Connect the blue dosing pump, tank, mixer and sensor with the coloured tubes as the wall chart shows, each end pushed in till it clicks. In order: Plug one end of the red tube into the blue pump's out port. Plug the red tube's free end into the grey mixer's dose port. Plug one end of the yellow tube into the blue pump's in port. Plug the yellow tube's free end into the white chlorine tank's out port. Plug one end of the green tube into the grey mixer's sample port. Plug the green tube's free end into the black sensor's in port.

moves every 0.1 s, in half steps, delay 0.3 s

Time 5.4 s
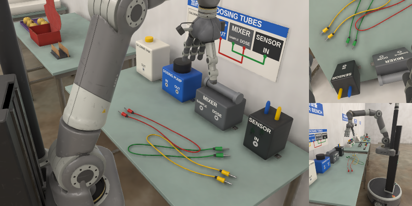C532 R542616491500600500473500596152t500408676i530590678m500590678r470590678e481544413

hold
B500500502
B500500508
B500500517
B500500527
B500500535
R499500502 B500500542
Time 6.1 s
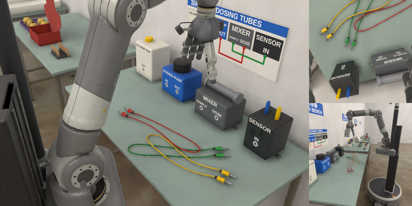C532 R541616493500600500471500596152t500408676i530590678m500590678r470590678e481544414

B500500548
R497500500 B500500555
B500500562
R498498501 B500500567
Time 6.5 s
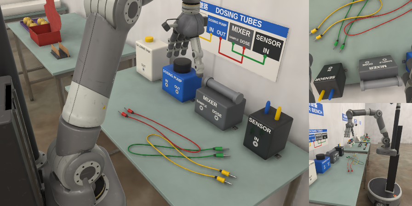C532 R525616506500600500459500591152t500408676i530590678m500590678r470590678e477544419

B500500571
R500500500 B500500575
B500500578
B500500579
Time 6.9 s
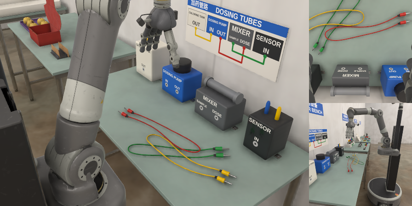C532 R503616519500600500443500582152t500408676i530590678m500590678r470590678e472544425

B500500581
B500500581
B500500580
B500500578
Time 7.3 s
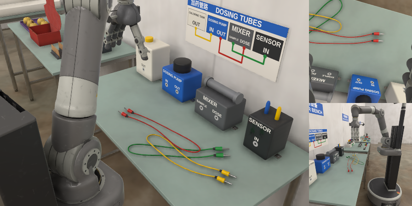C532 R465616532500600500423500564152t500408676i530590678m500590678r470590678e459544433

B500500576
B500500573
B500500569
B500500563
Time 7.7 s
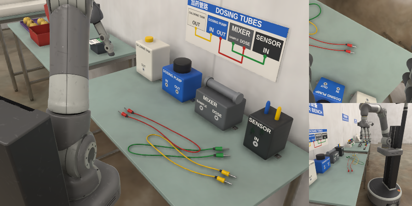C532 R430616534500600500410500544152t500408676i530590678m500590678r470590678e448544437

B500500557
B500500551
B500500544
R502500500 B500500536
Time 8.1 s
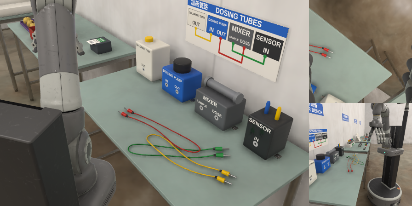C532 R401616530500600500403500525152t500408676i530590678m500590678r470590678e438544438

B500500529
B500500521
R502500501 B500500512
R504500501 B502500502
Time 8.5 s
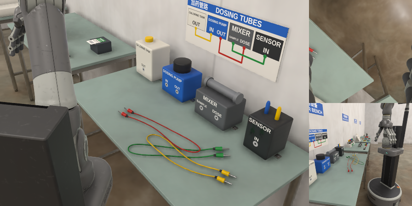C532 R386616525500600500401500515152t500408676i530590678m500590678r470590678e433544438

B511500491
B526499478
B541499466
B550498460
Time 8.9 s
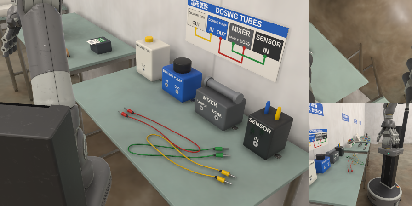C532 R382616524500600500401500512152t500408676i530590678m500590678r470590678e431544438

R503500503 B553498457
B550498460
B542499467
B529499477
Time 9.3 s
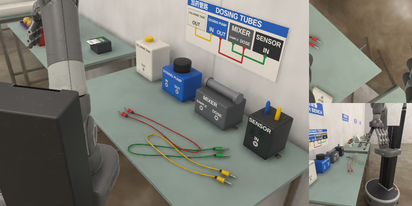C532 R401616548500600500403500523152t500408676i530590678m500590678r470590678e438544454

B513500489
R494498494
hold
hold
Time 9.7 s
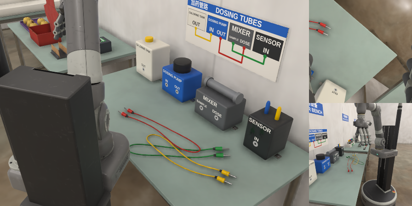C532 R418616567500600500405500531152t500408676i530590678m500590678r470590678e448544472

hold
hold
hold
hold
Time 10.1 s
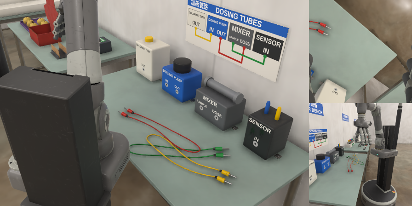C532 R417616566500600500405500531152t500408676i530590678m500590678r470590678e448544472

hold
E493500
E472500
E440500
E407500
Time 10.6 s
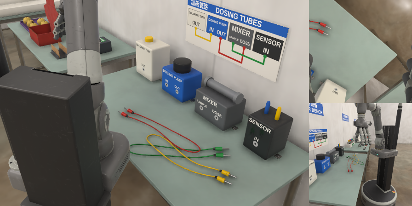C532 R418616566500600500405500531152t500408676i530590678m500590678r470590678e448544472

E384500
E377500
E387500
E412500
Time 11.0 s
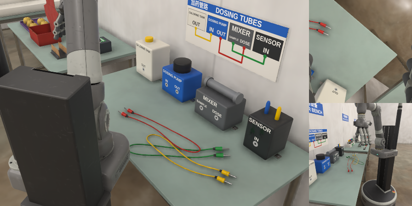C532 R418616566500600500405500531152t500408676i530590678m500590678r470590678e448544472

E447500
hold
hold
hold
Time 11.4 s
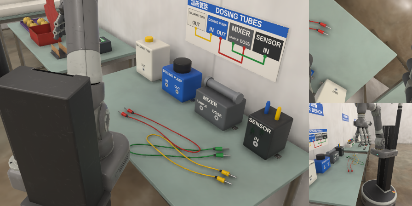C532 R418616566500600500405500531152t500408676i530590678m500590678r470590678e448544472

hold
hold
hold
Ri500501500r500501500
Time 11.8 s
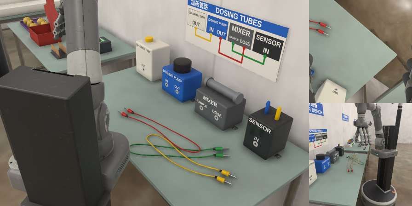C532 R418616566500600500405500531152t500408676i530590678m500590678r470590678e448544472

Ri500507497r500507497
Ri500517491r500517491
Ri500523487r500523487
Ri500522487r500522487
Ri500519487r500519487
Ri500512491r500512491
hold
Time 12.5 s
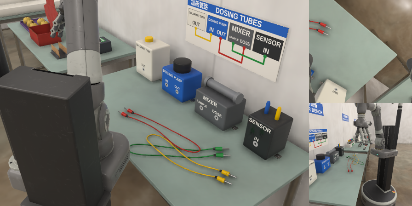C532 R418616566500600500405500531152t500407676i530609668m500590678r470609668e448544472

hold
R504504499500498500500t500505500m500495500
R511512498500494500500t500512500m500488500
R520522496503488500500t500511500m500489500
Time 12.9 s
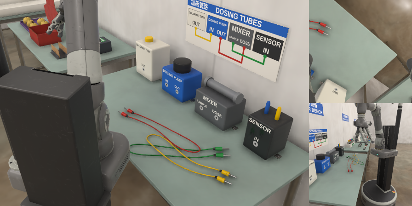C532 R418616566500600500405500531152t500407676i530624658m500590678r470624658e448544472

R529532493504484502500t500510499m500490499
R540546491506478500500t500508499m500490499
R550556493506474500500t500507500m500489500
R557564492506470500500t500507500m500488500
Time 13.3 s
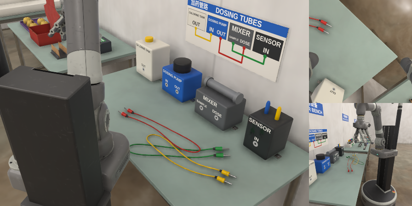C532 R422621566500600502403499523134t500420676i530625657m500577678r470625657e450543470

R562568491507468502500t500507500m500487500
R563570490508466503500t500507500m500488500
R563570487508466503500t500508499m500488500
R565572489507466502500t500508499m500488500
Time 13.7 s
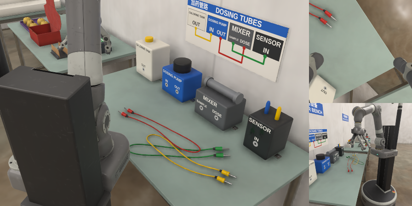C532 R432633564498600505400498504115t500427676i530625657m500565678r470625657e452542467

R563570490507466502500t500509500m500488496
R563570490505468503500t500509500m500488490
R563572490505468503500t500510500m500487483
R563572490505468503500t500510500m500489486
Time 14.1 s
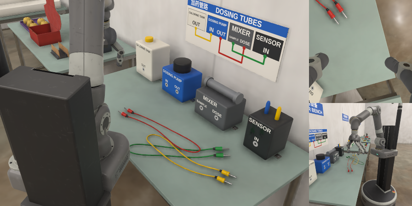C532 R446648562494599510403496477091t500436676i530625657m500550678r470625657e455541464

R562572491505470503500t500510500m500490492
R562572491503472503500t500512493m500490498
R560572490501472502500t500512488m500487499
R557570492503474500500t500512484m500489500
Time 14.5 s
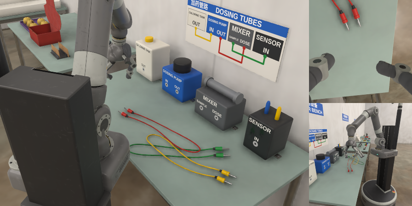C532 R460665560489599511412495453064t500446676i530625657m500533661r470625657e462543468

R552566492503476500500t500512487m500495500
R543554494500480500500t500509492m500497500
R536542495500486500500t500507497
R523528496502490499500t500505500e532516509
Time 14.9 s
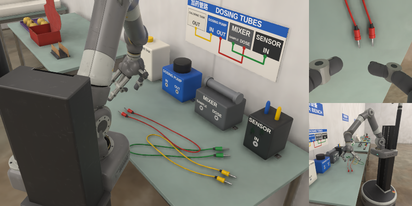C532 R472680558485598510423495436035t500462663i530625657m500520660r470625657e472548475

R513518497t500505501e527512503
R506508498500498500500t500507501
hold
Rt500505500
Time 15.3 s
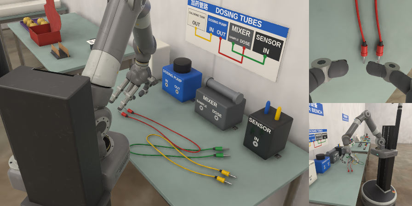C532 R479689557484598509431495428024t500471658i530625657m500519660r470625657e482554480

Rt500501499m500498499
R500502500t500502500m500500501
R496514498499500498500t500503499i500498502m500495498r500498502e508508506
R490532498499498498500t500507497i500493506m500489495r500493506e519516513
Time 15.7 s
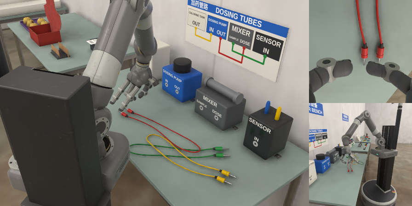C532 R480690557483598508431495428018t500477658i530625657m500518660r470625657e483554480

R485556498500496500500t500502500i500500499m500501500r500500499
R480572496500494500500i500502498r500502498
R483568496
R489552496
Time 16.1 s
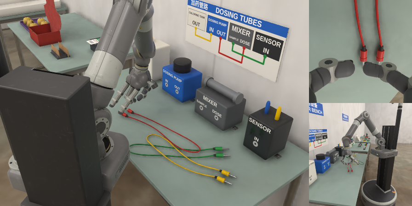C532 R478695557484598508432495427008t500480656i530621660m500512657r470621660e485556481

R496540498502498499500
R499532498
R499520498500500500500
hold
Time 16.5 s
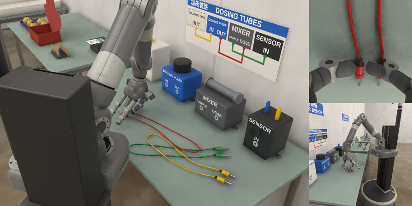C532 R475709556484598507434495425015t500480658i530625657m500518660r470625657e489563490

Rt500499501
Rm500501501
R499504498t500498502
hold
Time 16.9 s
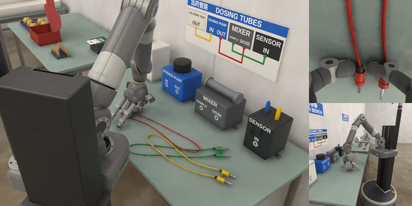C532 R475711556484598507434495425014t500480657i530625657m500518660r470625657e489564491

R497500500
R497498500t500504502m500496501
R498502501t500504501m500495500
Rt500505500m500495500
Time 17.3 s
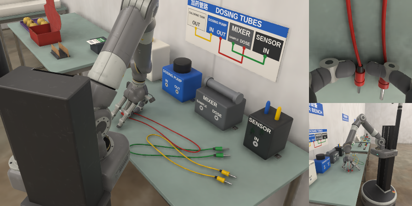C532 R475711556484598507434495425015t500480657i530625657m500518660r470625657e489564491

R499504498t500504500m500494500
Rt500503500m500495500
Rt500499500m500499499
Rt500501498i500497502m500496497r500497502
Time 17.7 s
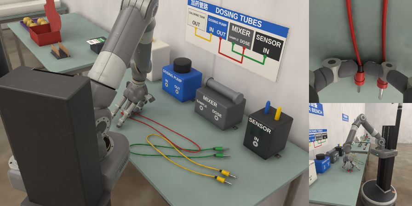C532 R475711556484598507434495425006t500484658i530625657m500514660r470625657e489564491

R500500500t500503497i500493506m500493495r500493506
R500486500t500504497i500493506m500491495r500493506
R501464502500504500500t500505498i500492506m500491496r500492506
R505438503500512500500i500492506r500492506
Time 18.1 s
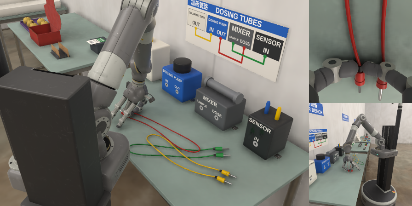C532 R475711556484598507434495425004t500484657i530622659m500512659r470622659e489564491

R514426507500526500500i500492506r500492506
R525440513499550498500t500506497i500492505m500492496r500492505
R534464518499570498500i500492505r500492505
R537484521499578498500i500492505m500491496r500492505
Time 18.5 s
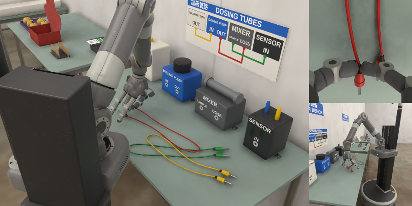C532 R476699557485598509427495432003t500485657i530612666m500511659r470612666e485558484

R538496520497580497500i500492505r500492505
R540502521497580497500i500492504r500492504
R541502523499580498500
R543504521499578498500i500496502r500496502e464508532
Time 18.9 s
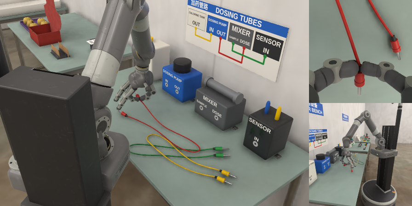C532 R484694561493599514402495483002t500485657i530603673m500511659r470603673e478555484

R545508524499578498500i500497501r500497501e463514537
R546510529497578500500
R553512530497574500500
R555516532499560498500
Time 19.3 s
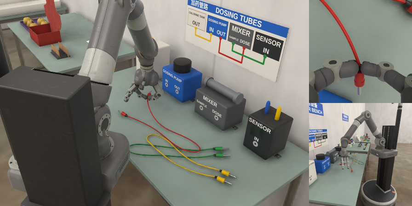C532 R493695565501599514407496535002t500485657i530597675m500510659r470597675e473556488

R549518532500544500500
R538518525500526500500
R529514517502512499500
R515506508
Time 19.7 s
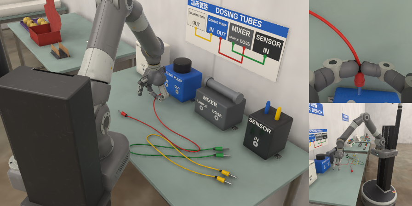C532 R505699573507599510439497579002t500485657i530595676m500510659r470595676e469564500

hold
hold
hold
R511500509498502501500
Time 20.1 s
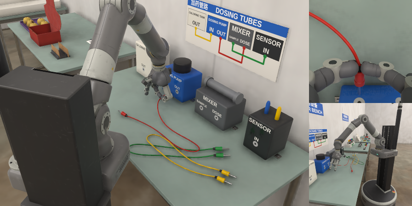C532 R509701576508599510443497582002t500485657i530595676m500510659r470595676e471566503

R521500518495502504500
R530500525495502507500
R530500525497502505500
R524500519
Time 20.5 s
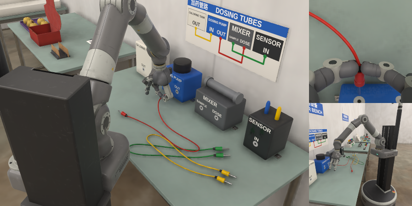C532 R512701577507599508444497583002t500485657i530595676m500510659r470595676e472568504

R516500512
R510500505
hold
hold
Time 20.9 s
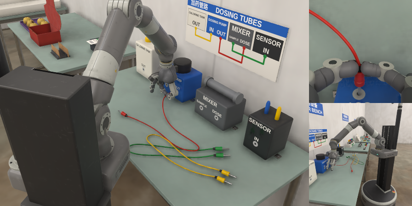C532 R517701582505600506445497583002t500485657i530595676m500510659r470595676e476573507

hold
R504498505502498499500t500510494i500503499m500485491r500503499
R509498508503492497500t500516491i500504499m500477485r500504499
R515498511503488495500i500501500r500501500
R517496514505486493500t500514492i500497501m500481488r500497501
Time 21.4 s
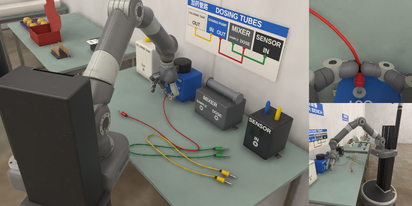C532 R517701582505600507445497583002t500485657i530595676m500510659r470595676e476573507

R520494517505486493500t500515491i500497501m500478486r500497501
R522494516506490495500t500517489i500498501m500476484
R526492517505494496500t500518488m500475483
R528490520
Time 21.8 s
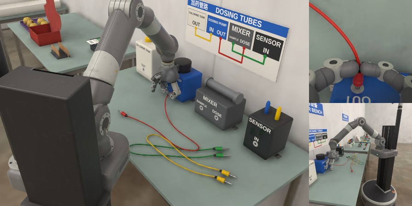C532 R519701584507599509438497578001t500485658i530596676m500509659r470596676e478574507

R527494519m500475483
R519492515503498497500t500519488r500499500
R522492516
hold
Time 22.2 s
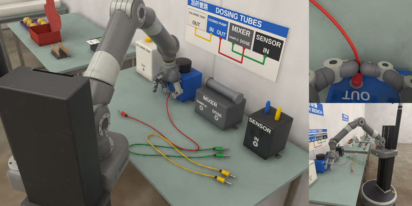C532 R522701585508599511435497576001t500485659i530595676m500509659r470595676e479574507

hold
R514494509
R507498505
R498500501
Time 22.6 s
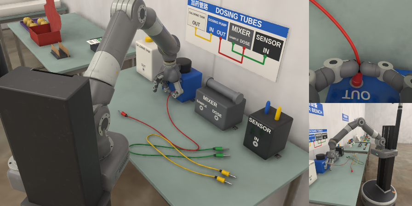C532 R522700585508599511435497576001t500485659i530595677m500509659r470594676e479575507

R495502497
R493504495
R495504497
R493504498m500473481
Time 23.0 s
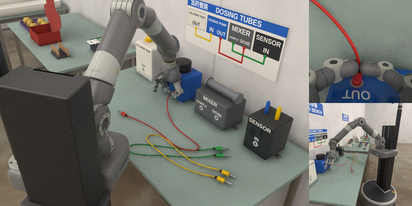C532 R522700585509599512435496576000t500486659i530595677m500509659r470594676e478573506

hold
Rm500474481r500501500
R493504498t500512491i500508496m500481487r500509496
R494504500t500501497i500517491m500496496r500517491
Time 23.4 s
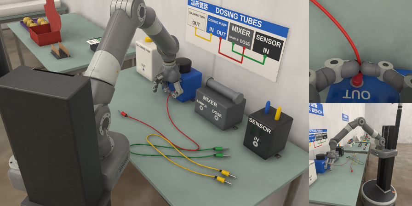C532 R522700585509599512435497576000t500486658i530595677m500509660r470594676e478573506

Rt500494500i500528482m500508500r500520488
R496504498t500493500m500510501r500516490
Rt500494500i500512491m500511502r500514490
Rt500495500i500505495m500505501r500510492
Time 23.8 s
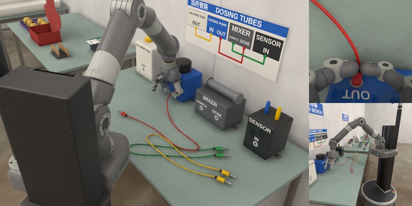C532 R521700585509599512435497576003t500484658i530611668m500510658r470609669e478573506

R500498500t500499500m500501500r500507494
R497486497i500503497
R491470492500498500500
R477450483502492499500
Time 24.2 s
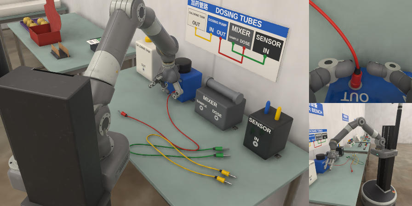C532 R521701585509599512435497576018t500478658i530621660m500519660r470623658e478573506

R462440472502480499500
R446452462500460500500i500504496
R436474455500442500500i500504496
R432494450500430500500
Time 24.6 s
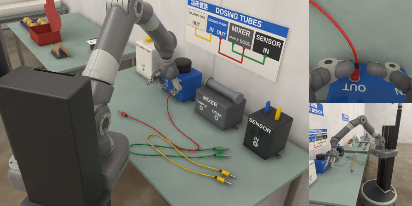C532 R517693582509599514431496572017t500479658i530622660m500519660r470625657e476568503

R428504448501424502500
R428510448500420503500e513478460
R427512447500420503500e514484467
R423516448500420503500
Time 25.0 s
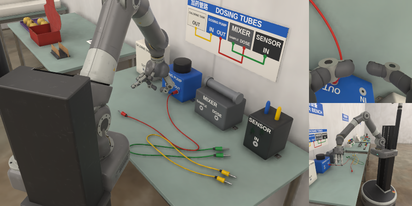C532 R503688572503599517406497534017t500479658i530622660m500519660r470625657e475558490

R424518447498422501500
R427520447498426501500
R431520451500434503500
R443520459500446503500
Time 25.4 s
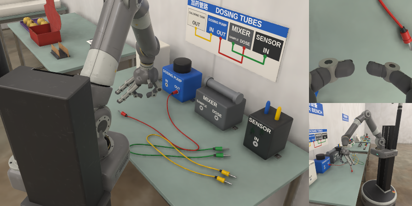C532 R486691561492598515404496473017t500479658i530622660m500519660r470625657e478553482

R455518470498458501500
R469512479498472501500
R481508487498484501500
R492504494
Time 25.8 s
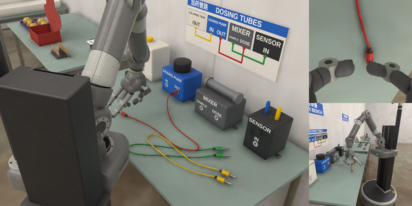C532 R471696550485598509429496430017t500479658i530622660m500519660r470625657e481553479

hold
hold
R500500500500500500500
R500502500
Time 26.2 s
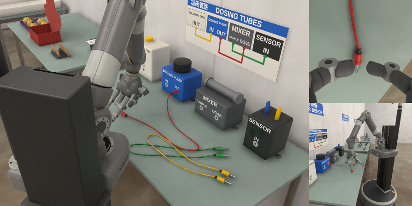C532 R468697548484598507434495425017t500479658i530622660m500519660r470625657e481553479

R498516501500502500500
R495534504500504500500
R495546507500504500500
R494552505
R497546503500502500500
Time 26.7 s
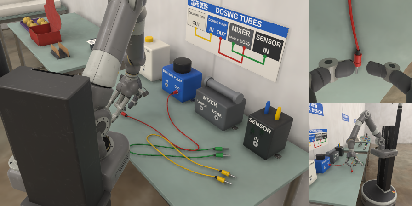C532 R468699548484598507434495425017t500479658i530622660m500519660r470625657e481554481

R498534501t500504500i500503497m500496500
R501518502t500505500m500495500
R500508500m500495500
Rt500503500m500495500
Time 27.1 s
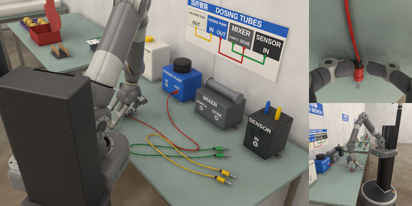C532 R467710549484598507432494427016t500479658i530622660m500518660r470625657e484560489

Rt500503501m500495500
Rt500499501m500499500
Rt500500499i500503497m500497498r500498501
R499502498t500502498i500499501m500494496r500494505
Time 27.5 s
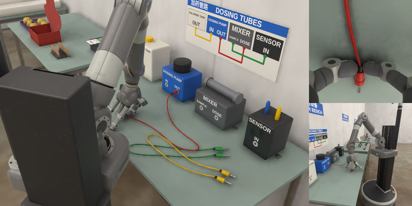C532 R467711550484598508432495427006t500484657i530621660m500513660r470625657e484561490

R499488498t500504498i500495504m500491495r500493506
R502468499501502502500i500493506m500493496r500492506
R507440496501504502500i500492506m500495498r500492506
R516422491500512500500t500502499i500493505m500497499r500492506e474456443
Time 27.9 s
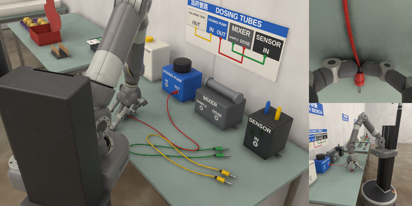C532 R467710550484598508432495427004t500484657i530619662m500511659r470620661e484560489

R544434477499530498500r500492505
R573458465499548498500t500503499i500496503m500495498r500492505
R599482456497562500500t500504498i500496503m500494497r500492505
R611498448497572500500t500505498m500493497r500492505
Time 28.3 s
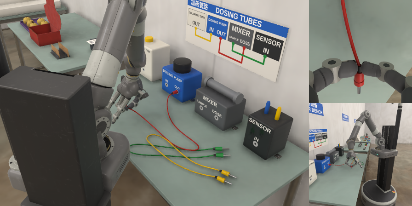C532 R470698548485598510427495432004t500484657i530611668m500511659r470612667e481554481

R616504447499576498500i500499500m500492497r500492504
R614504445496576498500t500506497m500491496r500493503
R617502445496576498500r500495502
R616502447496576498500r500497502
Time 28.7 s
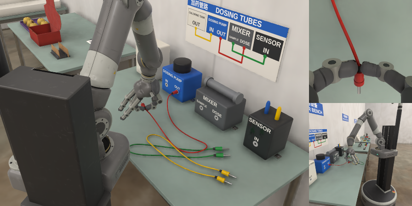C532 R496694537492599515402495483003t500484657i530607671m500510659r470601674e480548469

R616504447496576498500r500498501
R615504450496574498500
R609506458497568500500e519514518
R601510470497558500500
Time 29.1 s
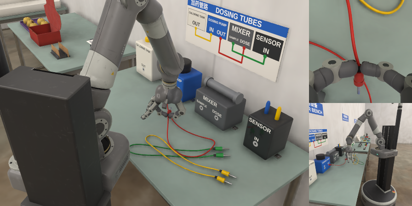C532 R518695526500599514406495534003t500484658i530602674m500510659r470596676e482548467

R592516486499544498500
R581522501499530498500
R556520509499516498500
R533516514499506498500
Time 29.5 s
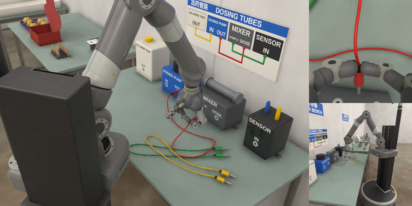C532 R542697518506599511433496574003t500484658i530602674m500510659r470595676e487551470

R514508509
Rt500505498i500506496m500494497r500499500
R500498500t500503499i500507496m500496499r500501500
Ri500508495r500504498
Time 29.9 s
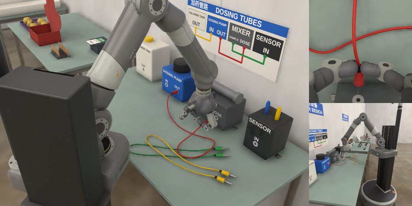C532 R553701520507599509442496581003t500484658i530602674m500510659r470595676e495558476

Ri500508495m500496498r500506497
Rt500504498i500506496r500505497
R504500505
R512498511
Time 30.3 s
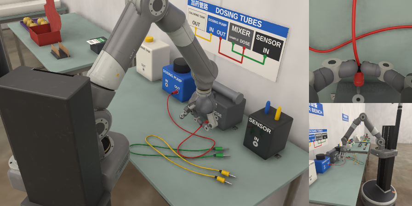C532 R553701520507599509442497581003t500484658i530607671m500510660r470597675e495558476

R517498514498502501500i500501499r500502499
R519498515
R516500512
R515500511
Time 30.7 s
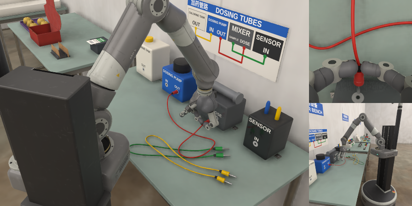C532 R555701521507599509442497581003t500484658i530611668m500510660r470601673e495558476

R511500506
hold
R500500500
hold
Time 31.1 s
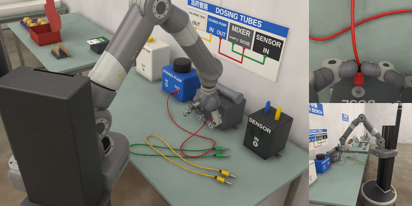C532 R559701524507599509443497582003t500484658i530608671m500510660r470602672e497561478

hold
R505498503500496500500t500506497i500505496m500492496r500502500
R511498509502494499500t500508496i500504497m500488494r500500501
R515498511503492497500t500509495i500503498m500487493r500496502
R517496514503490495500t500511494i500502498m500485491r500496502
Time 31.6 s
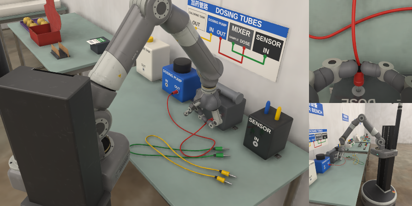C532 R559701524507599509442497582003t500484658i530607671m500510660r470602672e498561479

R519496515503490495500t500513493i500502499m500482489r500496502
R520494517505492496500t500515491m500480487r500496502
R524492519505494496500t500516490m500478485r500496502
R526492520t500518489i500502499m500475483
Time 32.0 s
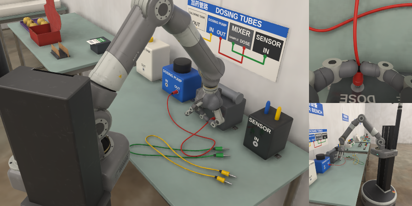C532 R561700525508599510438497578002t500484658i530607671m500509659r470600674e499562478

R523492520t500519488m500474482r500498501
R520492517
R520492517
hold
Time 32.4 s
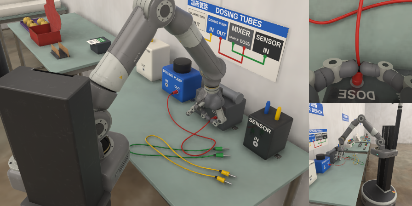C532 R563700527508599512435496576001t500484659i530607671m500509659r470596676e501563478

hold
R515494511
R508496506
R501500502
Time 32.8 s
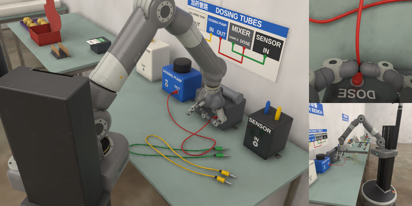C532 R563700527508599512436496576001t500485659i530608670m500509659r470595676e501563478

R495502497
hold
hold
hold
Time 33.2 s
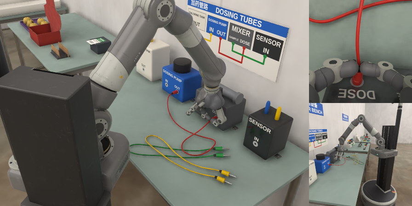C532 R563701527510599513435497576001t500485659i530608670m500509659r470595676e500562478

R497500500t500513491i500504497m500482488r500507496
Rt500503496i500508494m500497496r500517491
Rt500495499i500515488m500508500r500527482
Rt500494499i500514489m500510501
Rm500510502r500511491
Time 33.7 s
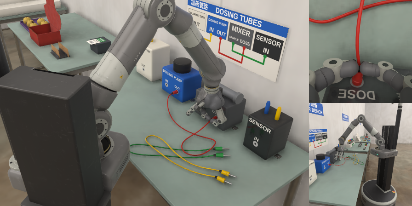C532 R563701527509599513435496576001t500485659i530608670m500509659r470596676e500562478

Rm500505501r500506495
R500498500t500499500m500501500
R497486497m500499500
R492470491
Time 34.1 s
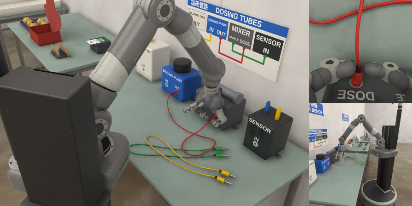C532 R563701527509599513435496576016t500479658i530624658m500519660r470622659e500562477

R483448475500508500500
R482436455500518500500
R489452427502538499500
R499480402501556502500
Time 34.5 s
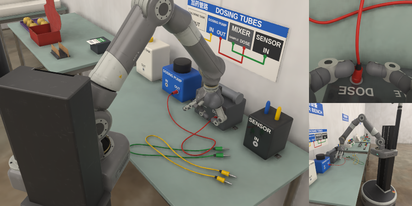C532 R561696526510599513435496576017t500479658i530624657m500519660r470625657e496557474

R506500388501568502500
R509508380500572500500
R511512379499572498500
R512516380499572498500
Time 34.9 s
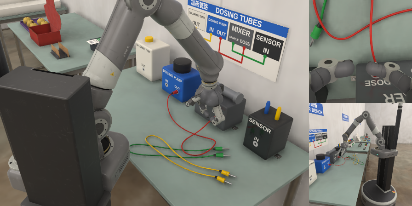C532 R560688511513599511458496591017t500479658i530624657m500519660r470625657e489551468

R511522384500566500500e504502505
R509524391500560500500e512506508
R508522408497550500500e517510507
R508520427497538500500
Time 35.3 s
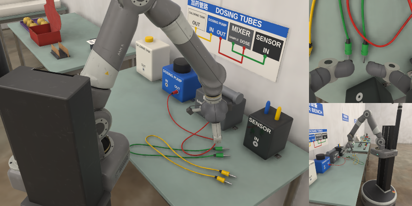C532 R562691481518598502519494598017t500479658i530624657m500518660r470625657e487549465

R505516451497524500500
R503510470499514498500
R502504487499506498500
hold
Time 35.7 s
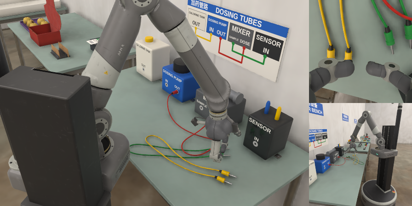C532 R564695462517598496551495586017t500479658i530624657m500518660r470625657e490551465

hold
R498500501
hold
hold
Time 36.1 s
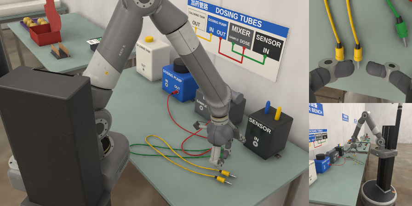C532 R565696459518598494555495583017t500479658i530624657m500518660r470625657e491551465

R500506500501508502500
R500514500501516502500
R497526500500528500500
R497536500500538500500
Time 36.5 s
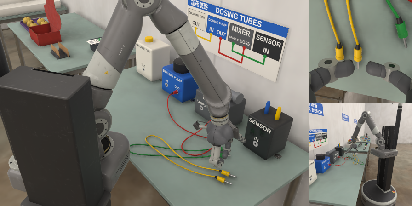C532 R564697459518598494555495583017t500479658i530624657m500518660r470625657e491551465

R497544500500540500500
R499544498500532500500
R497538500500520500500
R498532501500510500500t500504500m500496500
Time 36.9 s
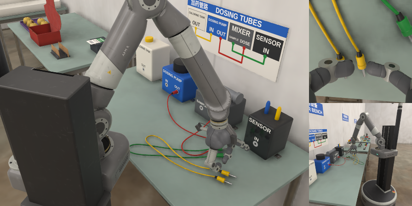C532 R564703459515598491574495568017t500479658i530624657m500518660r470625657e494555471

R500518500500504500500t500505500m500495500
R500508500
Rt500504501m500495500
Rm500495500
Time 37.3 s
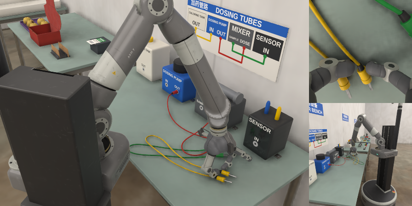C532 R563711459513598489582496557013t500480657i530624657m500517660r470625657e499561477

Rt500503501m500495500
Rt500503501m500501500
Rt500499500m500498499
Rt500502499i500499501m500495497r500497503
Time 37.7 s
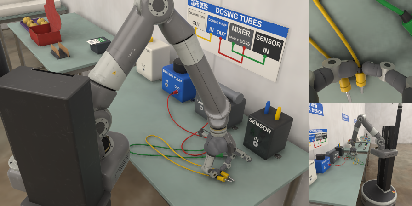C532 R563711459513598488582496556005t500484657i530624657m500512660r470625657e500561477

R501500502t500504498i500494505m500490496r500493506
R500486500t500505498i500492507m500490495r500493506
R500466500i500492506r500492506
R497438505502498499500t500504499i500492506m500494497r500492506
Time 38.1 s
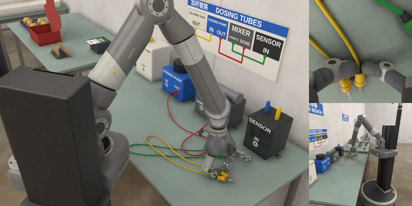C532 R563711459513598489582496556003t500484657i530623659m500510660r470622659e499561477

R490422519500494500500t500502499i500492506m500496498r500492506
R473436548500484500500t500503499i500492505m500495498r500492505
R457460578498474501500t500504498i500493505m500494497r500492505
R444482600497466500500i500495503m500493496r500493504
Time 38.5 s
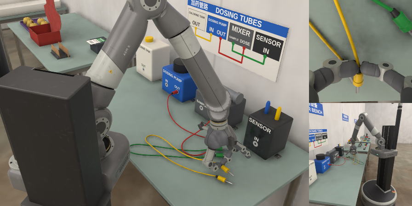C532 R562699461514598490581495558002t500484658i530613667m500510660r470613667e490554474

R437496611499462498500t500505498i500495503m500492496r500493504
R436502615500462500500t500503499i500497501m500495498r500494503
R434502616500462503500i500498501e456500525
R435502618498462501500i500498501
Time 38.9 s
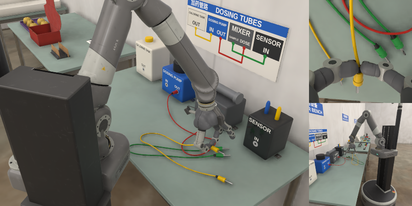C532 R553694478516598492567495574002t500484658i530606671m500510660r470605672e480550475

R434502616500460500500t500504498i500497501m500494497r500499500
R436502615501460502500t500503498m500495497r500499500
R438500615501462502500m500494497
R436502615500462500500t500504498i500498501
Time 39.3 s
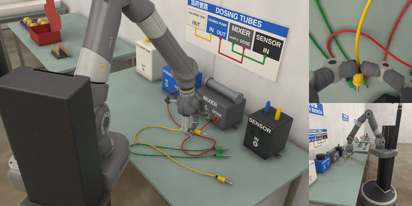C532 R538694504518598496543496590002t500484658i530603673m500510660r470600674e469550480

R434502616502460499500i500499501
R436500615503462500500r500501500
R438500615501462502500i500501499r500502499
R438502615500462500500i500499500r500500501
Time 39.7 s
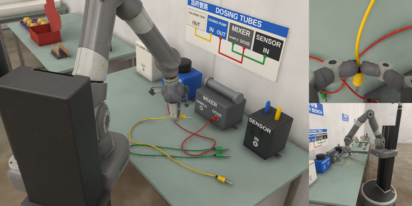C532 R524695530518598501514496599002t500484658i530599674m500510660r470599674e463552486

R436502615502462499500t500505498i500498501m500493496r500497501
R436500615503462500500t500505497i500497502m500492495r500496502
R439502612501460502500t500506497i500497502m500491495
R446504608500464500500i500497501m500490494r500498501
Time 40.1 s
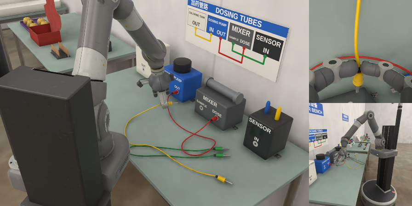C532 R508695559517598507481497598002t500485658i530599674m500510660r470599674e457557495

R459508602502468499500
R482514592503474500500t500505497m500491495e505546546
R506520577503482500500t500506497m500490495
R519520552503490500500r500499500
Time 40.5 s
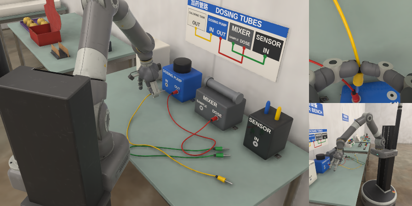C532 R497696581515598510458497591002t500485658i530595676m500510660r470596676e456563502

R521516530
R513506512
Rt500505498m500493496
Rt500503498i500501500m500495497r500502500
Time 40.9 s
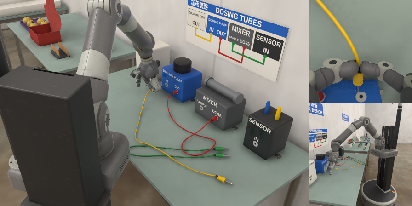C532 R498700596514598513447497585001t500485658i530595676m500510660r470595676e459574512

R502500499i500504498r500504498
Ri500505498r500505498
Ri500505497r500505498
hold
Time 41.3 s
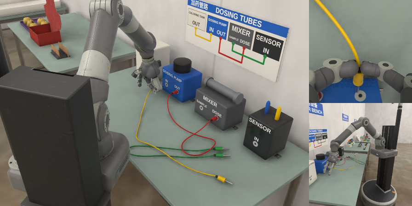C532 R499700596514598513447496585002t500485658i530596676m500510660r470597676e460575512

R503500503500496500500
R508500506500492500500
R515500511498490501500i500502500r500501499
R519500513498490501500
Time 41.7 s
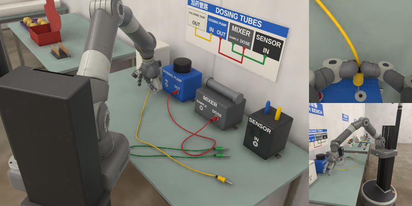C532 R499700597514598514446496584002t500485658i530601673m500510660r470602673e460575512

R519502513500492500500m500494497
R515500511i500498501r500499500
R511500506i500499500r500499500
hold
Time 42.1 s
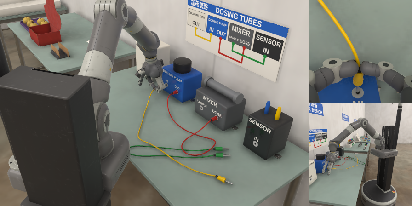C532 R502700599512598514441496580002t500485658i530603673m500510660r470602673e463576513

Rr500501500
hold
hold
R503498503500498500500t500506497i500502499m500491495r500501499
R509498508t500508496i500499500m500487493r500499500
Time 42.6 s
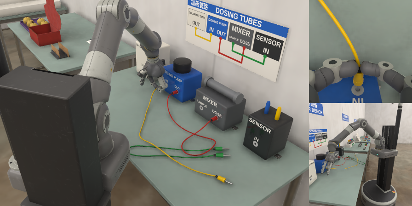C532 R504701600512598514440496580002t500485658i530602673m500510660r470602673e465578514

R514498509500496500500t500509495i500497502m500486492r500496502
R516498512500492500500i500495503r500495503
R520496514500492500500r500495502
R522498513500494500500t500509495i500498501m500486491r500499500
R523496514502496499500i500502499m500485491r500502499
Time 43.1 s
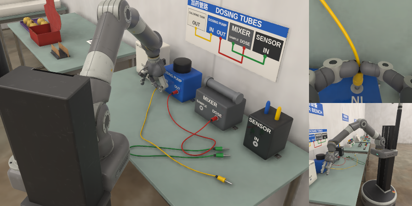C532 R505700601512598514438496578001t500485658i530601673m500509660r470600674e467579515

R527494516t500510494i500503498m500484490r500505498
R524496516i500505497r500505498
R520494514t500511494m500483490r500504498
R519494513t500511493i500503498m500482489
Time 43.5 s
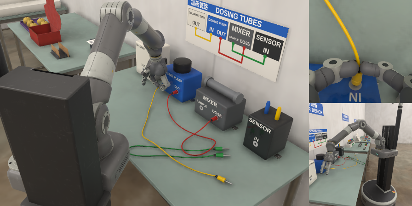C532 R507700603511598514435496576001t500485658i530598675m500509660r470598675e468581515

Rt500512493
Rm500481488
hold
Rt500513492i500499501m500480487r500499501
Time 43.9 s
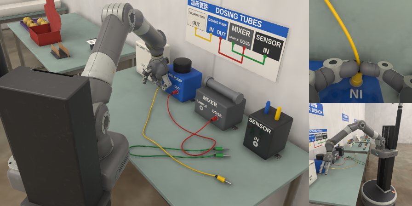C532 R509700604511598514435496576000t500485658i530603672m500509660r470604672e469582516

R515494511
R510496505t500514492i500498501m500479486r500497501
R503500500t500515491i500498501m500478485r500498500
R497502497i500497501m500477485r500498501
R495502497
R496502495t500516490i500498501m500476483r500498501
R495502497i500498501m500475483r500497501
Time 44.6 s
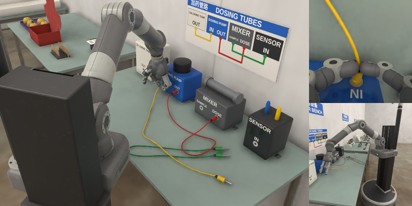C532 R509700604511598515435496576000t500485658i530602673m500509660r470601673e469581515

hold
Rt500517489i500497502m500474481r500498501
Rt500515490i500502500m500478484r500502499
R496502498t500506495i500512493m500491492r500512493
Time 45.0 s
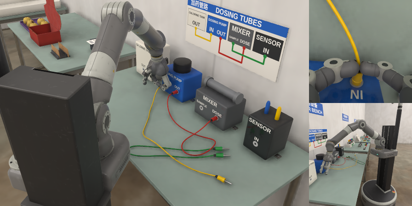C532 R508700603512598515435496576000t500486658i530599674m500509660r470598674e469580515

R497502500t500496499i500520488m500505499r500520488
Rt500494500i500519488m500510500r500517489
Rt500493500i500515488m500511501r500514490
R499500498i500508493m500508501r500510492
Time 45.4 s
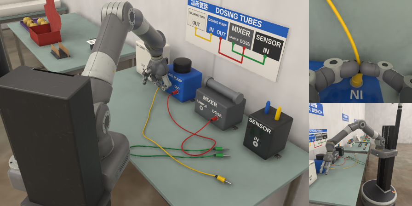C532 R508700603511598515435496576001t500485658i530604671m500509660r470604671e469581515

Rt500497500m500502500
Rt500500501
Rt500501500i500505496m500499500
R502498499t500501500
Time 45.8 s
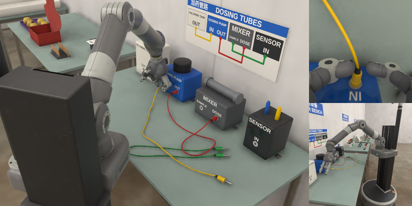C532 R508701603511598515435496576018t500479658i530620661m500520660r470623659e468581515

hold
hold
hold
R496486498
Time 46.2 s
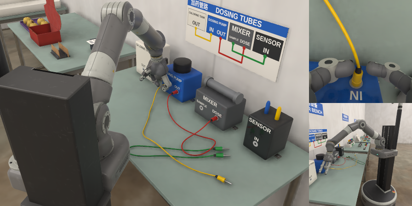C532 R508700603511598515435496576016t500479658i530624658m500519660r470624657e469581515

R492468491
R488444471500504500500
R491432447498510501500
R508448418498518501500
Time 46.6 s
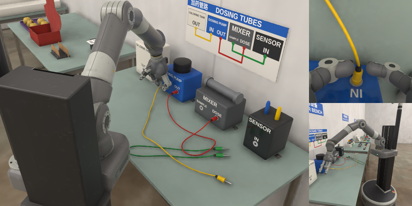C532 R508698603511598515435496576016t500479658i530625657m500519660r470624657e468580515

R528476393498526501500
R540496382498530501500
R545502381500532500500
R543504382500532500500
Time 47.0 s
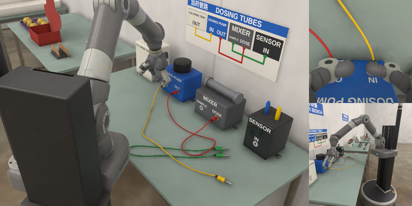C532 R508687589513598514443496582016t500479658i530625657m500519660r470625657e465567505

R543502382497530500500e496468456
R543502382497530500500e497472460
R542504384498530501500e501474459
R545504381498532501500
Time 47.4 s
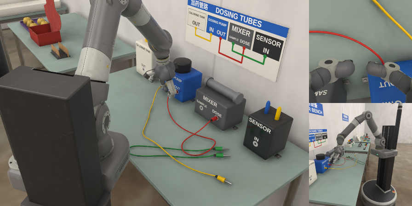C532 R518687562515598511464495593016t500479658i530625657m500519660r470625657e465557493

R545504381497532500500
R543504382499532498500
R542504384500530500500
R543502382498530501500
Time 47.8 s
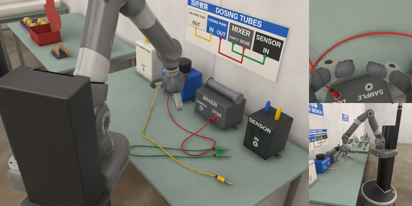C532 R529688533517598507490495599016t500479658i530625657m500519660r470625657e466549481

R543502382497530500500
R543504382499532498500
R543504382500532500500
R546506383498530501500
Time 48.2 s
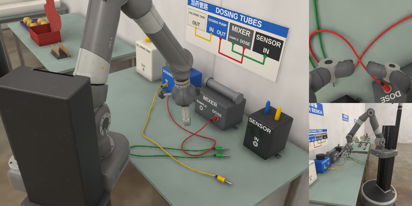C532 R538689506518598502513495599016t500479658i530625657m500519660r470625657e469546472

R545508384497530500500
R542512384499530498500
R540518385499528498500
R540522394500526500500
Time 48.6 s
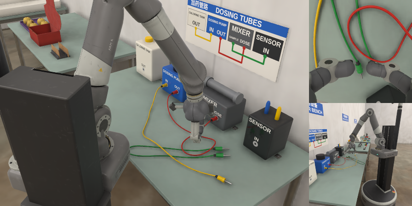C532 R548690480518598498537495593016t500479658i530625657m500519660r470625657e475545466

R534522412500522500500
R525518438499514498500
R512512463499508498500
R505504485
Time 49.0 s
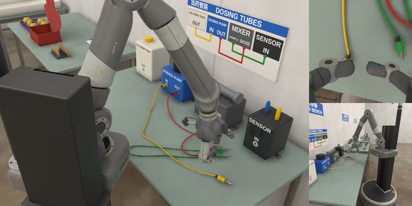C532 R556694457517598495554494584016t500479658i530625657m500519660r470625657e485547462

R502502496
R500500500
hold
hold
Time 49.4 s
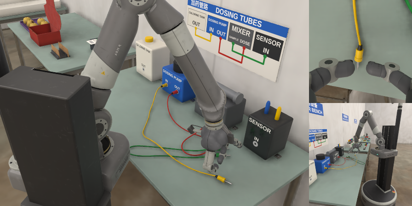C532 R558696452517598494557494582016t500479658i530625657m500519660r470625657e488548461

R500500500
hold
R498500501
hold
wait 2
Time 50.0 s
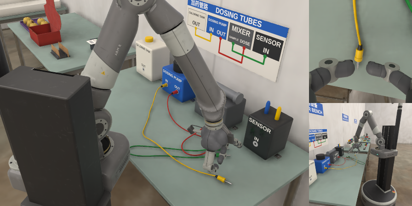C532 R558696452518598494557495582016t500479658i530625657m500519660r470625657e488548461

R500510500498502501500
R500522500498506501500
R503536500500508500500
R504546502500508500500
R504546502500506500500
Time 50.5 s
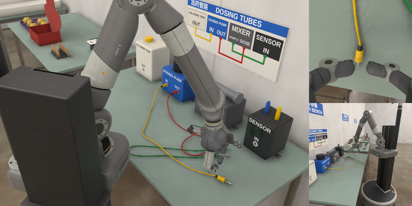C532 R558698452517598493558495581016t500479658i530625657m500519660r470625657e490550463

R501540502502504499500
R500530500502502499500
R499522498t500504500m500496500
R500514500500500500500m500495500
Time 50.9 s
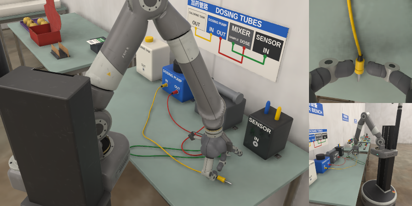C532 R559707452516598492563496578016t500479658i530625657m500519660r470625657e498555465

Rt500504500
R498504501t500503500m500495500
Rt500503500m500495500
Rt500498501m500499500
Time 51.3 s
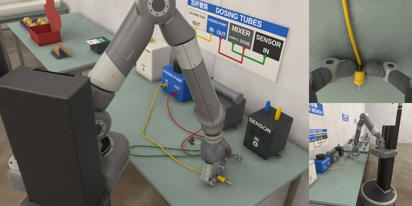C532 R559711452517598493563495577011t500482657i530628654m500516660r470625657e500556464

Rt500500499i500495504m500498498r500498501
R500502500t500502498i500493507m500494496r500493506
R499490498t500504498m500492495r500493506
R497470500i500493506r500492506
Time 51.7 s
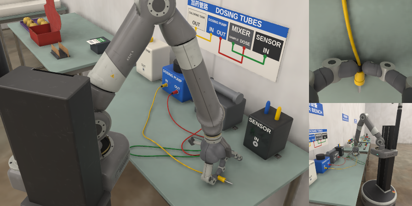C532 R559711452517598493563494577006t500484657i530628654m500513660r470625657e500556464

R495440507t500505498i500493506m500492497r500492506e445472513
R492422518500496500500t500504499i500492506m500495499r500492506e427464508
R476434545502490499500t500503499i500492506m500496499r500492505
R458456574503486500500t500504499i500492506m500495498r500492505
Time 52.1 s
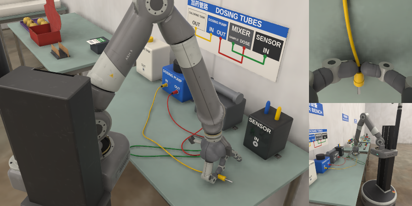C532 R559706453517598493563495577003t500484657i530621660m500510658r470616664e494553465

R445480598504480499500t500505498i500492505m500493497r500492505
R440496611506478498500t500506497i500492505m500492496r500492505
R436502615507476499500t500507497i500492505m500491496r500492504
R434502616506476500500t500505498i500492505m500494497
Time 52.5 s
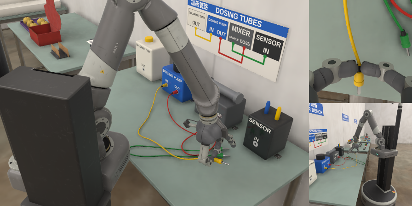C532 R552694465518598497556492582003t500484658i530612667m500510659r470606670e479546465

R436502615507476499500t500504498i500492505m500495498r500496502
R435500618508476501500i500493503r500497501
R437500613508476501500i500496502r500498501
R437500613508476501500i500498501r500499500
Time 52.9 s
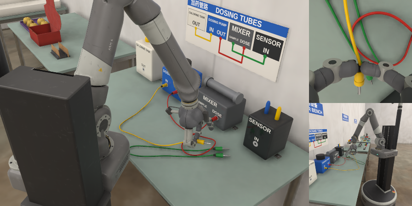C532 R538694491519598504540488591003t500484658i530603673m500510659r470597675e471545469

R436502615508476501500t500504498i500503498m500495498r500505498
R437502616508478501500i500506496r500508496
R437500616508476501500i500509495r500510495
R437500616508476501500i500508496r500509495
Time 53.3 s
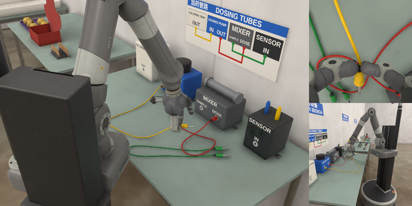C532 R526694513518598512525484595003t500484658i530598675m500510660r470595676e467546472

R437502616508476503500i500506497
R437502616508476503500i500504498r500504497
R438500615510476502500
R438500615510476502500e492524542
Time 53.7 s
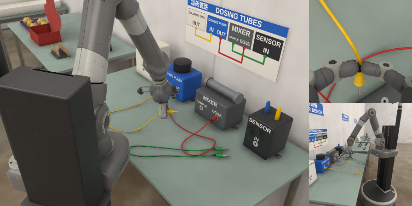C532 R509695542515597521506478597003t500484658i530607670m500510660r470606670e463550482

R438500615508476503500
R438502615508476503500
R441502615508476503500
R440500616508476503500
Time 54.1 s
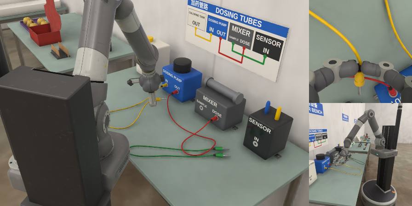C532 R497695565510596527491474596003t500484658i530610669m500510660r470609668e461554489

R440500616508476503500
R440500616508476503500
R440502616507476505500
R441502615507476505500
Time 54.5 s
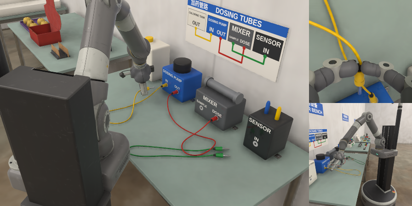C532 R481696594501594533472468591003t500484658i530610669m500510660r470609668e460564503

R449504611508478506500
R460506606508480506500
R486514597505484503500
R507522584505488503500
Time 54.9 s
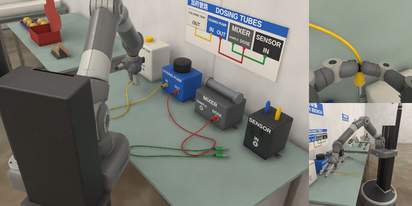C532 R467696619491593536457464583003t500484658i530610669m500510660r470609668e460578515

R520522557504494502500
R525516531503498500500
R519506513r500501500
R510502505503500500500i500499501r500499501
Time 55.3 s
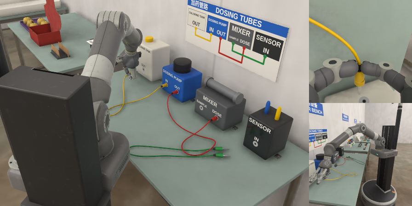C532 R463699638485592537449461577003t500484658i530610669m500510660r470609668e462593523

Ri500497501r500496503
Rr500494503
Ri500498501r500495503
R510498505i500497502
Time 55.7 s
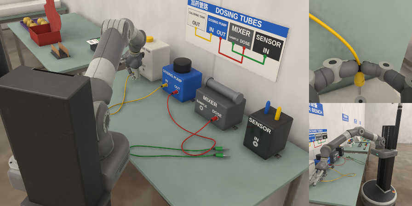C532 R466701642484591538449460576003t500484658i530610669m500510660r470609668e464599526

R516496512500500503500
R519496515
R517498514500500503500
R516496512
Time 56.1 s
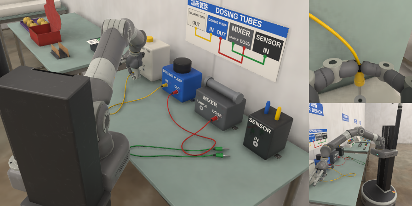C532 R467701642484591538449460576003t500484658i530606670m500510660r470604672e465600526

R515500508
R508500503
hold
hold
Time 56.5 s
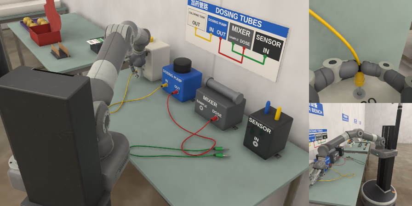C532 R471700646483591538450459576003t500484658i530604672m500510660r470604672e468606527

hold
R505500506500496497500i500501499r500502499
R511498509502494496500i500504497r500505497
R515498511503494495500i500506496r500506496
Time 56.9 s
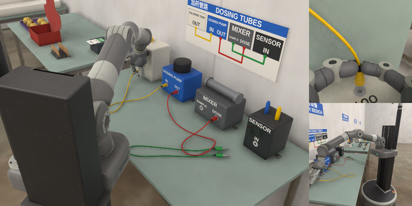C532 R472700646483591538450459576003t500484658i530604672m500510660r470604672e468606527

R520494514506492492500i500507496r500506496
R524494516506492492500i500506497r500505497
R523496514505494496500t500505497i500504498m500494497r500504497
R526494515505496496500t500506497m500493497
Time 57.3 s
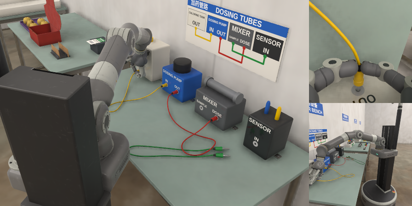C532 R473700648484591538445459573003t500484659i530608669m500510660r470609669e468608528

R530494516i500501499m500493496r500501499
R534492518t500507496m500492496
R538492520m500491495
R538492520t500508496i500499501r500499501
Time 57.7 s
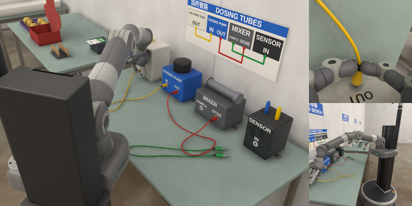C532 R474700649484590540441459570003t500483659i530613666m500510660r470613666e469611529

hold
R540492518t500509495i500497502m500490494r500498502
Rt500510495i500499500m500489494
hold
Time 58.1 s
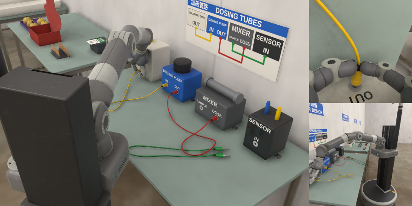C532 R474700649484590539441459570004t500483658i530614666m500510659r470613666e469612529

R547490517t500511495i500498501m500487493r500498501
R553490518
Rt500512494i500497502m500486492r500498501
R533492511t500512493i500497502m500485492r500498501
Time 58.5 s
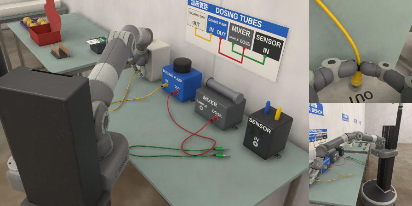C532 R474700649484590539441459570003t500483658i530612667m500510659r470611668e469612529

Ri500497502m500485491r500497502
hold
Rt500513492i500497502m500483490r500497502
R525494507
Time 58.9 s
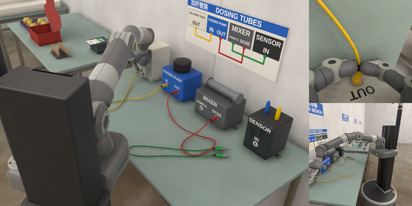C532 R476700650484590540441459570003t500483659i530609669m500509659r470609669e470612529

R515498502t500514491i500497501m500482489r500497501
R504500499
R498502494t500515491i500498501m500480488r500498501
R496502495
R495500497t500516490i500498502m500479486r500498502
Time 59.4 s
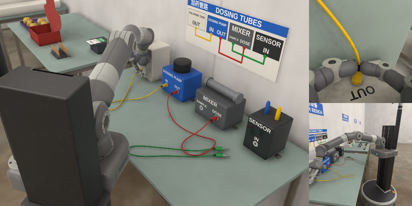C532 R477700650485590541441459570003t500484659i530605671m500510659r470605671e469611529

Ri500497502m500478485r500497502
R495500497
R495500497500498500500t500516489i500498501m500477485r500498501
R494500500t500512492i500505497m500484490r500505497
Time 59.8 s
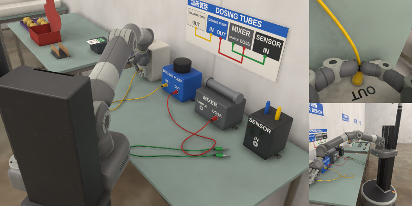C532 R476700650486590541441459570002t500485659i530603672m500510660r470603672e469609528

R497500500t500502496i500516490m500498497r500516490
Rt500495499i500520486m500508500r500522484
Rt500495499i500516489m500510501r500516489
R500500500500500500500t500495500i500511491m500510502r500510492
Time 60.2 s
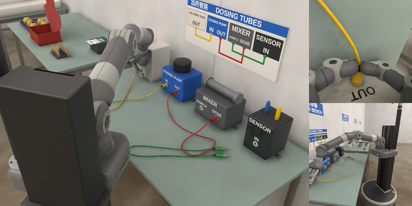C532 R476700650485590540441459569002t500485659i530602673m500509660r470602673e469610528

R504500499m500504501
R504498499
R497484497499500498500t500500499i500501499r500501499
R491470492496500495500
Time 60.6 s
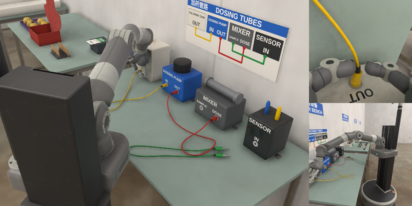C532 R475700650485590540440459569016t500480658i530623658m500519660r470623658e469610528

R489446475489502491500
R492432457487506488500t500500501
R510446435489508491500e470410468
R529474421492510494500e484410461
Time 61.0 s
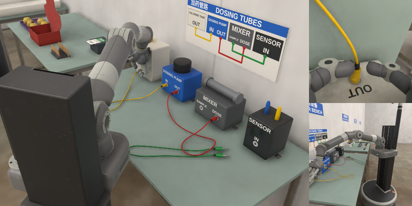C532 R475696648487591538440462570017t500479657i530625657m500519660r470624657e466604527

R546492412493514495500
R553498400493516495500
R558502390495516497500
R560504386493516498500
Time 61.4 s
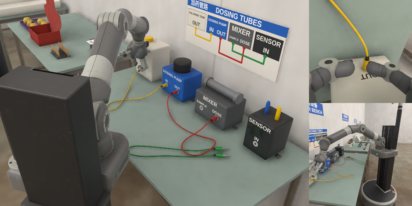C532 R479686634495594533443471576017t500479658i530625657m500519660r470625657e462584519

R560504386492518497500
R560504389492518497500
R561504388493516498500
R561504388493516498500
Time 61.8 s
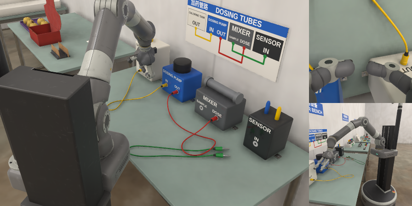C532 R490687613501595530451474583017t500479658i530625657m500519660r470625657e464572510

R560502389492518497500
R558502391492518497500
R561504391493516498500
R563504389493516498500
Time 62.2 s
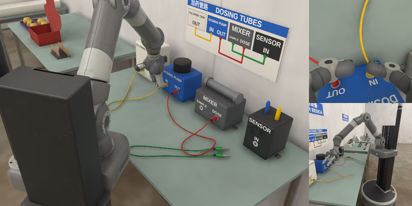C532 R504688588506596526461478590017t500479658i530625657m500519660r470625657e466561498

R561504388493518498500
R560504389493518498500e505482466
R560504389493516498500
R561504391493516498500
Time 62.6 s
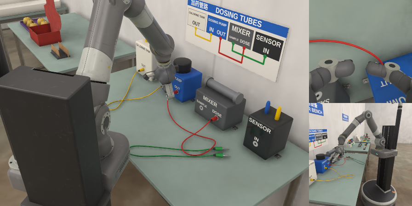C532 R519688560512597520475483595017t500479658i530625657m500519660r470625657e469553486

R561504391493518498500
R560504389493518498500
R560502389493516498500
R561504391493516501500
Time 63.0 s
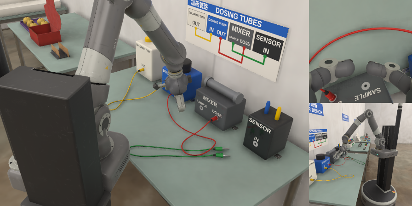C532 R531689538515598515485487598017t500479658i530625657m500519660r470625657e471550480

R563510389493516501500
R561514391494516500500
R557518395496516498500
R552522401496514498500
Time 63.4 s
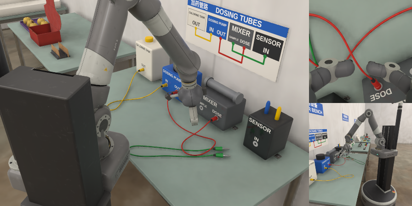C532 R546690510517598508500492600017t500479658i530625657m500519660r470625657e478548472

R545524418497512500500
R531518444
R516510467499504498500
hold
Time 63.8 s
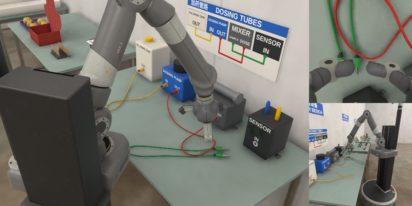C532 R558695488517598504511495599017t500479658i530625657m500519660r470625657e487550468

R502500499
hold
hold
R498518501
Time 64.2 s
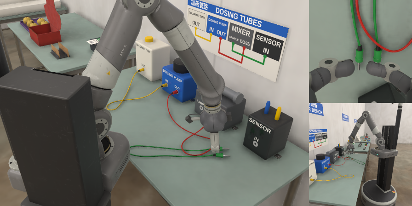C532 R561697482518598503514495599017t500479658i530625657m500519660r470625657e489551467

R500536503
R501548502
R501552502
R500546500
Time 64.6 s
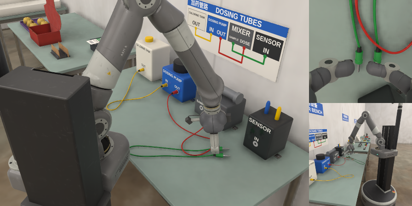C532 R561699482518598503514495599017t500479658i530625657m500519660r470625657e490551467

R498536501t500504500m500496500
R498520501t500505500m500495500
Rt500505500m500495500
R500504500t500504500m500495500
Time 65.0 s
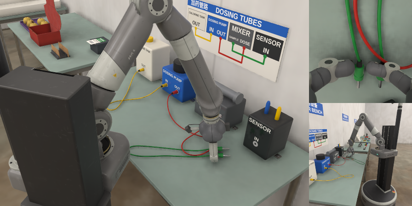C532 R561710482518598502514495599016t500479658i530625657m500519660r470625657e498557470

Rt500503500m500495500
Rt500503500m500495500
Rt500500499i500499501m500497499r500499501
Rt500503498i500494505m500493496r500494505
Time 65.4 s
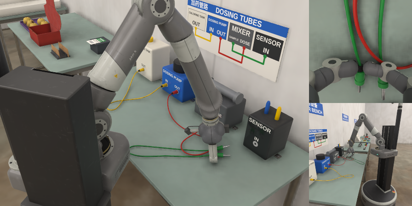C532 R561711482518598503514495599005t500485658i530625657m500513660r470625657e499558470

Rt500506497i500493506m500490495r500493506
Ri500492506m500490495r500492506
R499488498i500492506r500492506
R500470500i500492506r500492506
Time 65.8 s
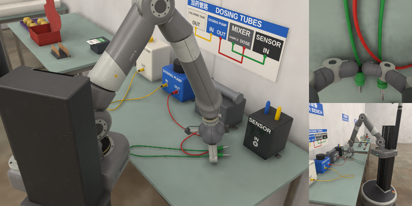C532 R561711482518598503514495599004t500485657i530622659m500512659r470622660e499558470

R497442505500498500500t500505498i500492505m500492497r500492505e456472496
R490424516500492503500t500503498i500492505m500495498r500492505e442464492
R475434541500482503500i500492505r500492505
R458458571498472504500t500504498i500492505m500494497r500492505
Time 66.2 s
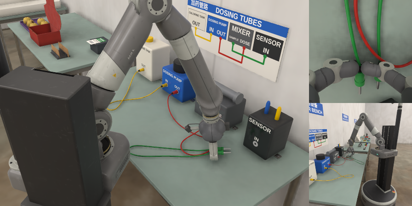C532 R561704483518598503513495599002t500485658i530611667m500511659r470611668e494554469

R444482594498462504500i500492505m500493497r500492505
R438498608498456504500t500505497i500493504m500492496r500494503
R435504610497456505500t500506497
R436506612497456505500i500497501m500491495
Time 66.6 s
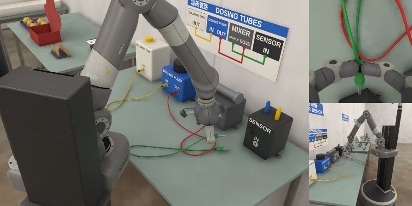C532 R554694494515599505497495600003t500485658i530603672m500511660r470602673e486550468

R440508611498456504500r500497501
R453510605498460504500i500498500
R477516595500468503500i500498501
R500522579500478503500
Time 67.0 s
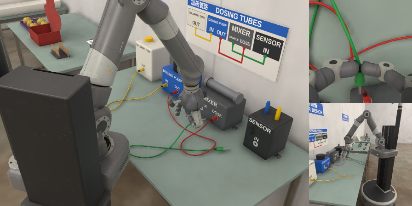C532 R540695518510599507463497593002t500485658i530597676m500511660r470597675e482551475

R515522553501488502500
R519516528
R515506511
R505502503501500502500
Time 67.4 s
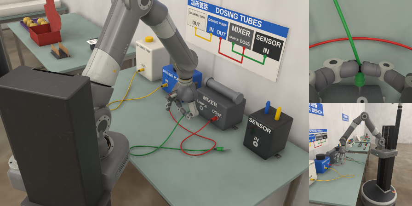C532 R537700539506600507444497583002t500485658i530595676m500511660r470595676e485558486

R500500500
hold
hold
hold
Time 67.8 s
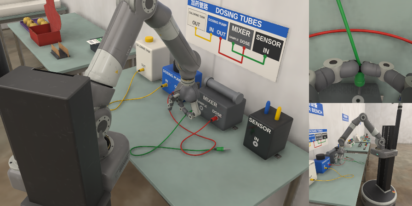C532 R538701540505600508444496582002t500485658i530594677m500511660r470595676e487560487

R510498505
R518498511
R522498513500502500500
R520498514
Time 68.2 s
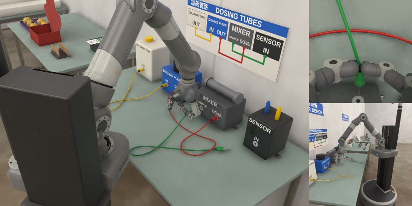C532 R538701540505600508444496582002t500485658i530594677m500511660r470595676e487560487

R516500510t500505497i500502499m500492496r500502499
R512500508t500503498i500506497m500495498r500506497
R507500505i500510495r500509495
hold
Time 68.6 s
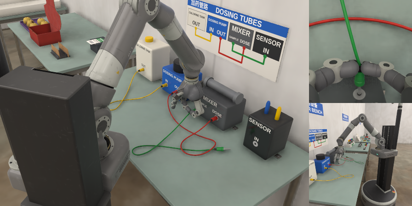C532 R543700543505600508444496583002t500485658i530594677m500511660r470595676e489562488

Rt500505498m500493497
hold
R501500502t500506497m500492496
R505498506500496497500i500503498m500491495r500503499
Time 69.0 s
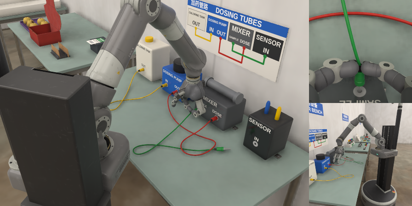C532 R544700544505600508444496583003t500485658i530603672m500511660r470603672e490563489

R511498509502494496500t500507496i500505497m500490494r500505498
R515498511503490495500t500506497i500505497m500492496r500505498
R519496513505488493500t500504498i500505497m500495498r500504497
R519496515505488496500i500506496r500505496
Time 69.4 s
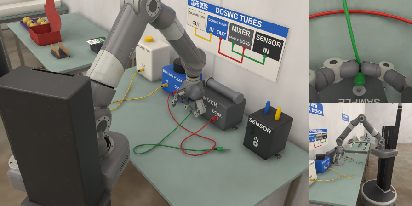C532 R545700545506599508443497582002t500485658i530605671m500511660r470606670e490563489

R522494516505488496500e504504502
R524494516i500505497m500494497r500505497e502506506
R524494519e507508505
R522494516t500506496i500500499m500493496r500501500
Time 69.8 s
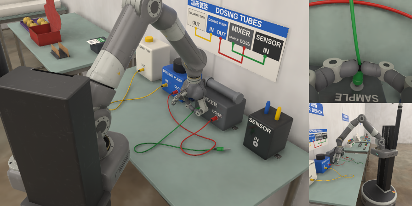C532 R547700546508599512436496576003t500485659i530613666m500511660r470613666e491563488

R519494513t500507496i500502498m500492496
R520494514i500502498m500491496r500501499
Rt500508495i500498501m500490495r500502498
hold
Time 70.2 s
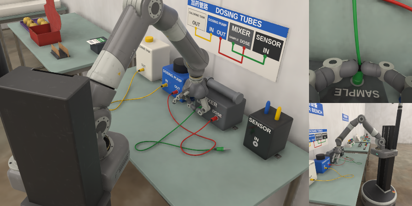C532 R549700548508599512435496576003t500484659i530615665m500511660r470616664e492565489

Ri500496503m500489494r500503498
R519494513
R514494509t500509494i500497502m500487493r500503498
R507496505
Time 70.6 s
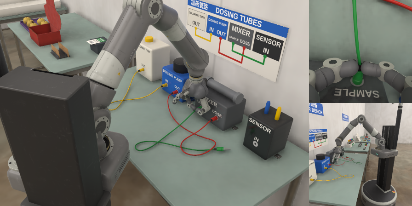C532 R549700548508599512435496576003t500484659i530613665m500511660r470614666e492565489

R500498500t500510493i500497502m500486492r500499501
R495500497
R496500495t500511493i500498502m500485491
hold
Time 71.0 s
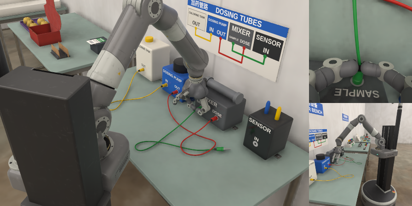C532 R549700548509599512435496576003t500484659i530610668m500510660r470616665e491564489

Rt500512492i500497502m500484490r500499501
Rt500513492i500499501m500483490
hold
Rt500509494i500505497m500489493r500502498
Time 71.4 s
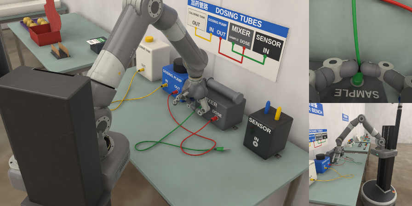C532 R549700547509599513435496576002t500484659i530609669m500510660r470616665e491563489

R499500498t500501497i500510493m500500498r500505496
Rt500495498i500514489m500508500r500510492
Rt500494499i500512490m500509501
Ri500505495m500509501r500508493
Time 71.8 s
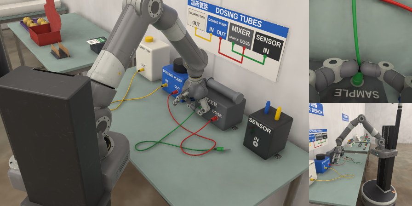C532 R549700547509599512435496576002t500485659i530611668m500510660r470614666e491564489

R500500500i500505496m500504501
R500498500t500499500i500505496m500501500
R495486497i500503497m500499500r500503497
R492470491i500503497
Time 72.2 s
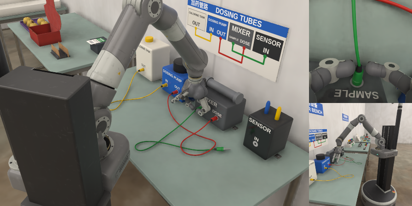C532 R548700547509599513435496576016t500479658i530620661m500519660r470622660e491564488

R488448474502506499500
R490436453502514499500r500504497
R504454422502530499500
R522484398501544502500r500502498
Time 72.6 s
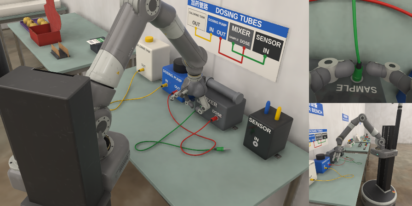C532 R547694545510599513436496577017t500479658i530624658m500519660r470622659e488559484

R536506386501550502500
R540516385500552500500
R539522386500550500500
R537524390499546498500
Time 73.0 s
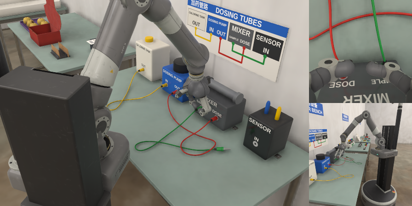C532 R550688527513598512457495590017t500479658i530624657m500519660r470625657e483553477

R533526404499538498500
R528524422499530498500
R519518446500520500500
R511512467500512500500
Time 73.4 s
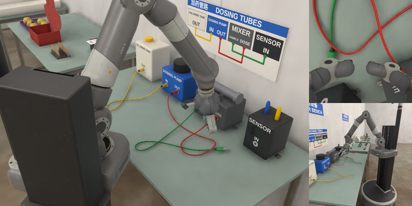C532 R558693502517598507492495600017t500479658i530624657m500519660r470625657e485551472

R505506485
R500502497
hold
hold
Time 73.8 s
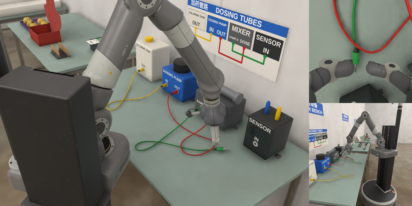C532 R562696492518598505506494600017t500479658i530624657m500519660r470625657e490552470

R507506499500494500500t500497500m500503500
R517514498500486500500
R532526494500474500500t500498500
R539536493500468500500
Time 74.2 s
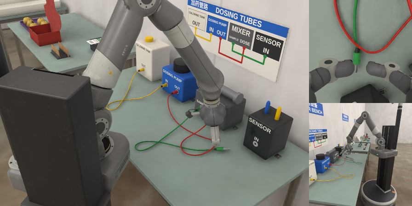C532 R562697492518598504505494600017t500479658i530624657m500519660r470625657e489552470

R534542494500472500500
R521544497500482500500
R507536499500492500500
R502526499i500498502
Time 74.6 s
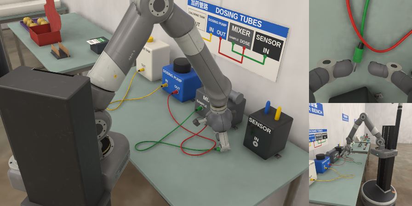C532 R570704491516598508484495599022t500476658i530626656m500521660r470625657e501558467

R492514499499508498500i500497503
R482506500499516498500i500496504
R474502504499524498500i500495505
R470502502499530498500t500503500i500496504m500497500e467496542
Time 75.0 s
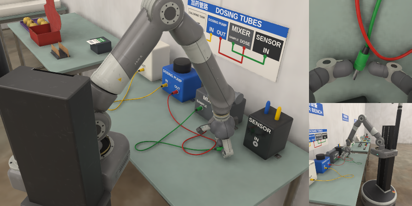C532 R570710490516598508483494598022t500476658i530628654m500522660r470625657e506561467

R474502501497526500500t500504498m500494497r500498502
R481500503497518500500t500503500i500499501m500497500r500499500
Rt500504498i500497502m500493497r500497502
R497502500t500500501i500499501m500501502r500501499
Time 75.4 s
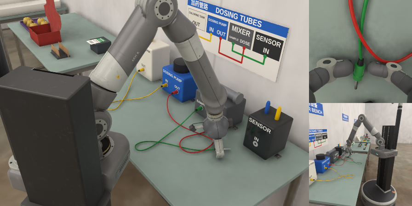C532 R564710491517598505502494600018t500478657i530626656m500519659r470625657e500560473

hold
hold
hold
Rm500501500
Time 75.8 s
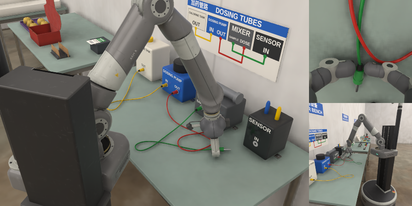C532 R563710491518598504506495600014t500480657i530626656m500517659r470624657e499560475

Ri500498501
R503502500500502500500
R504504502500504500500t500503500m500497500
Rt500505500m500495500
Ri500500501m500495500
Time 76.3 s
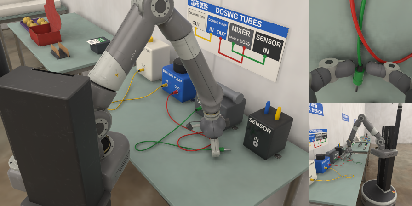C532 R563710491518598504506495600016t500479658i530625657m500518660r470625657e499560475

R500502500t500504500m500495500
Rt500504500m500495500
Rt500499500m500499500
Rt500501499i500498502m500496498r500498502
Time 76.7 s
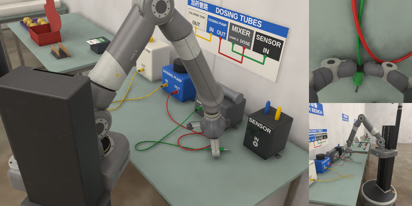C532 R564711491518598504507494600007t500484658i530626656m500514660r470625657e499560475

Rt500504497i500494505m500492495r500493506
R505496496498498501500t500506497i500492507m500490494r500493506
R508486491498492501500t500505498i500492507m500492496r500492506
R514474480498482501500t500502499i500493506m500496498r500492506
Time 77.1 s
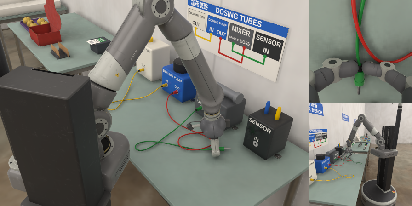C532 R564711491518598504507494600005t500484658i530626656m500512660r470624657e499560475

R521464469497474503500t500502499i500492506r500492506
R528464457498462504500i500495504r500492505
R533470447498452504500t500503499r500496502
R539478442497448505500i500498501
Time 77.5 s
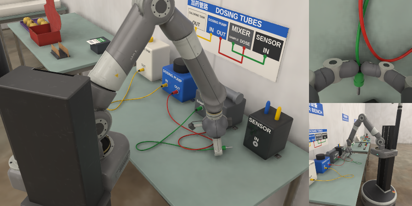C532 R565708489517598505500495600002t500485657i530620662m500511659r470615665e499558472

R543482446495446507500i500500499r500501499
R548490463497454505500i500500499r500502499
R551498482497466503500i500497502m500495498
R543502500498480501500t500503498i500494504r500499501
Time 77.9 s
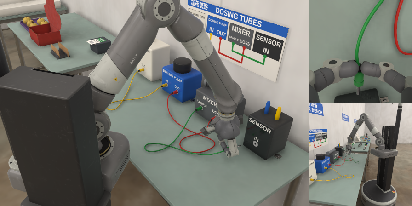C532 R572701478511599508467496594002t500485658i530614666m500511659r470608669e504556458

R530504511500492500500t500504498i500493504m500494497r500496503
R518502508i500492505m500493497r500493504
Rt500503499i500492505m500495498r500493504
Rm500496498
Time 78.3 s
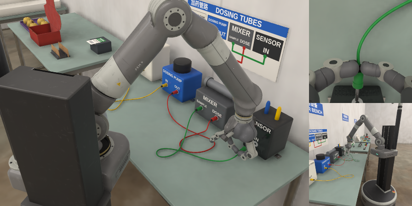C532 R583700474506599508442496581001t500485658i530610668m500510660r470609669e512561453

Ri500497502
R497500500
R489500494i500501499
R480500486500498500500
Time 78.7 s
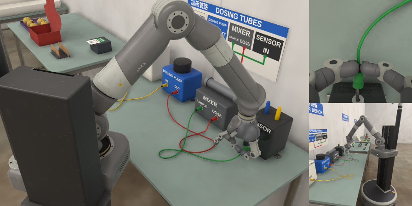C532 R585700475506599508442497581001t500486658i530602673m500510660r470603672e512562453

R470500478502496499500
R462502472503494497500
R464506473506486495500
R467514478509480495500
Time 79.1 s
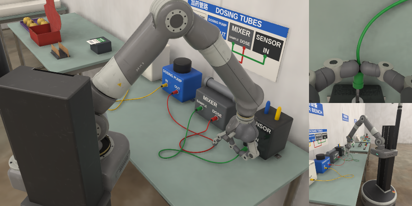C532 R582701473506599509441497581001t500486658i530602673m500510660r470602673e510559451

R480526483507484496500t500503498i500499500m500495497
R489536491504492499500i500497502m500494497r500497501
R496538498502496499500i500495503m500495497r500495502
R500530500t500502499i500498501m500497498r500498501
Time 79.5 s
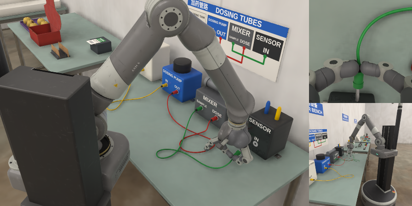C532 R575702468508599513434496575001t500486658i530602673m500510660r470602673e508557445

R500516500t500501499i500500499m500499499r500501500
Rt500499500i500500499m500501500r500503499
Rt500498500i500499500m500502500
Rt500496500i500499501m500503500
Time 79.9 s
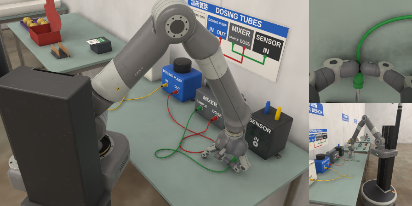C532 R574709467508598516430494572001t500486658i530601673m500510660r470598674e513560441

Rt500495500m500505500
Rt500495500i500510495m500507500r500511493
R496506501t500497500i500511494r500516490
Ri500518488r500516489
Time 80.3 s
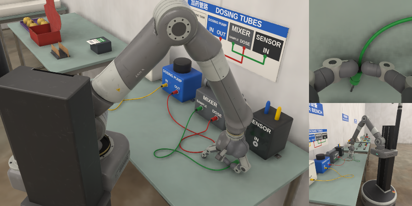C532 R574709467507598517431493572005t500484658i530603671m500512660r470601673e513561441

Ri500514489r500513490
Ri500512490r500509493
Ri500503497r500506495
Ri500503497
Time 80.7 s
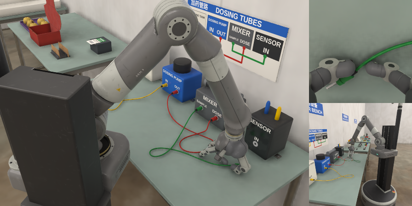C532 R573710467508598516431494572015t500480658i530615665m500518660r470615665e513561441

Ri500500499
Rr500503497
R500498500
R500488500i500501500
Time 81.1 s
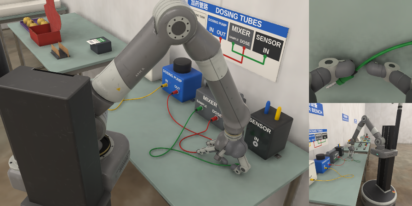C532 R573710467509598515431495572016t500479658i530625657m500519660r470622660e513561442

R500476500e484488506
R500454500r500505496e470476505
R500438500e459470501
R500444500r500502498e463474500
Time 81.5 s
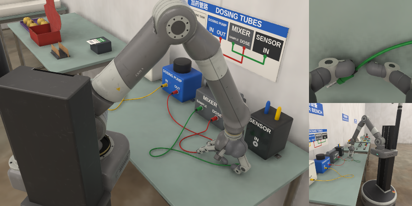C532 R573709467509598515431495572016t500479658i530626656m500519660r470622660e511559442

R500462500e476484500
R501482502e490492501
Re498498501
hold
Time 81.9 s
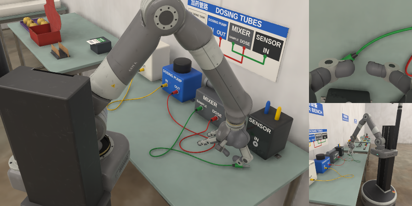C532 R573698467509598515431495572016t500479658i530625657m500519660r470625657e505554442

hold
R500500500500506500500
R500500500500514500500
R501500502500524500500
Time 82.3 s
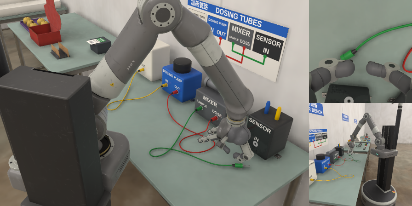C532 R573696467509598515431495572016t500479658i530625657m500519660r470625657e503553443

R504502502500536500500
R507502502500548500500
R507502502500560500500
R508502503500564500500
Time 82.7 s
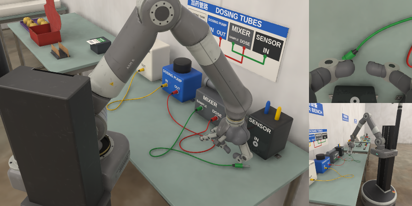C532 R574696467511598514442495581016t500479658i530625657m500519660r470625657e503553444

R507502505500562500500
R507500505500554500500
R505500503500542500500
R503500500500528500500
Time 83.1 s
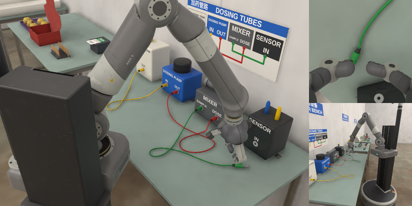C532 R576696467516598507489494599016t500479658i530625657m500519660r470625657e501553454

R502500499500516500500
R500500500499508498500
hold
hold
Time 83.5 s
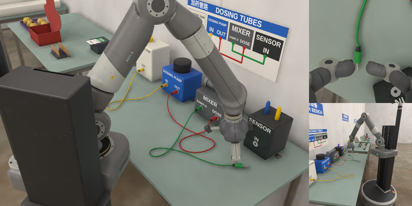C532 R577696468517598504512494599016t500479658i530625657m500519660r470625657e500554459

hold
R502518499500498500500
R503536500
R503548500501498502500
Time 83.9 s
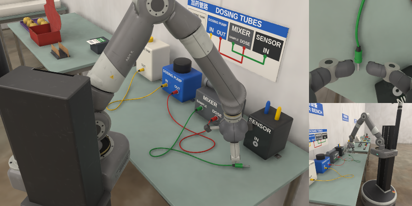C532 R577696468518598503514495599016t500479658i530625657m500519660r470625657e499554460

R500552500
R499546498
R500534500t500504500m500496500
R500520500t500505500m500495500
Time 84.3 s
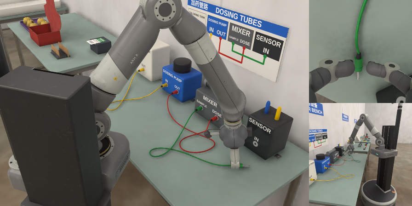C532 R577706468517598503513494599016t500479658i530625657m500519660r470625657e506559460

Rm500495500
Rt500503500m500495500
Rt500503500m500495500
Rm500498500
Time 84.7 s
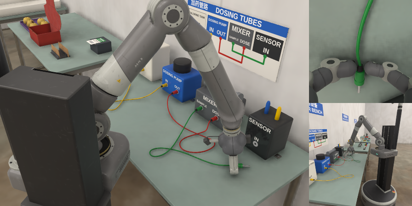C532 R577711467517598503513494599008t500483657i530625657m500514660r470625657e509561461

Rt500499500m500498499
R500500500t500501499i500497502m500495497r500496504
R500488500t500503498i500493506m500491495r500493506
R500468500500498500500t500504498i500493506m500491495r500493506
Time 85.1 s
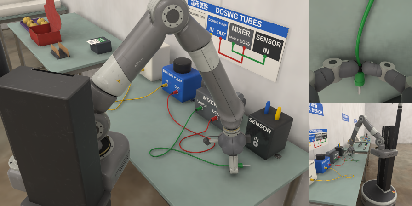C532 R577711467517598503512494599004t500485657i530625657m500512661r470625657e509561461

R500440500500492500500t500503499i500492506m500495498r500492506e462472499
R498424501498484501500i500492506m500497499r500492506e454464490
R497438503498464504500i500492506m500496498r500492506e471472473
R501462502498442507500i500492505r500492505
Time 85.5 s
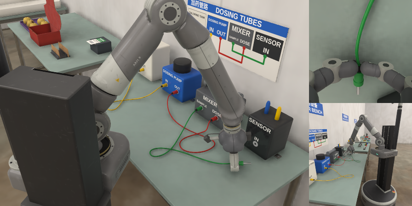C532 R577704467517598504510494599003t500484657i530617663m500510659r470617663e505558460

R504488505498432507500i500495503r500496503
R509506511497434505500i500498501r500499501
R521520518497446505500i500499500r500500499
R534526526498460504500i500501499r500503497
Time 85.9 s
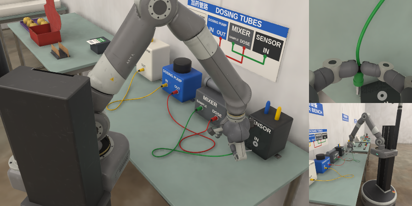C532 R577695468511599508472495596003t500484658i530607670m500510660r470608670e502554453

R534524526498478501500
R526516520500492500500i500503498r500502499
R512508511i500502499
Ri500499501r500496502
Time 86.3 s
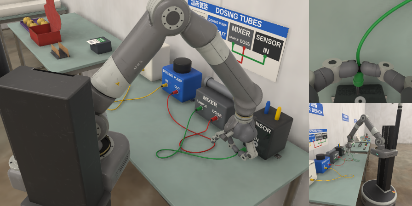C532 R583700473506599509443496582003t500484658i530608669m500510660r470610668e511560453

Ri500496502m500496498r500495503
R500498500i500495503r500495503
Ri500496502r500496502
R508498506500498500500r500497502
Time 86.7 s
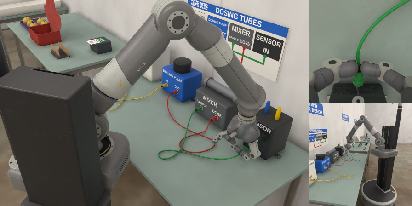C532 R584701475506599509443496582003t500484658i530608670m500510660r470607669e512562453

R515496511497496500500
R519498515
R519498515498498501500
R518500511
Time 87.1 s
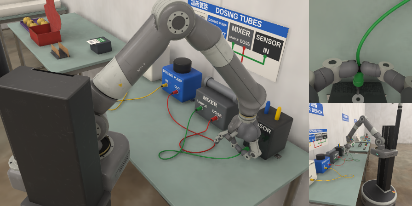C532 R586700475506599509442496581003t500484658i530604672m500510660r470604672e513562453

R515500508
hold
hold
R498498501i500499501r500499500
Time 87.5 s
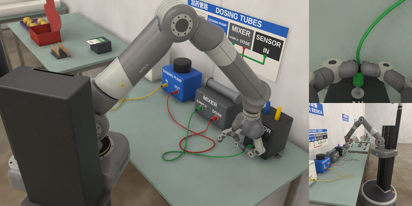C532 R590700478505600508441497580003t500484658i530604672m500510660r470603672e515565456

hold
R500500500
hold
R503500503502498499500i500503498m500495498r500503498
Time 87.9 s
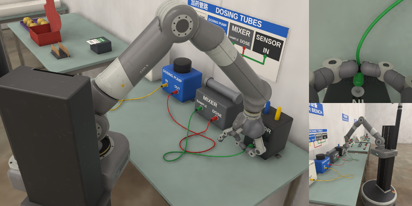C532 R590700479505600508441497581003t500484658i530603672m500510660r470602672e515565456

R508498506t500503499i500505497r500506497
R512498508502496496500t500504498i500505497m500494497
R516498512503492495500t500505498m500493497
R520496514505490493500m500492496
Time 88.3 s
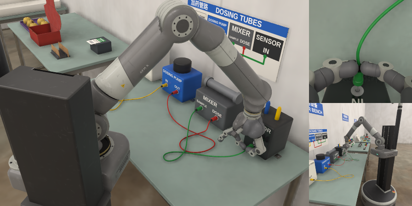C532 R590700479505600508440497580002t500485658i530604672m500510660r470604671e515565456

R522498516505492493500t500506497
R523494517503494495500t500506497i500501499m500491495r500501499
R527494522i500502499m500490494
R532494525t500507496m500489494
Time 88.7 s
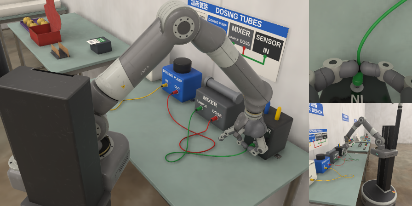C532 R592700480508599511436497577002t500485658i530608669m500510660r470608669e516566454

R535492528m500488493
R536492529t500507496m500487493
Rt500508496
Ri500499500m500485492
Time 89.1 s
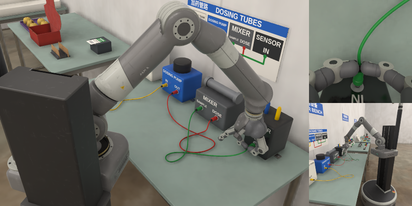C532 R594700481508599511436497577002t500485658i530610668m500510660r470609668e517566454

Rt500509495i500498501r500499501
Rm500484491r500498501
R517496514
R511496509t500510494i500498501m500483490r500498501
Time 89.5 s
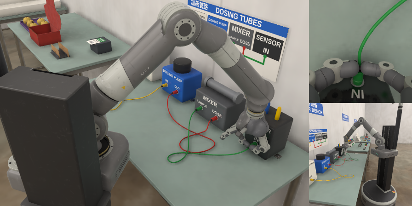C532 R595700482508599511436497577002t500486658i530608669m500510660r470609669e518567455

R504498505
R497500497t500511494i500497502m500482489r500498502
R495500497t500512493m500481488r500497502
R495500497
Rt500513492i500498501m500480487r500497501
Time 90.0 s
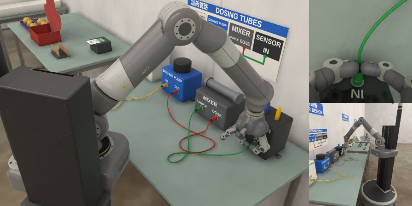C532 R595700482509599512435497576001t500485658i530606670m500510660r470607670e517566454

Rt500514492i500497501m500479487r500498501
hold
Rt500512492i500501500m500481487r500501500
R497502497t500505495i500510495m500492493r500510494
Rt500497499i500515490m500504498r500518488
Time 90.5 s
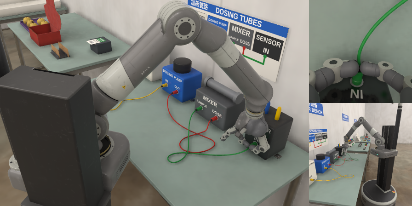C532 R595700482509599512435497576001t500485658i530603672m500509660r470603672e517566454

Rt500494500i500516489m500509500r500517488
Rt500493500i500513489m500510501r500513490
Ri500509493
Rt500498500m500503500
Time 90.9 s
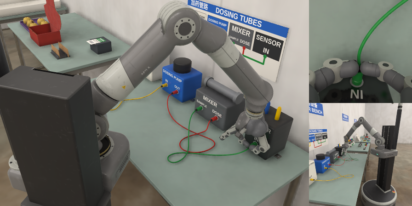C532 R595700482509599512435497576002t500485658i530611668m500510659r470612667e517566454

R499490498
R493478495m500499500
R483454486
R467430478502502499500
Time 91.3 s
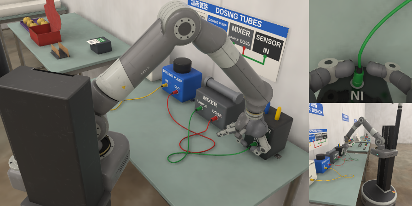C532 R594700481509599512435497576017t500479658i530625656m500519660r470625657e516565454

R448414465503506497500
R434410454505508496500
R428418448507510496500
R428430448509510495500
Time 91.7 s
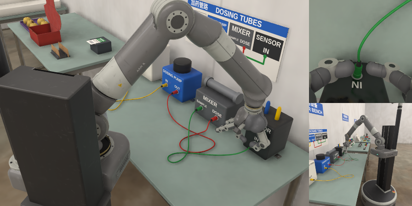C532 R591691479510599512435497576016t500479658i530624657m500519660r470625657e510559451

R442448458507508496500
R459466472504506499500
R480484486
R493496495
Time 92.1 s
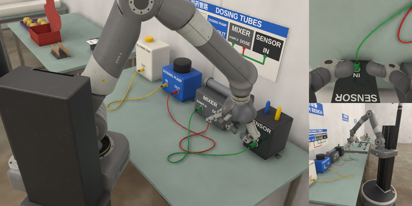C532 R574671467517597517441496581016t500479658i530624657m500519660r470625657e483543441

hold
R500500500
hold
hold
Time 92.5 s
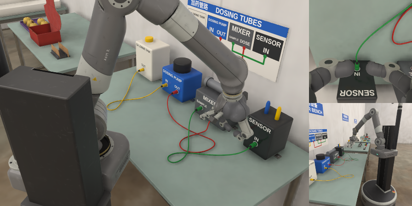C532 R570668464517597518442495582016t500479658i530624657m500519660r470625657e479542440

hold
hold
hold
hold
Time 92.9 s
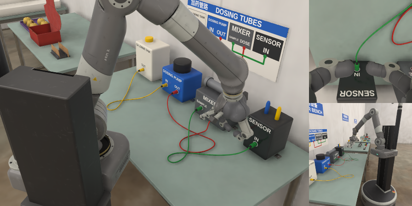C532 R570668464517597518442495582016t500479658i530624657m500519660r470625657e480542440

hold
hold
hold
hold
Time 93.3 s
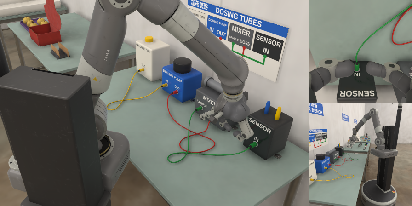C532 R570668464517597518442495582016t500479658i530624657m500519660r470625657e480542440

done
